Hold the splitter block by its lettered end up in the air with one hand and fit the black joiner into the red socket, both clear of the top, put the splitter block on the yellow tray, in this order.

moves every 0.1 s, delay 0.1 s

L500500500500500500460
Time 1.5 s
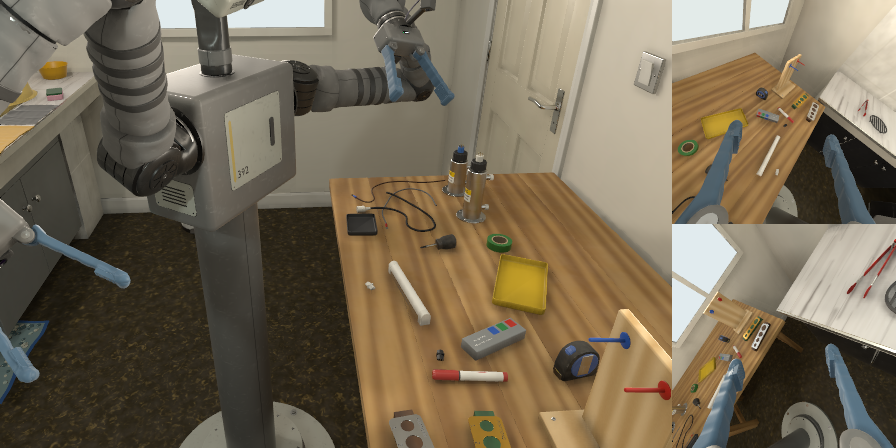C530 R427603370573564477441542431124e435510420 L545578513530561427417478448124e556597612

R499500500501501502500 L500502498501501500460
R499499499502502505500 L500505496502501500460
R497498497504505510500 L501513490504503500500
R495496496507508516500 L502521483506505500460
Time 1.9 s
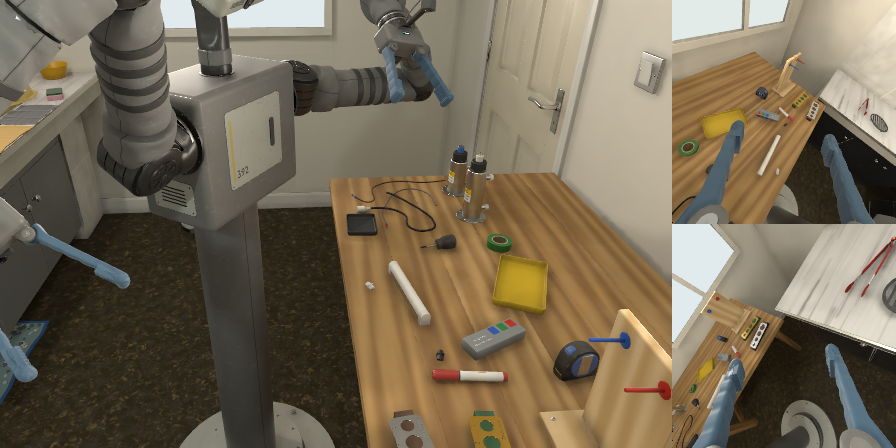C530 R426603370570567476438540433124e439511421 L545580512529563428417479449095e556596611

R492495495510511522500 L502528477508507500460
R492494494512513527500 L502533473510509500460
R491494493513514529500 L502536471511509499460
R491494493514515530500 L502537470511509499479
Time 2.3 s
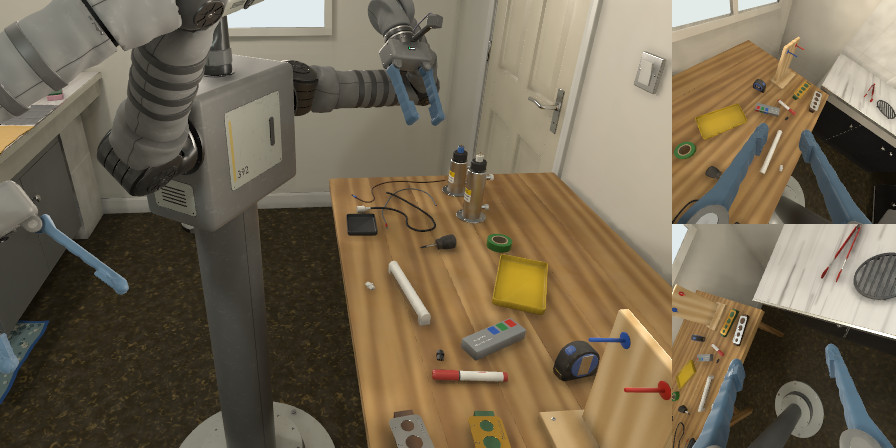C530 R423601368546586478421529446124e462520424 L546589504523570432413484454035e559598605

R491493494514515530500 L502537470511510499500
R491493495513515530500 L502537470511510500500
R491493496513514530500 L503537470511510500500
R491494496512514530500 L502538470512510500500
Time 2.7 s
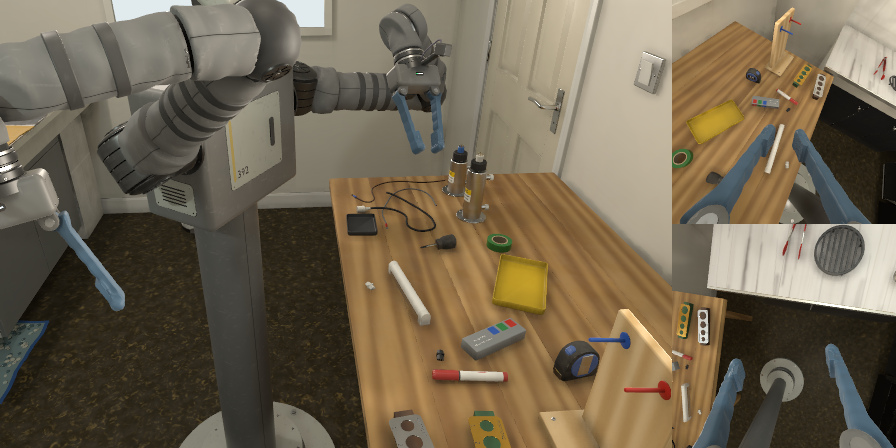C530 R420599367512598487407506464124e480536425 L547602494516578440408490462028e562599596

R491494496512514531500 L502538469512509499500
R492494497511514532500 L502537470512509499500e507505465
R493494497510513532500 L502537470511509499500
R493495498509512532500e522559493 L502537470511509499500
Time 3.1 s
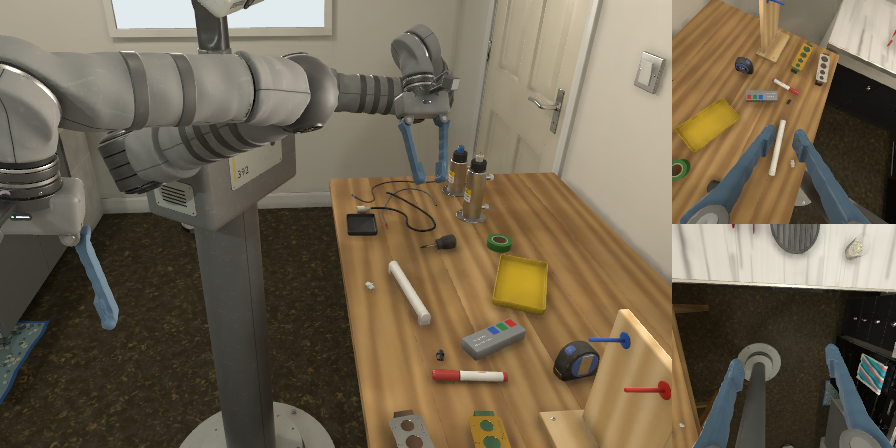C530 R418597366476597501405477477124e490553423 L547614484510586450404495471028e565600585

R493495499509511533500 L503537470511509499500
R494496499508510533500 L503537470511510499500
R495496500507510534500 L503537470511510500500
R496496500507509535500 L502538470511510500500
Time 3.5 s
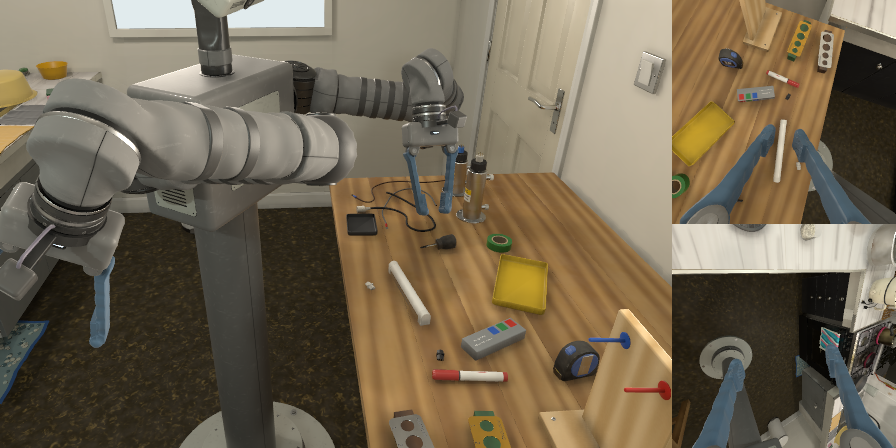C530 R416595365444581514418445485124e496572421 L548626474506592460402498482028e566601573

R497496500506508536500 L502537470511509499500
R498496501506507535500 L503537470511509499500
R498496501505505535500 L503536471511509499500
R499496501505504535500 L503537470512510499500
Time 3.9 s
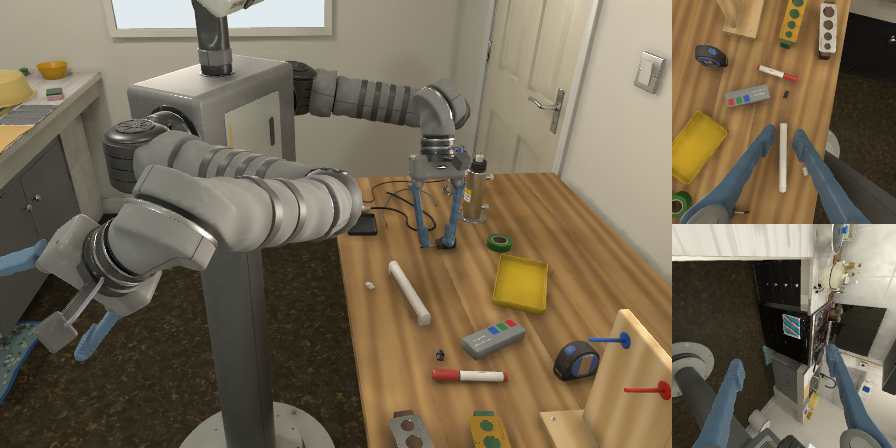C530 R415594366418553524444419486124e497593421 L549638465502596472400500492028e565601560

R499496501505503535500 L503538470512510499500
R500496501505503535500 L503537470511510499500
R500496501506502535500 L503536470511509499500e488503455
R501495501506501536500 L503536471511509499500
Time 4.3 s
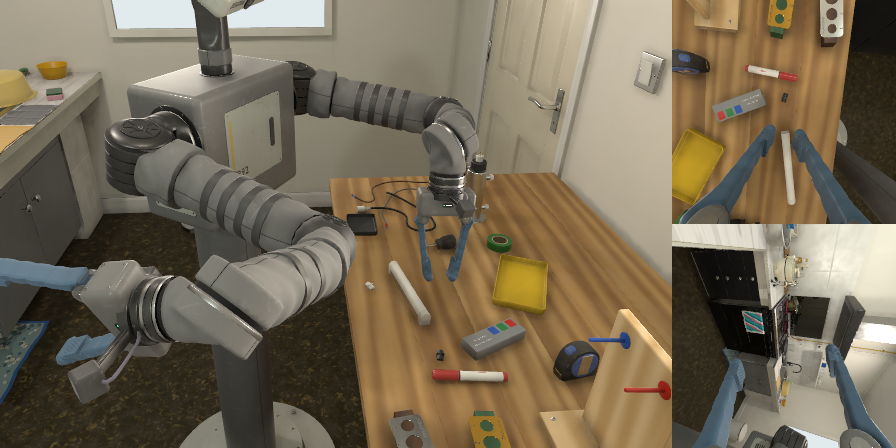C530 R414593366405516528478404483124e494613423 L550650455500599485400501503028e563600546

R501495501506500536500 L502537472511509499500
R502495500506500535500 L503537473510509499500
R502495501506499535500 L502535478508507499500
R503494501506499535500 L502534483505505499500
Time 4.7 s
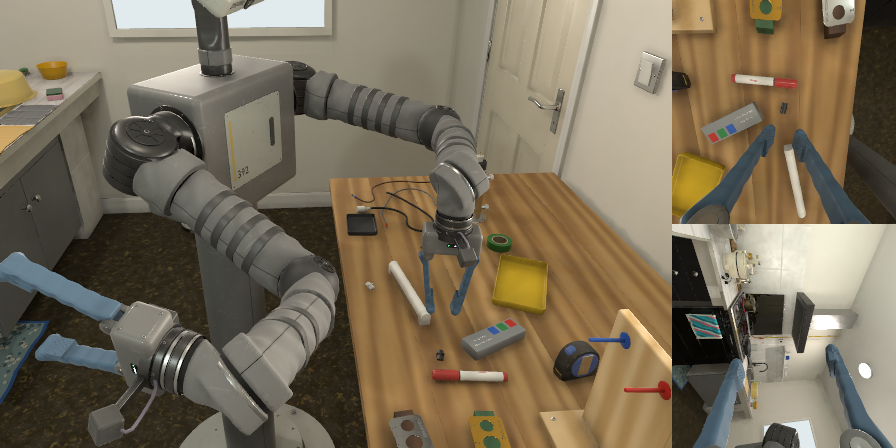C530 R415591366407477528517404477124e487633426 L551662446500600497401500513028e557601531

R505494502507499536500 L501531490503503499500
R507494502507499536500 L500529495
R509495502507499536500 L500523498
R511496503506499536500 L500517500
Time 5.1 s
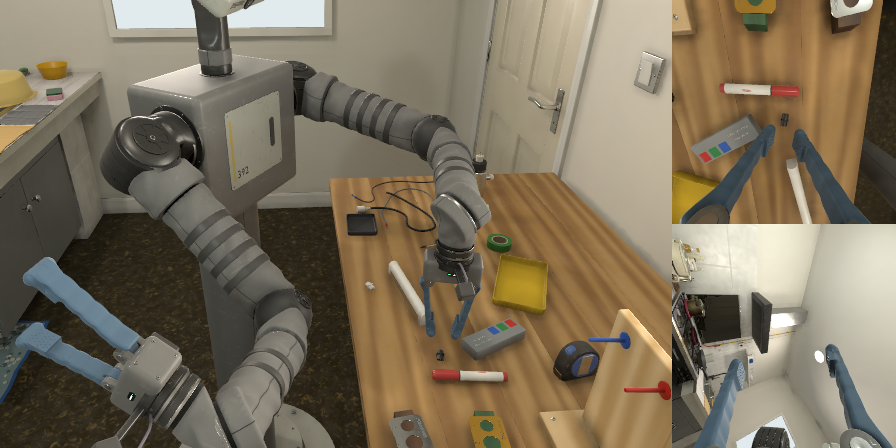C530 R416589367423441523553420471124e474652431 L552671444500600501401500516028e554605527

R513497504505499535500 L500510500
R514497505505499533500
R513498505504499527500
R511499504503500521500
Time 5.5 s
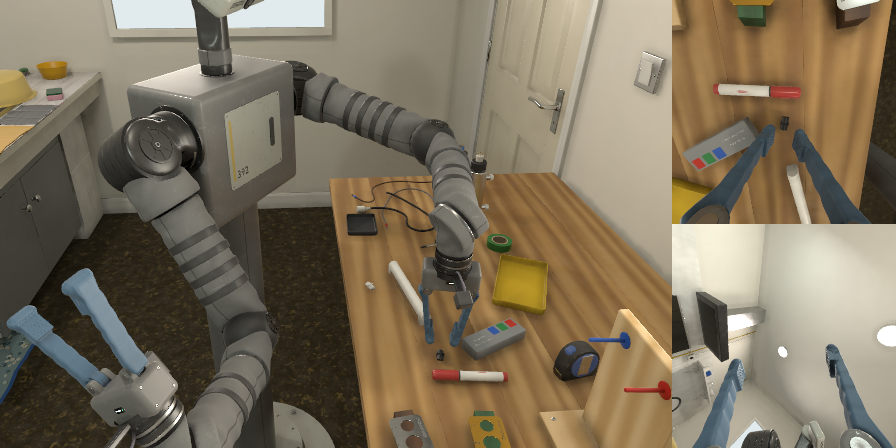C530 R421588368449416518578446468124e458665437 L552674444500600500401500516028e554607527

R508500503501500513500
hold
hold
hold
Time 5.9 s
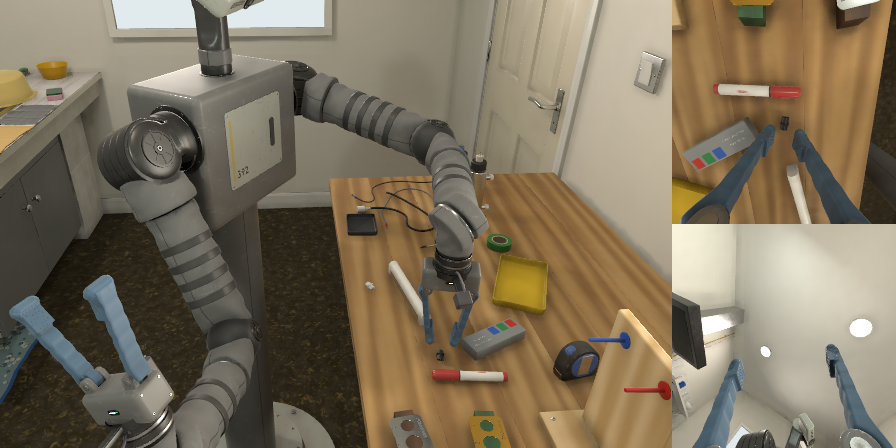C530 R423588369459410518583456468124e453668438 L552674444500600500401500516028e554607527

hold
L500503500
L500507500
L500513501
L501517501
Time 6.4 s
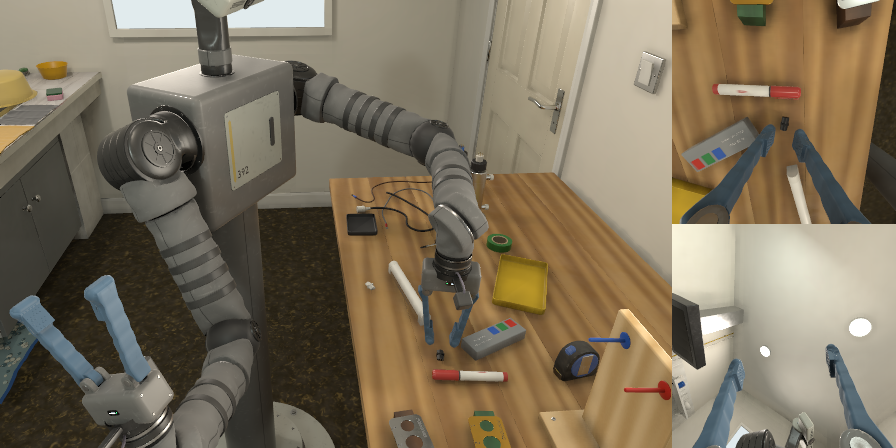C530 R423588369459410518584456468124e453668438 L552675444500600500401500516028e554608527

L501518501
L501516501
L500512500
L500508500
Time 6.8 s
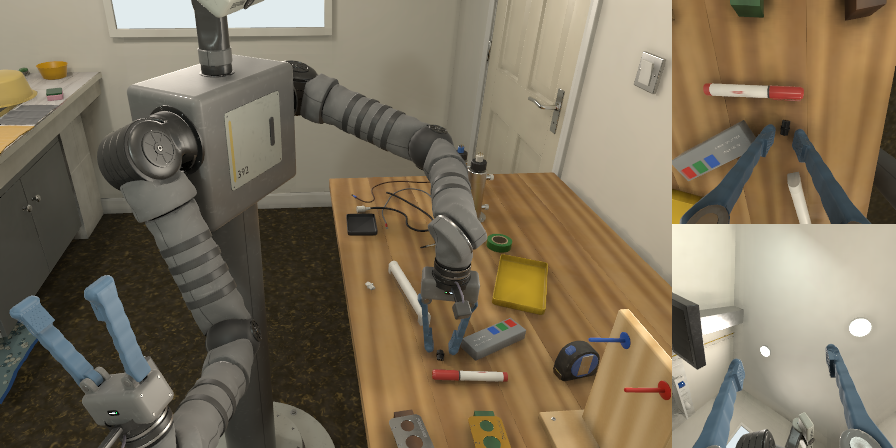C530 R423588369459410518583456467124e453668438 L552680444500600500401500516028e553611527

L500505500
hold
hold
hold
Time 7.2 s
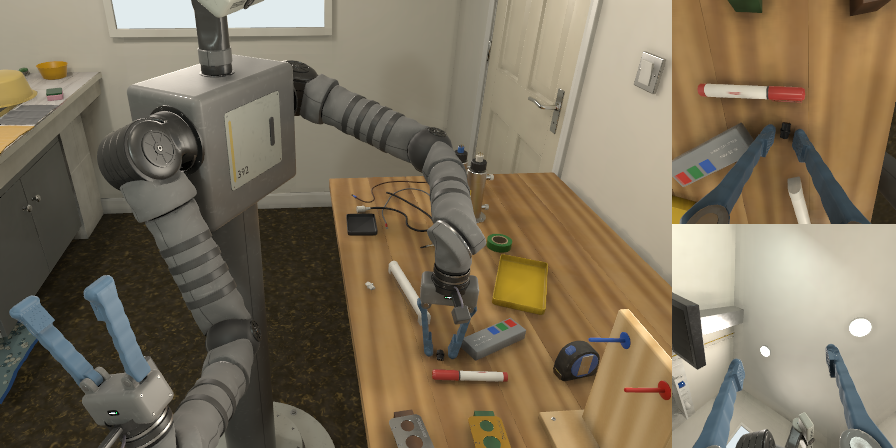C530 R423588369459410518583456467124e453668438 L552682444500600500401500516028e553611527

L500500500500500500490
L500500500500500500490e499504501
L500500500500500500490
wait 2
L500500500500500500481
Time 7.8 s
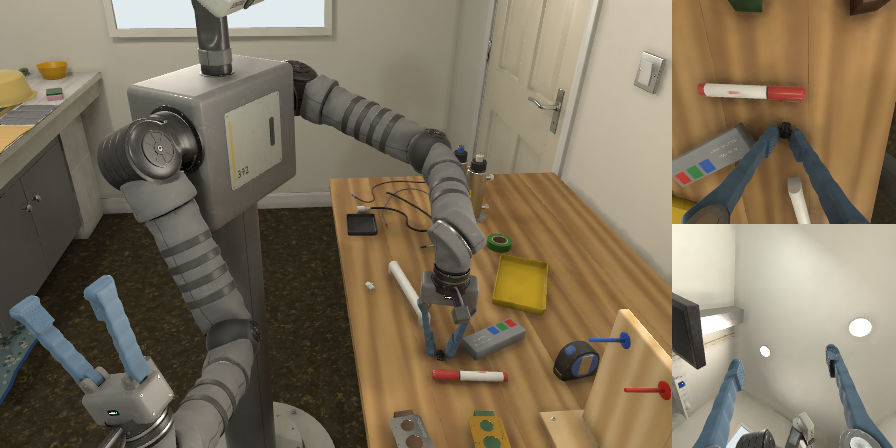C530 R423588369459410518583456467124e453668438 L552682444500600500401500516018e553612527

hold
hold
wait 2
R503500501500500504460 L500497500
R507500503500501508460 L500492500
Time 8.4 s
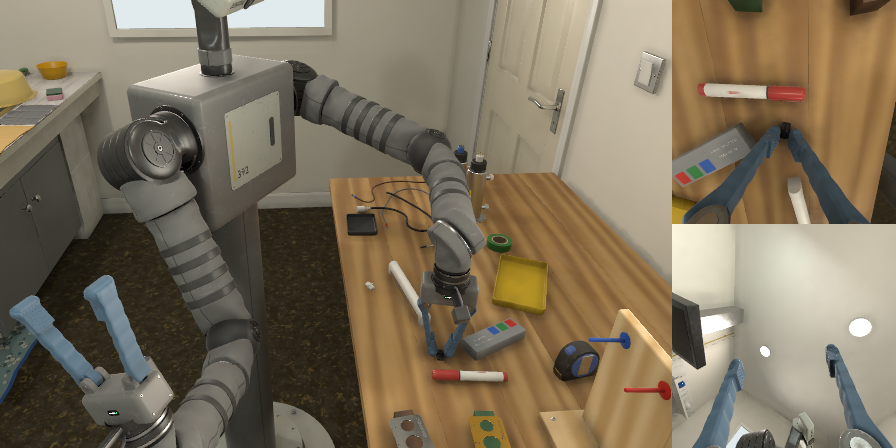C530 R423588369460410518584456467124e453669438 L552682444500600500401500516014e553612527

R515500507500501516460 L500483500
R523501511499502522500 L501475500
R533502515498503529460 L502469504501499500500
R541504519496503533462 L503467509501497501500
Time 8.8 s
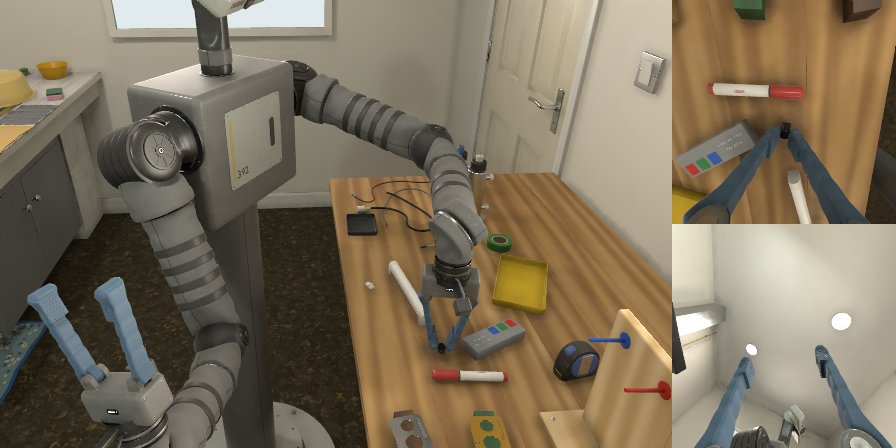C530 R429588372480404519590474466079e444673440 L552675444501600500401501515014e554608528

R549507523494504535500 L507469519503494501500
R555510526492505535500 L512474529504490501500
R560513529490505535500 L516478538506487501500
R563515531488506534500 L518482545506484502500
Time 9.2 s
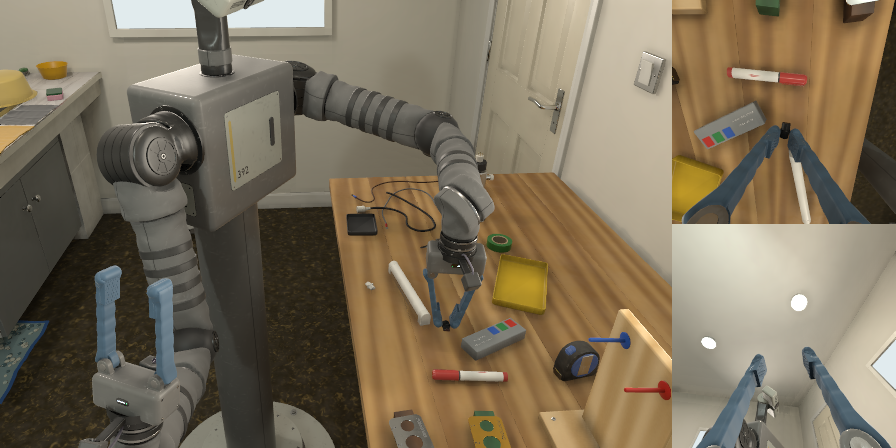C530 R446590380517405526592507462057e428677443 L555666452500600503400500506014e558602533

R566517534485505533500 L519483547507483502500e514490533
R569520536483506531500 L519484548507483502500e513491533
R572522537482505530500 L520484549507483501500e511490533
R572525537481505529500 L520484549508483501500
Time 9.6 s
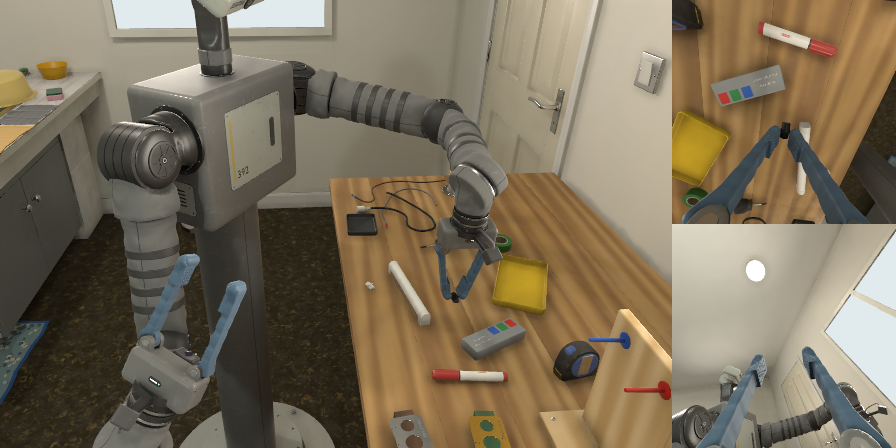C530 R467596391550422538583530454057e416678442 L561660467497599510401498487014e562599545

R571526537480505527500 L520484550508483502500
R570528536479505526500 L519484550508483502500
R569531536478504524500 L520483551507482502500
R569533536478504523500e492492478 L519483550507482501500
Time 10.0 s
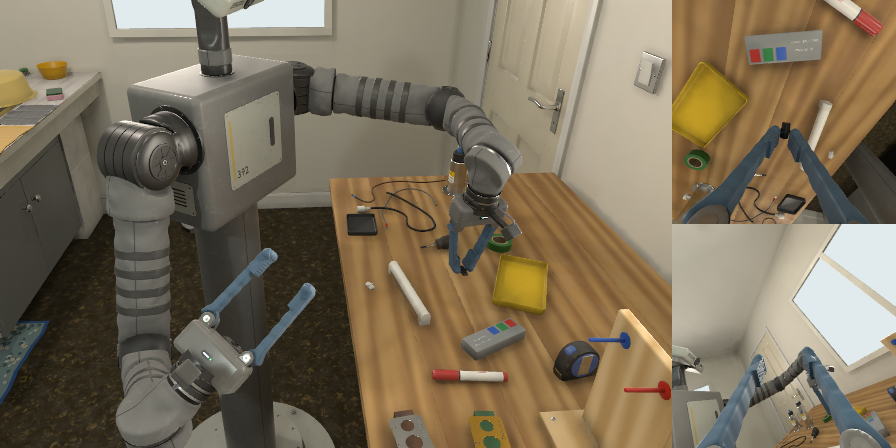C530 R490605402570449549570541442057e410676436 L568655484492598516405498468014e565594556

R567535536477503521500e498491477 L519484547507483501500
R565536536477503520500e503491475 L517486543506485501500
R564539535477502519500e506489473 L513489534505488501500
R564541534476502519500e510488472 L509492524504492501500
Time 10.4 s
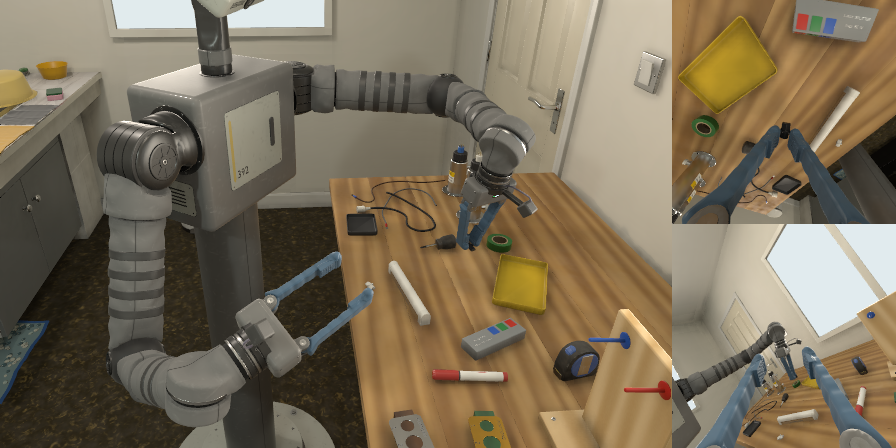C530 R511616414580479556560540430057e410673429 L573650498488597521412499452014e567590566

R563543534476501518500 L505495514
R562545533475501517500
R560547533476501516500
R558548531476500515500e531486476
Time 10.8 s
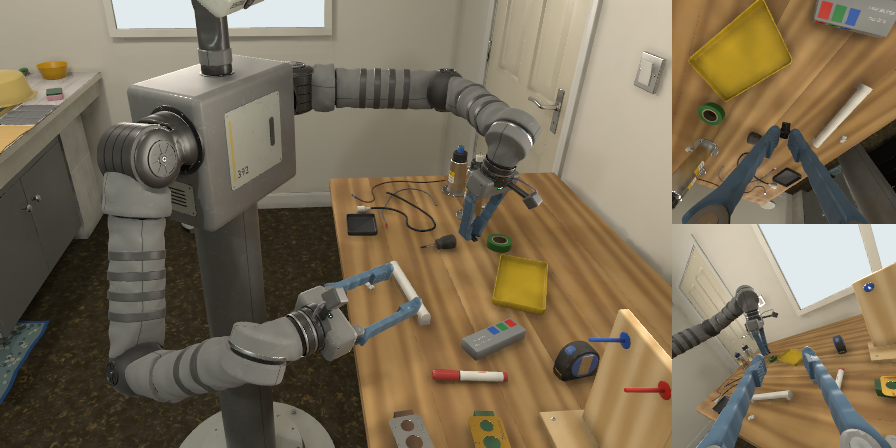C530 R532630425581509557553530421057e416669420 L574649501487597522414500449014e567589568

R557549531476500515500e537486479
R557550530475500515500e544485482
R556550530475500515500e548484486
R554550529476500514500
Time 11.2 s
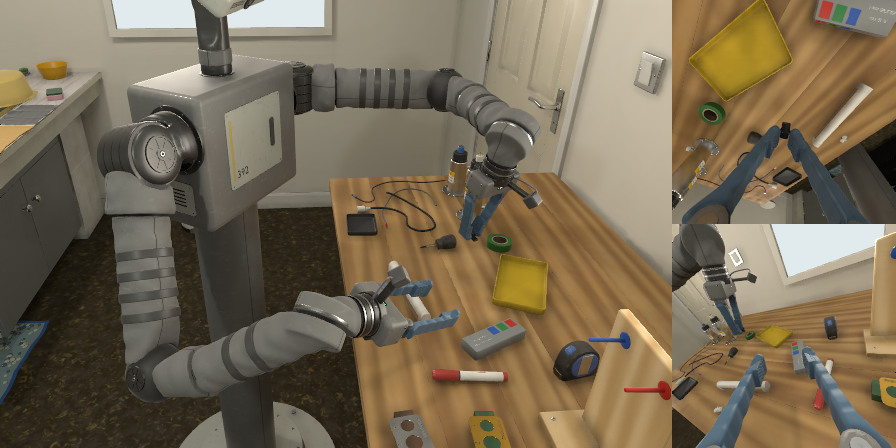C530 R550646435577537552549517415057e428664414 L574649501487597523414500449014e567589568

R550548527477500513500
R545545525480500512500
R536541520483500510500
R527536515487500508500
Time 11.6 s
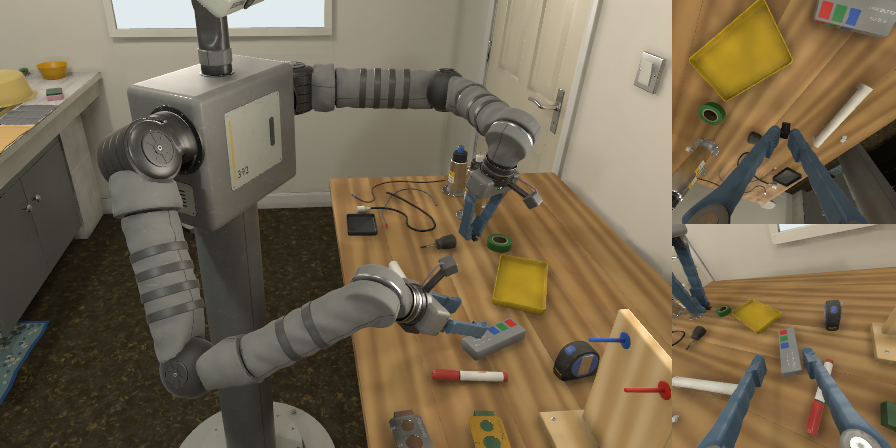C530 R565661443570557542549504413057e443660413 L574649501487597523414500449014e567589568

R516528509
R509519504
hold
R501505500 L500500500500499500500
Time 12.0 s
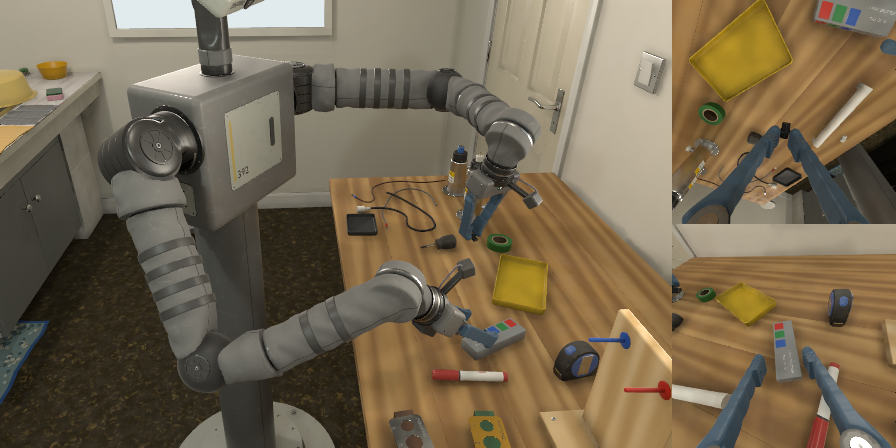C530 R569669445568563538548500412057e447659415 L574649501487597522414500449014e567589568

hold
hold
hold
R501503501
R502506501e501504506
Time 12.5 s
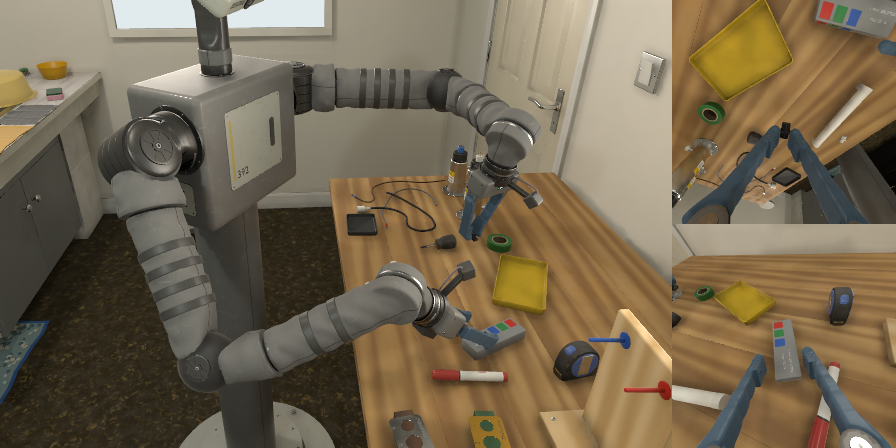C530 R569669445568563538548500412057e447659415 L574649501486597522414500448014e567589568

R504513501
R505517501
R506520502
R505519502
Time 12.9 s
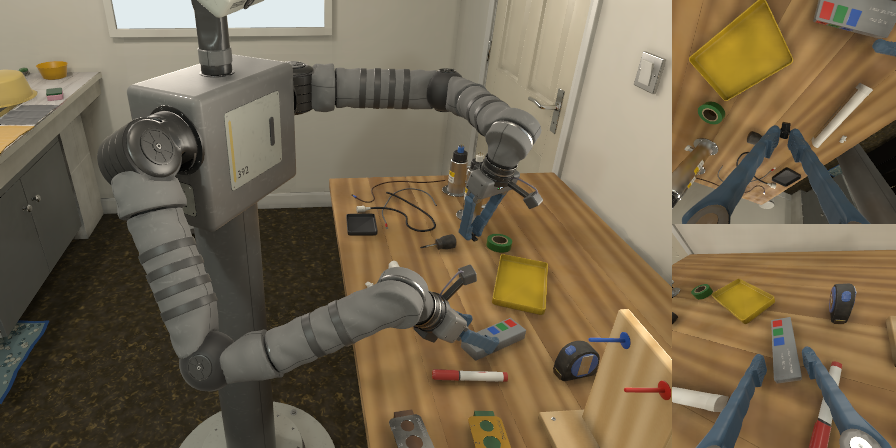C530 R570673446568563538548500412057e447661417 L574649501486597522414500448014e567589568

R504515501
R503509501
R501505501
hold
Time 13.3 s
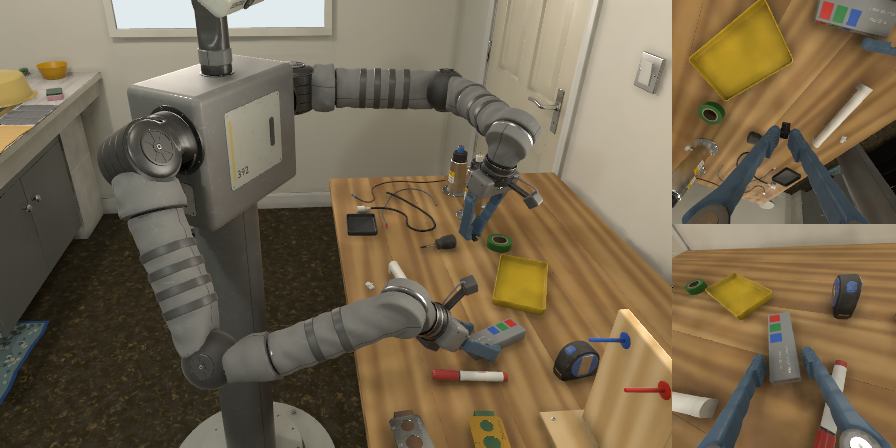C530 R572678446568563538548500412057e447662419 L574649501487597522414500448014e567589568

R500501500
R500500500500500500460
R500500500500500500460
R500500500500500500460
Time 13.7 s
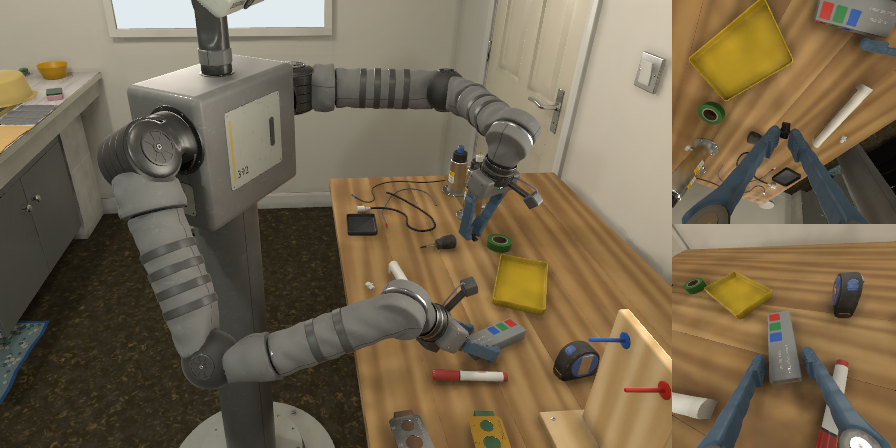C530 R572678446568563538548500412057e447662419 L574649501486597522414500448014e567589568

hold
R500500500500500500460
R500500500500500500490
R500500500500500500490
R500500500500500500490
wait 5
R500494500 L501501498
R500487500 L502501497
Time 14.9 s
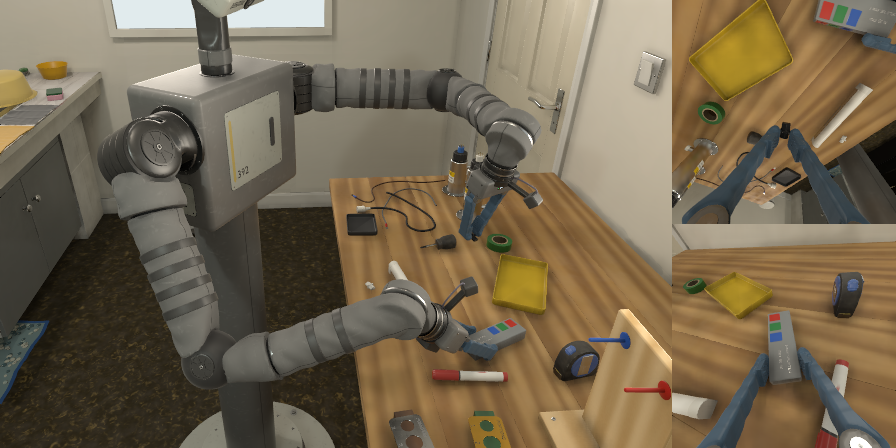C530 R572678446568563538548500412043e447662419 L574649501486597522414500448014e567589568

R500474502 L504502493
R500464506502500501500 L506503490
R500458516505499503500e516483486 L509505485
R499458528509498506500e520482489 L511506482
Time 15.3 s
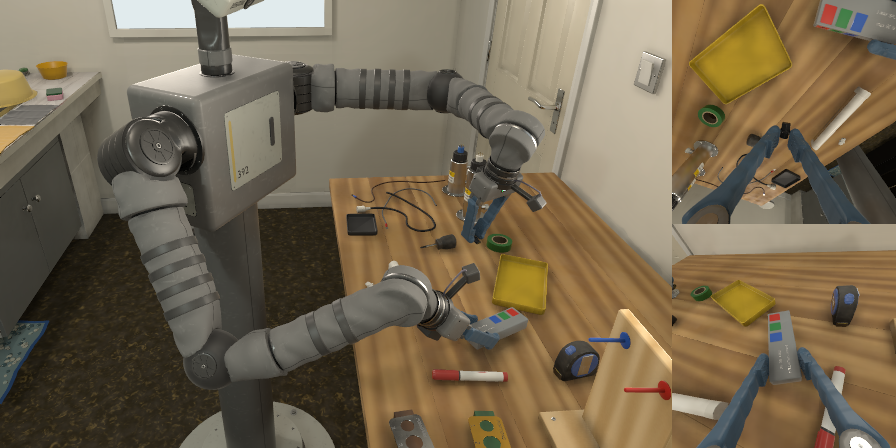C530 R572669448567563538548502412043e450659416 L576650498486596522414500448014e566589565

R498462540513497508500e523485497 L513507479
R497468547516497509500 L513507478
R497476542514498508500 L511506481
R498483533511498506500 L508504486
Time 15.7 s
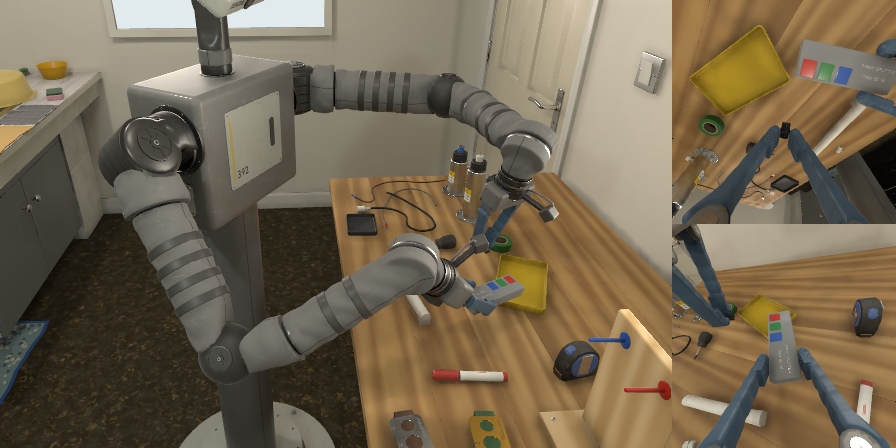C530 R571658461561562550549519415043e458655416 L580652492486596523414500448014e566590557

R499491519 L505502492
L502501496
hold
R500499501501500500500
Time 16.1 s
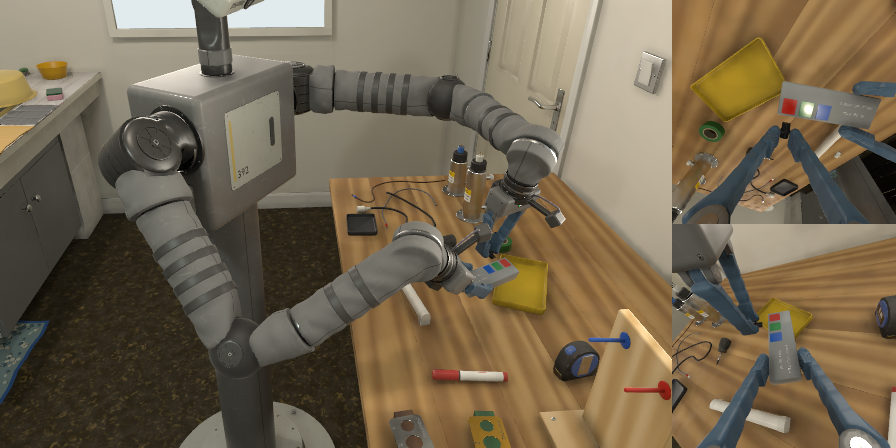C530 R571655466558561553550525417043e460654418 L581653490487597522414500448014e565590555

hold
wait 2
L501501499
L502501498500501499500
L503502496500501498500
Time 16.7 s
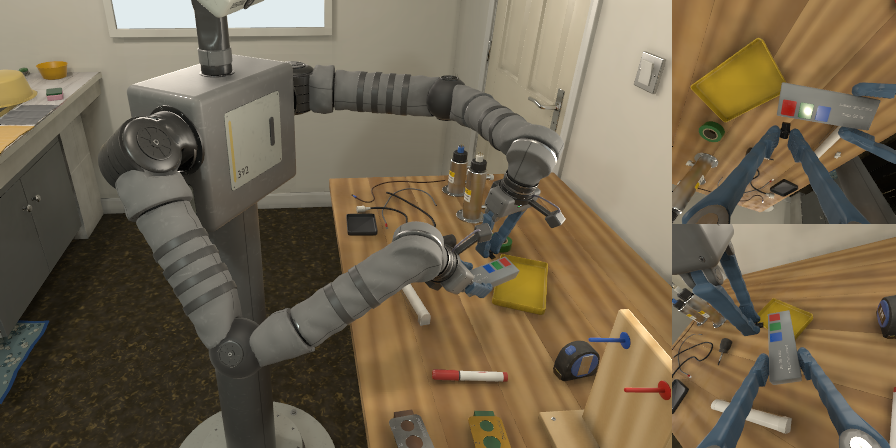C530 R571655466558561554550526417043e460655418 L582653490487597522414500448014e565590555

L504502495
L504502495500501498500
L504502496
hold
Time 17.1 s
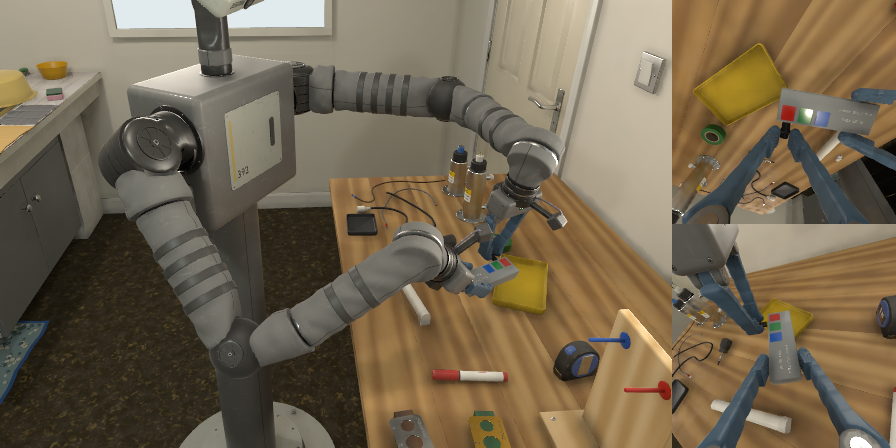C530 R571655466558561554550526417043e460655418 L583654488489597523414502449014e565590553

L501501499500500499500
hold
L500500500
hold
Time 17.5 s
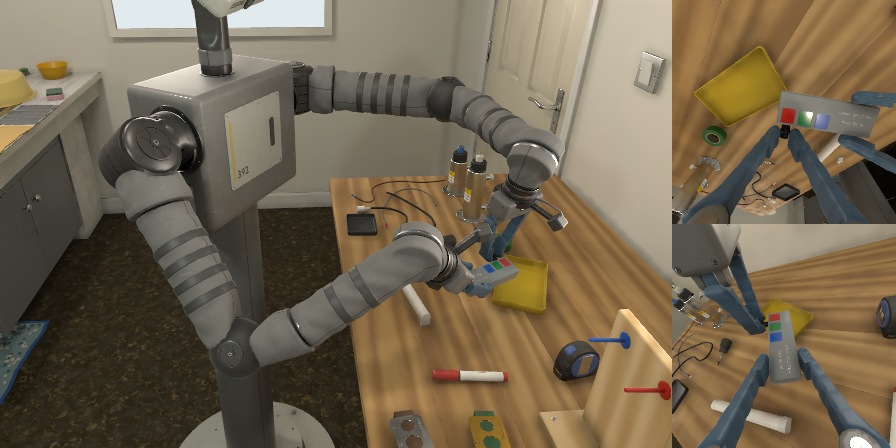C530 R571655466558561554550526417043e460655418 L583654488490597523414503449014e565590553

hold
L501500499
hold
L501500498
L501500498
L501500498
L502501498
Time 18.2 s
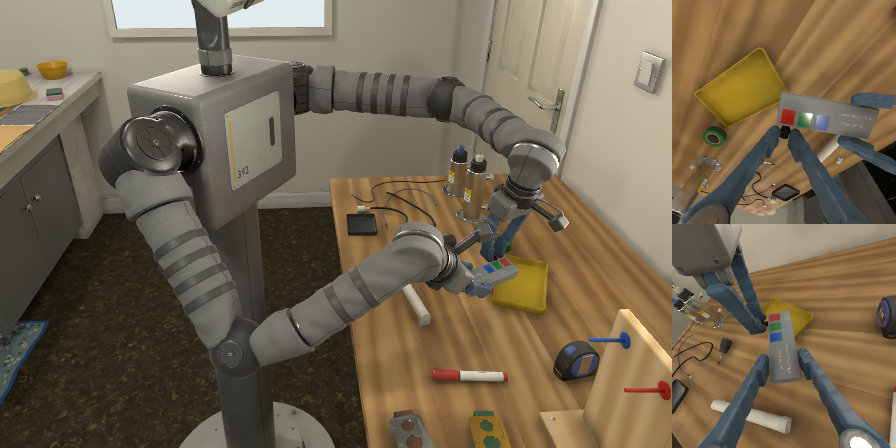C530 R571655466558561554549526417043e460655418 L583654487490597523414503449014e565590552

R499500501 L502501497
R499500502500499500500 L502501497
R499500502501498499500 L501501497
L501501497
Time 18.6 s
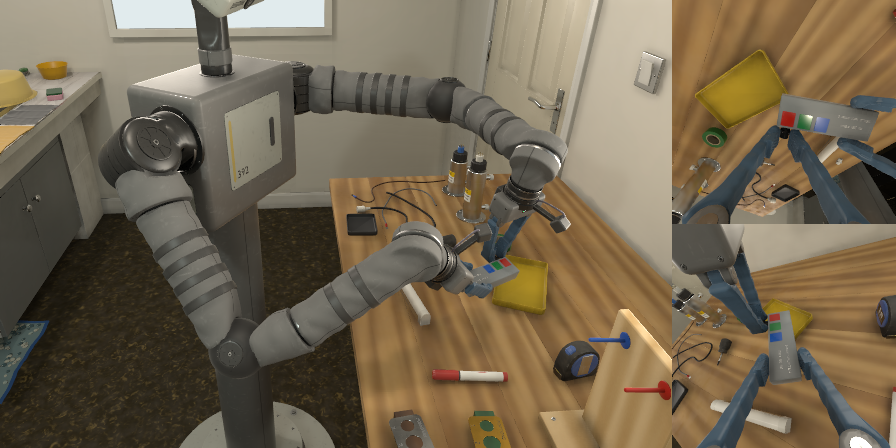C530 R571655466558561553549526417043e460655418 L584654487489597523414502449014e565590551

R498499503
L502501497
R498498504500497500500
hold
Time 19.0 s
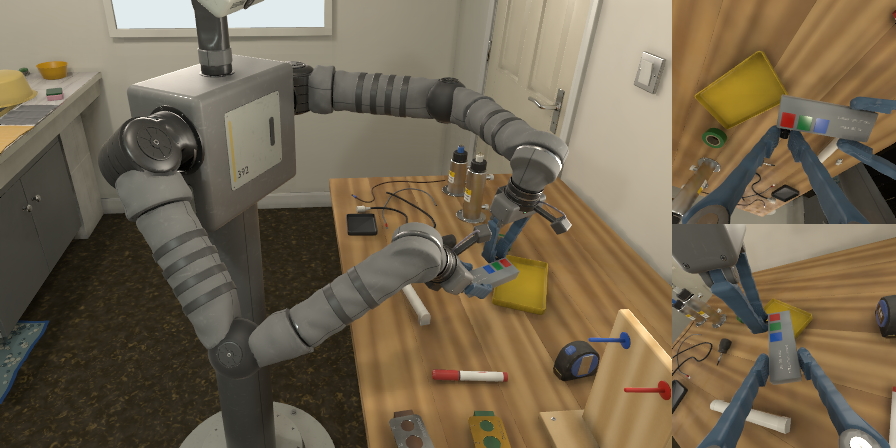C530 R570655466559561553549526417043e460655418 L584654486489597523414502449014e564590550

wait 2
R498499504
L501500498
R498499505501496499500
hold
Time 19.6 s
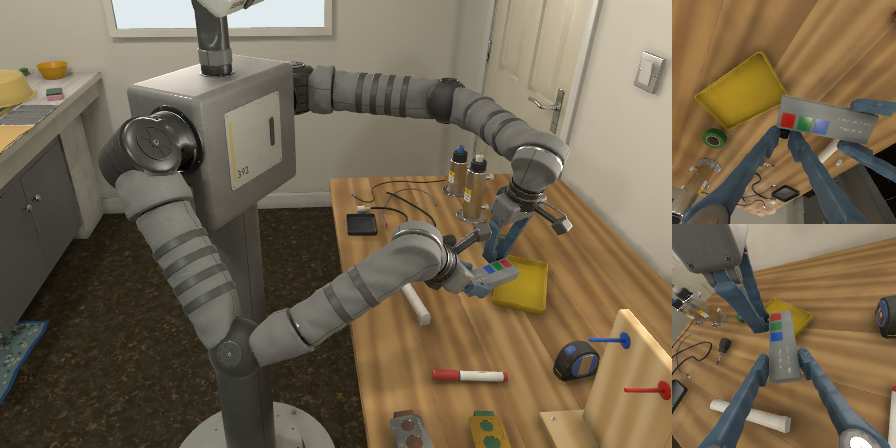C530 R570655466558561553549525417043e460654418 L584655486489597523414502449014e564590550

hold
R498499504
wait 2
R499499503501498500500 L500499499
R500500502501499500500 L500499500
hold
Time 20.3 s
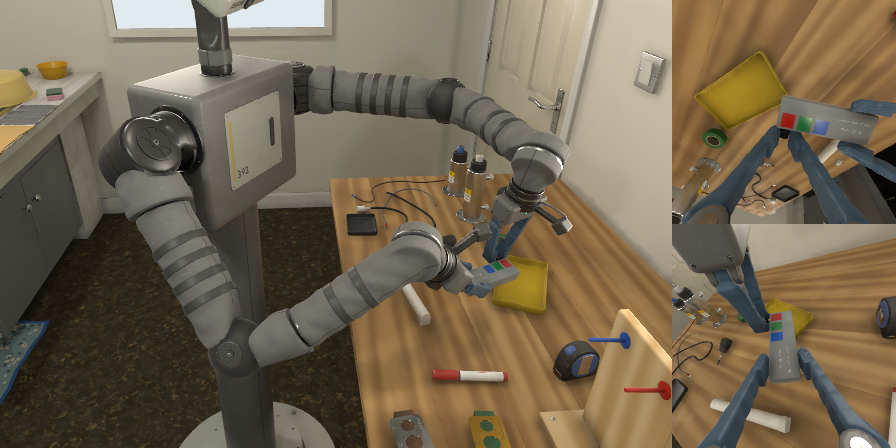C530 R570655466558561554550525417043e460655417 L584655486489597523414503449014e564590550

L499499500500500500512
L499500499
hold
hold
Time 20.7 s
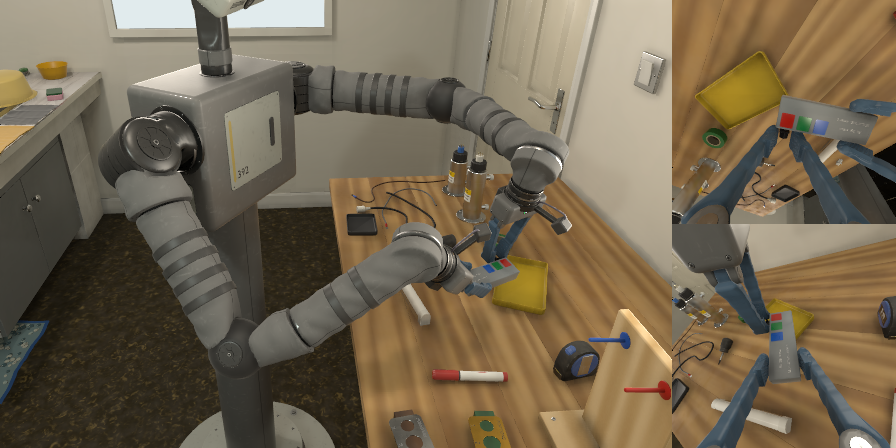C530 R570655466558561554550526418043e460655418 L584654486489597523414503449026e564590550

L500499500
L499498502
L498496504
R500500499500500500500 L498492503
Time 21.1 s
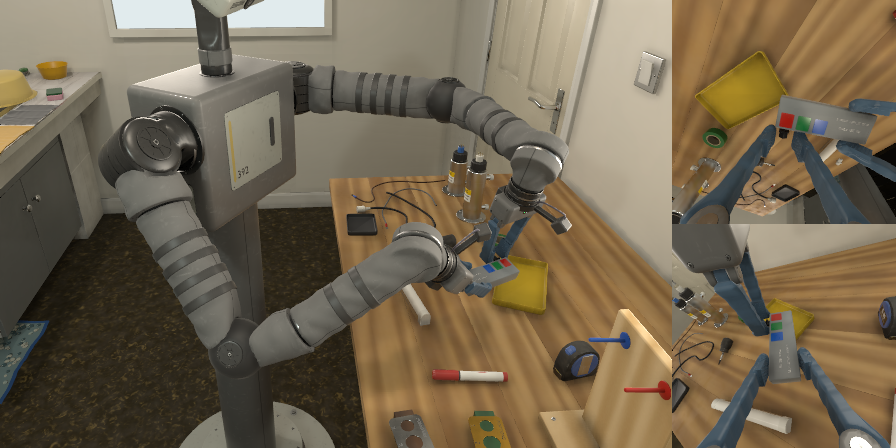C530 R570655467558561555551526418043e460655418 L584654486489597523414503449026e565589551

R501500498500501500500 L500487501500499500540
L502484497500494499540e499494497
L504483494501486497540e498495493
L504488492503473494540
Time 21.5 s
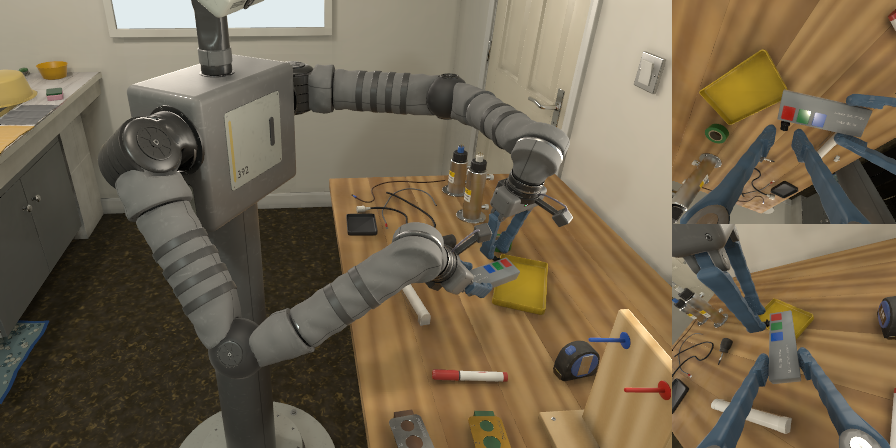C530 R571655466558561554550526417043e460655418 L584649486489597522417504445044e565587550

L504495491505462492539e497498487
L505500490506453490500
L505503490506448490500e497501487
L505504490506446489500e497503487
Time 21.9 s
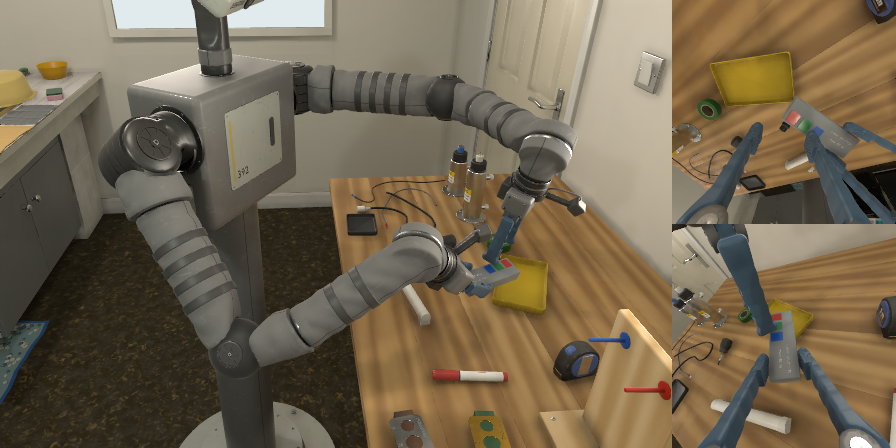C530 R571655466558561554550526417043e460655418 L586648483488597523452514414075e563587546

L505505490506445489500
L506505490506445488500e496504488
L505505490506446488500e496504488
L505504491505453490500
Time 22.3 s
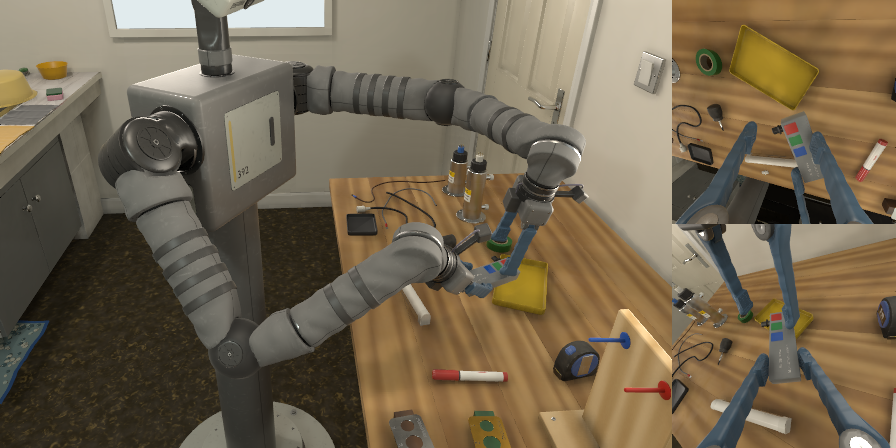C530 R571655466558561554550526417043e460655418 L588650480487597521512523403083e562589542

L504504493504462492500
L502507496503476495500e499503496
L500510500502487497500e500503501
L498515502e501505504
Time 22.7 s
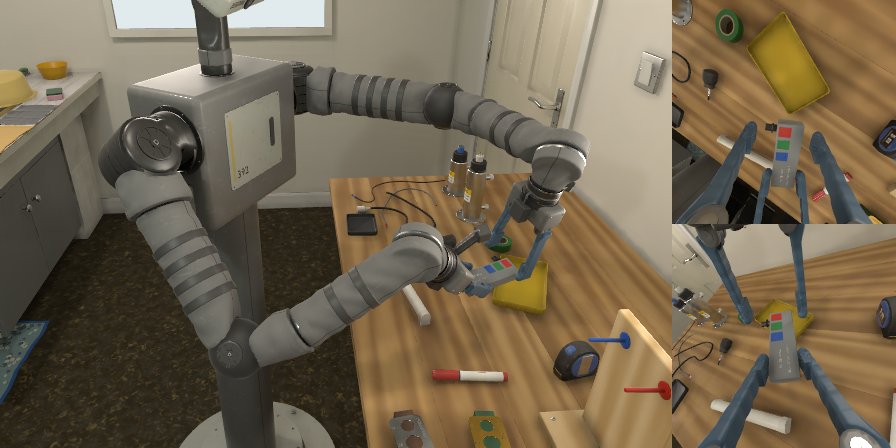C530 R571655466558561554550526417043e460655418 L588652478486597521545525414083e562590540

L498516503
L498514503
L499509502500500500460
L500505501499500500460
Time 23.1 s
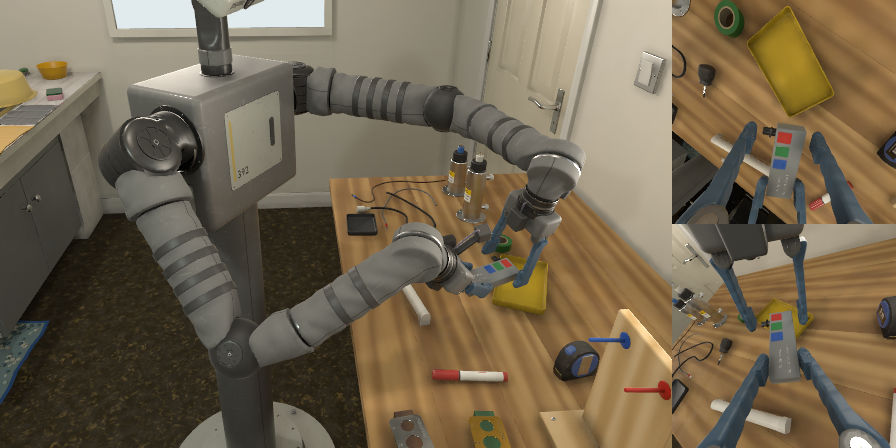C530 R571655466558561554550526417043e460655418 L588656479486597521546525415083e562592541

L500503501499500500460
hold
L499501500500500500460
L500501500500500500460
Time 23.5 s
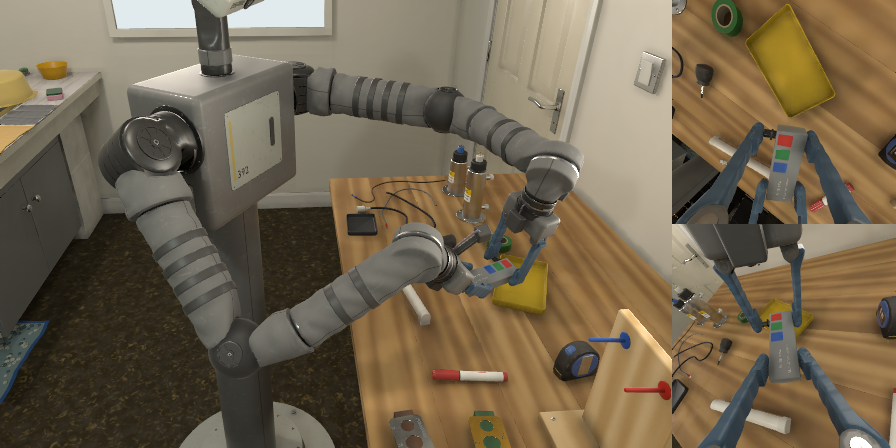C530 R571655466558561554550525417043e460655418 L588657479486597520547524415059e562593542

L499500500500500500460
L499500500500500500460
L499500500500500500460
L500500500500500500460
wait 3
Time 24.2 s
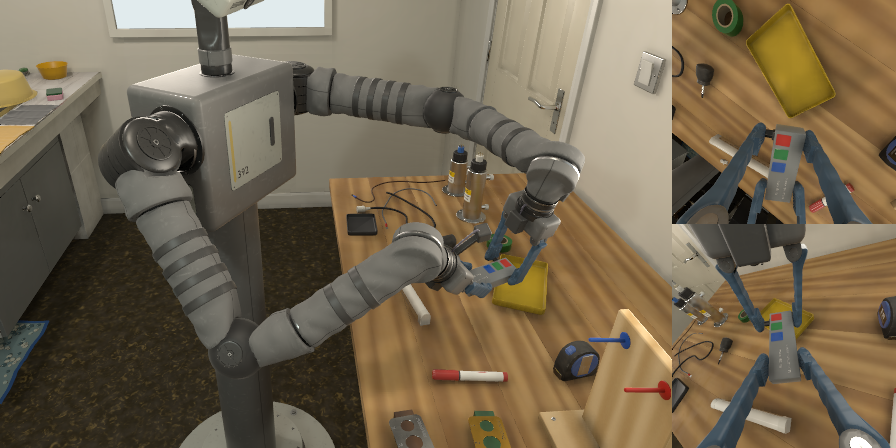C530 R570655466558561554550526418043e460654418 L588657479486597521547525415057e562593542

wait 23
L499500500500501500517
hold
hold
hold
L501499500
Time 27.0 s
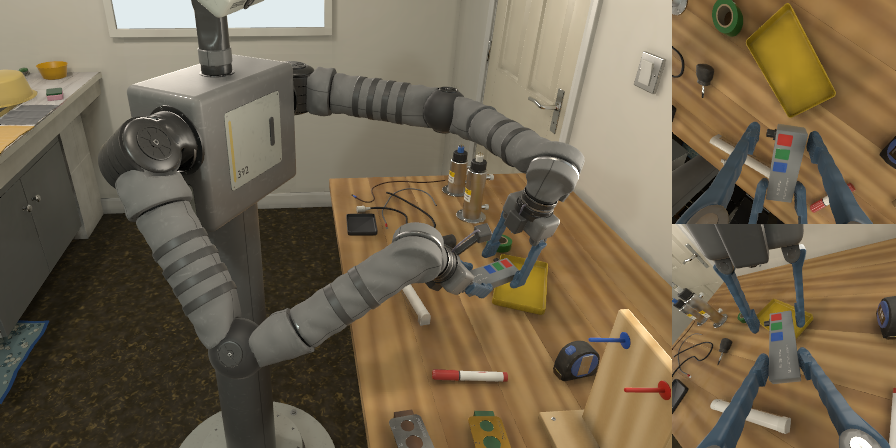C530 R571655466558561554550526417043e460655418 L588657479486597521546525415074e562593542

L501495499
L502489498
L502480497499500499500
R501500501 L502473499498500497500
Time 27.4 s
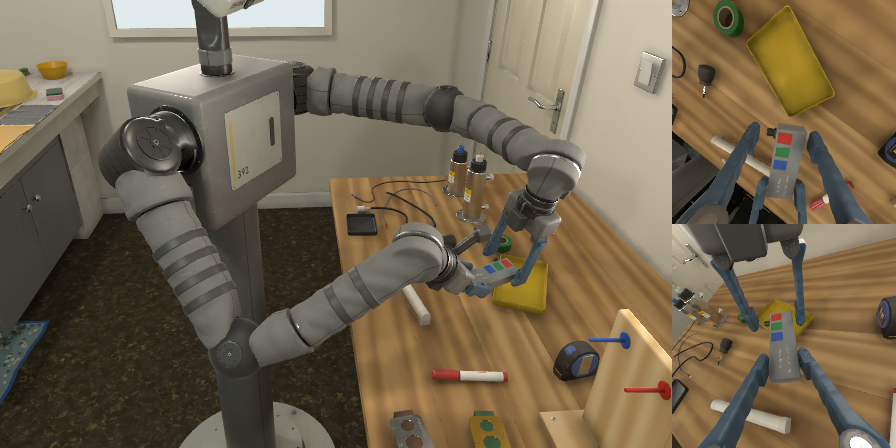C530 R571655466558561554550526417043e460655418 L588654479486597521546525415074e562591541

R504501503499498500500 L500471507496500494500
R510502507498496499500 L497472516494501491500
R521504514497491497500 L493477528491501487500
R532505521495487495500 L490482536488502483500
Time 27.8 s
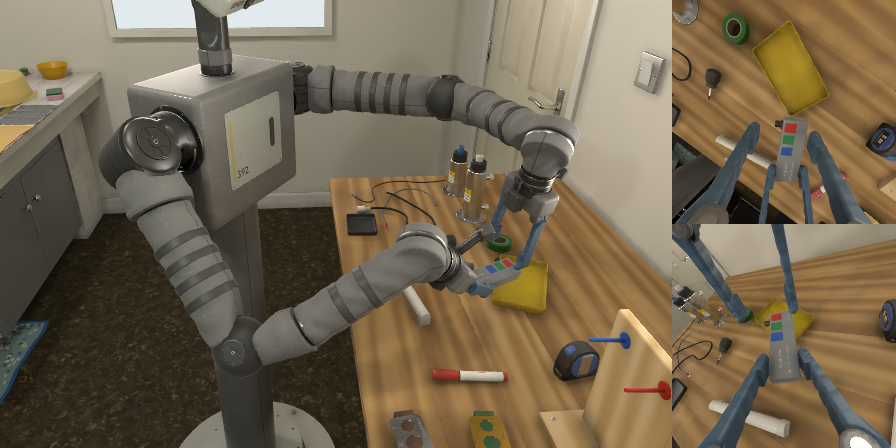C530 R573656468557561555554524419043e463653418 L587645483496599515547515413074e565587552

R542509527494483493500e541481521 L487485541487502482500
R548512531493481492500 L487486542487502481500
R549517533493480491500 L486486542487502481500
R549520532493480491500 L486487542487502481500
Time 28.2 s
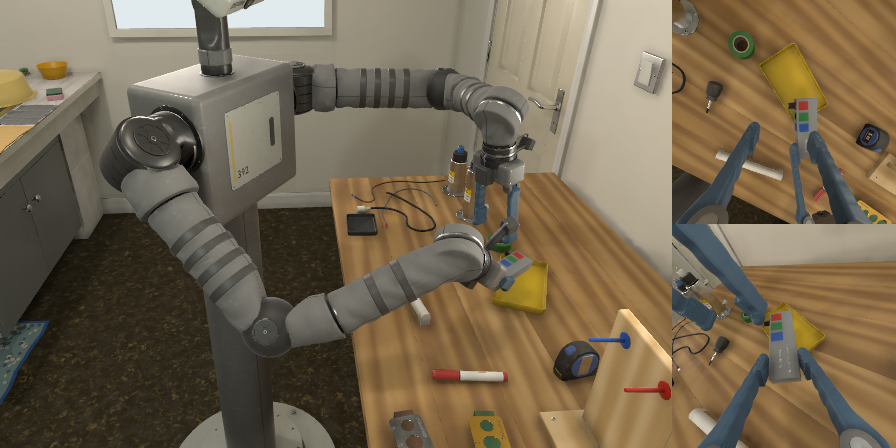C530 R588660477549561562571514431043e477645426 L584641496518598500546492412074e566590578

R544521530493482492500 L487487541487503482500
R539519525493485493500 L488488537488502484500
R529515519495489495500 L490491529491502488500
R520510512496493496500 L492494520494501492500
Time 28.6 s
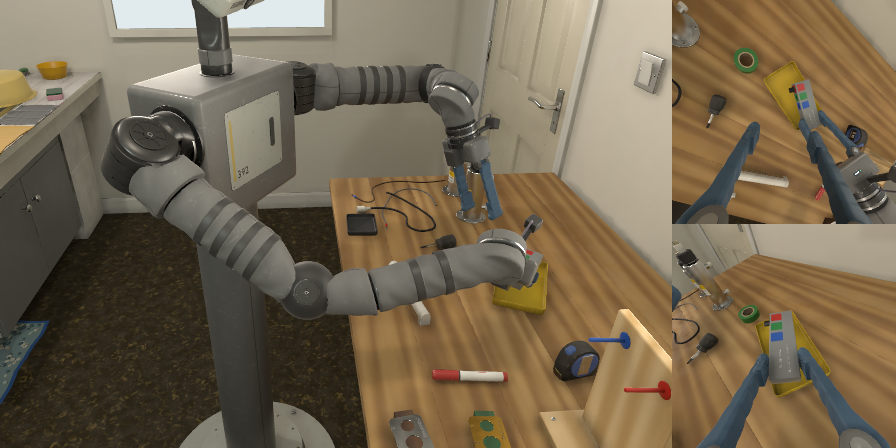C530 R601666486541562567583504445043e491634436 L580637508536592486540471413074e562593598

R510506506 L496497511
hold
hold
hold
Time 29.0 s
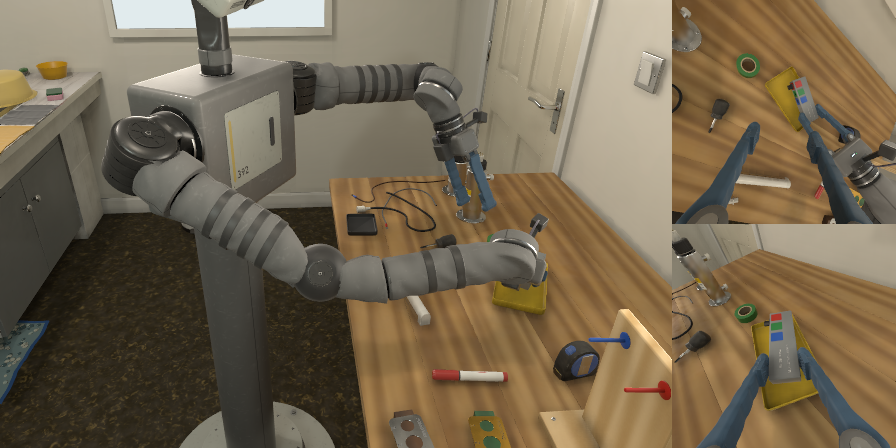C530 R603667488541562567585501447043e493631439 L579636511539591484539468414074e560593603

hold
R501504500
R501508500501499500500
R502516500
R503522500
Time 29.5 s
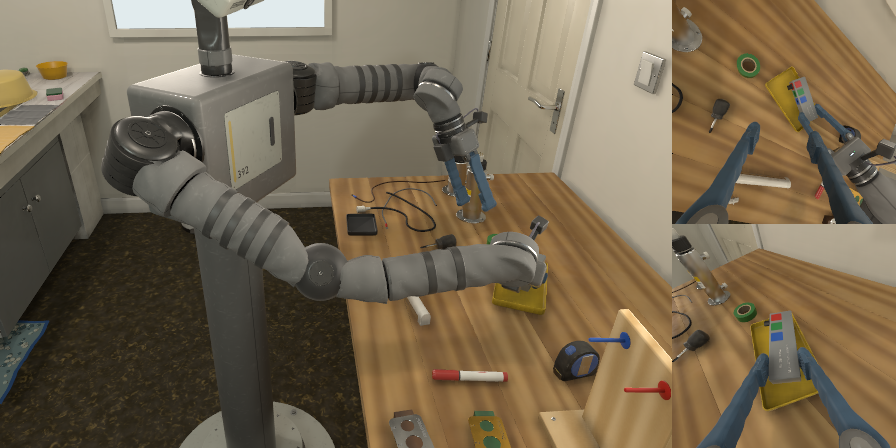C530 R604670488540562567585502448043e494631440 L579636511539591484539468414074e560593603

R502523500
R502520500
R501514499
R501509500
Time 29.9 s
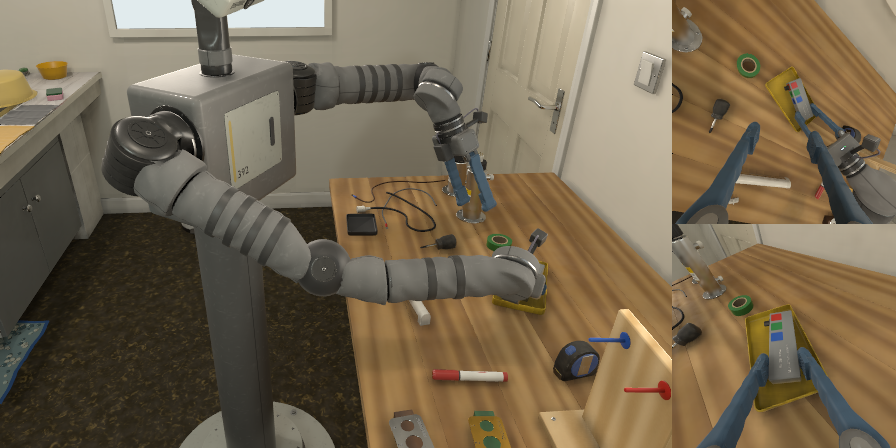C530 R604676488540562568585502448043e495631443 L579636511539591484539468414074e560593603

hold
hold
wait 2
R500500500500499500515
hold
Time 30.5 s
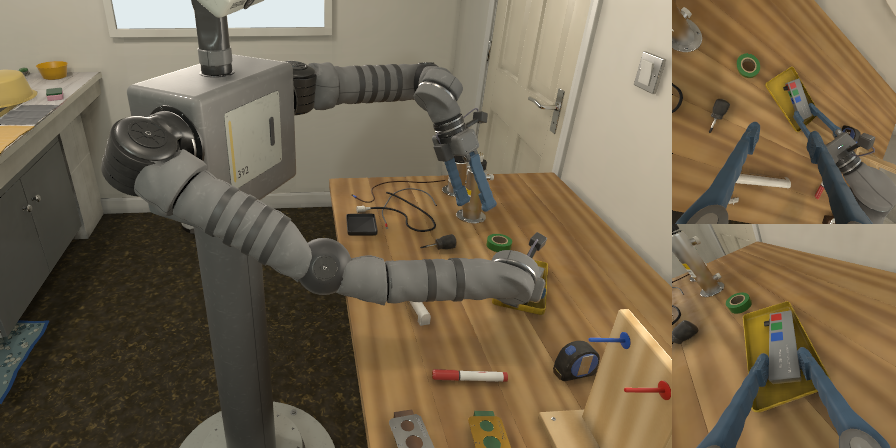C530 R604677488540562568585502448043e495631443 L579636511539591484539468414074e560593603

hold
hold
hold
hold
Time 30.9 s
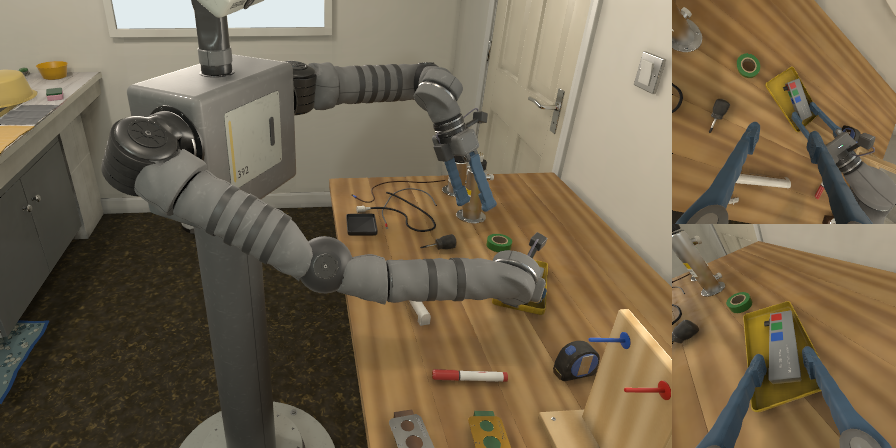C530 R604677488539562568586502449058e495630444 L579636511539591484539468414074e560593603

R500498499
R499495499
R498488497
R497480496
R495471492e494503486
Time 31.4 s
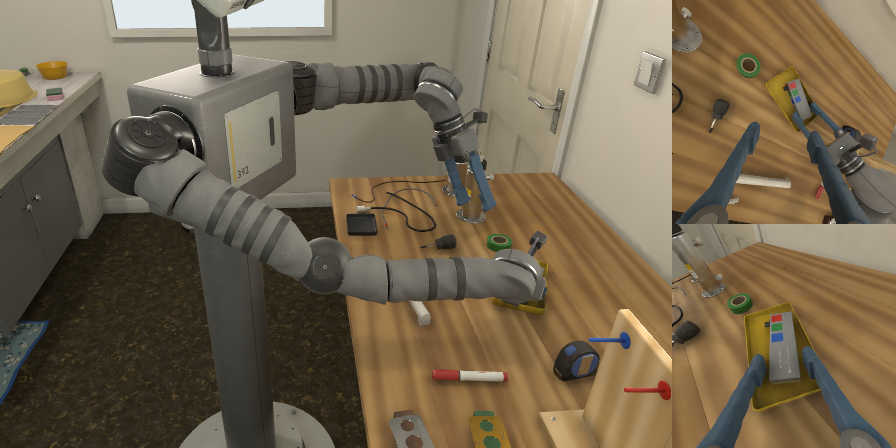C530 R604675487539562568586501449058e495631442 L579636511539591484539468414074e560593603

R492463487
R489456480
R485451474
R484452472500500500500
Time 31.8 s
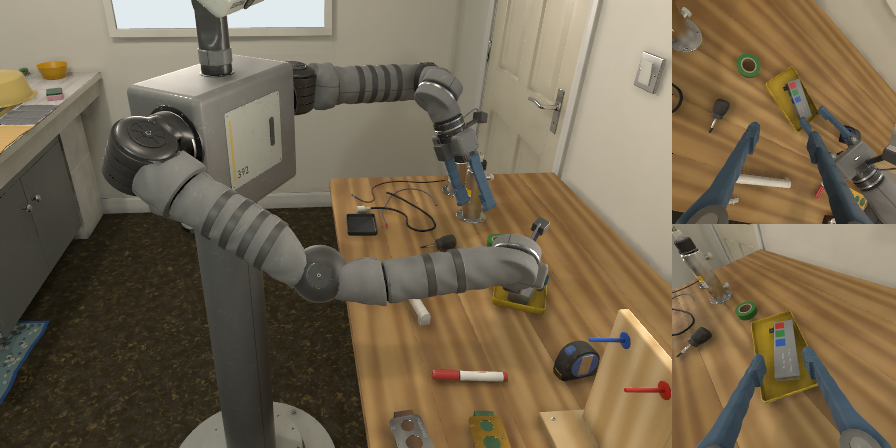C530 R602663483540562568586501448058e492630434 L579636511539591484539468414074e560593603

R484458474
R488468480
R492480488
R496489494
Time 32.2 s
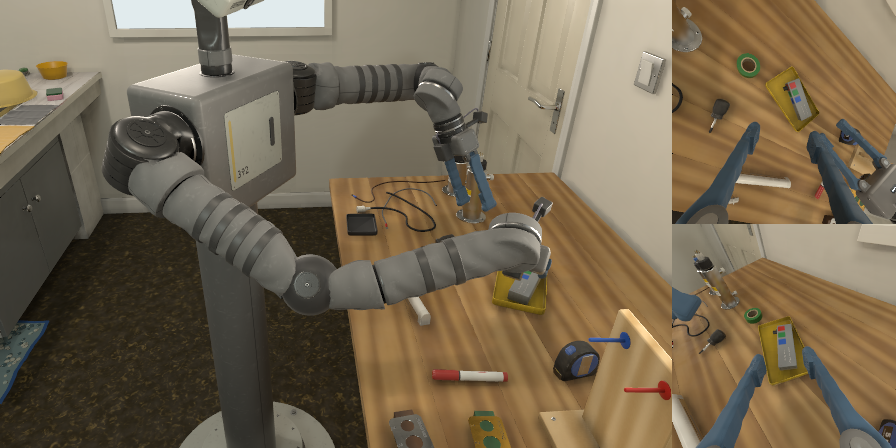C530 R597650475540562567585501448058e489628426 L579636511539591484539468414074e560593603

hold
hold
R500500499
hold
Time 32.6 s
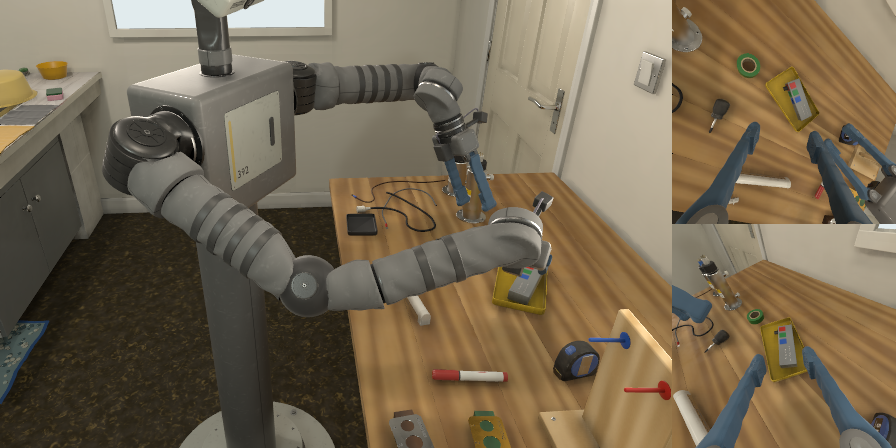C530 R596648474540562568586501448058e489628425 L579636511539591484539468414074e560593603

hold
hold
hold
hold
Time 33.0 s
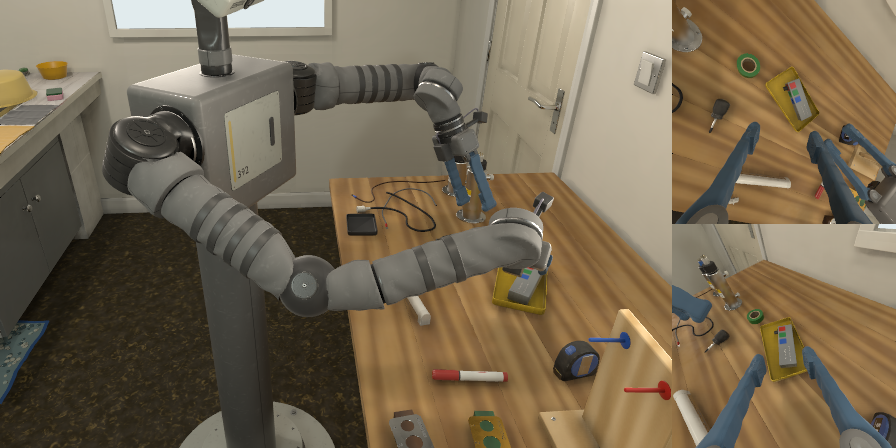C530 R596648474540562568586501448058e489628425 L579636511539591484539468414074e560593603

hold
hold
hold
hold
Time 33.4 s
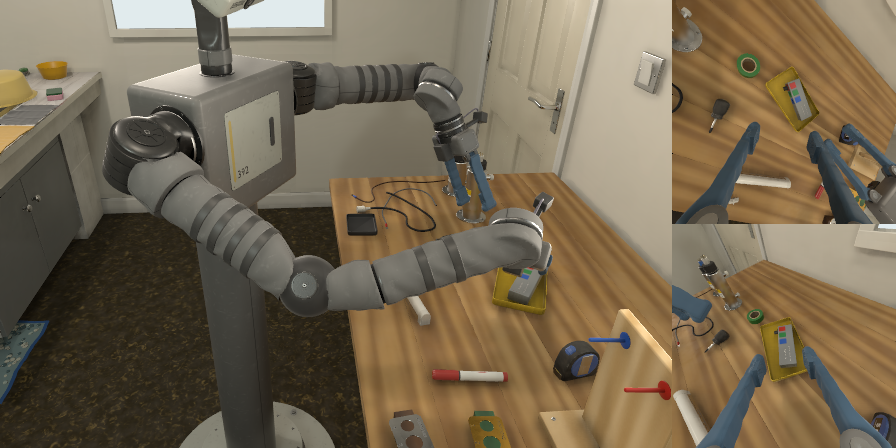C530 R596648474540562568586501448058e489628425 L579636511539591484539468414074e560593603

done
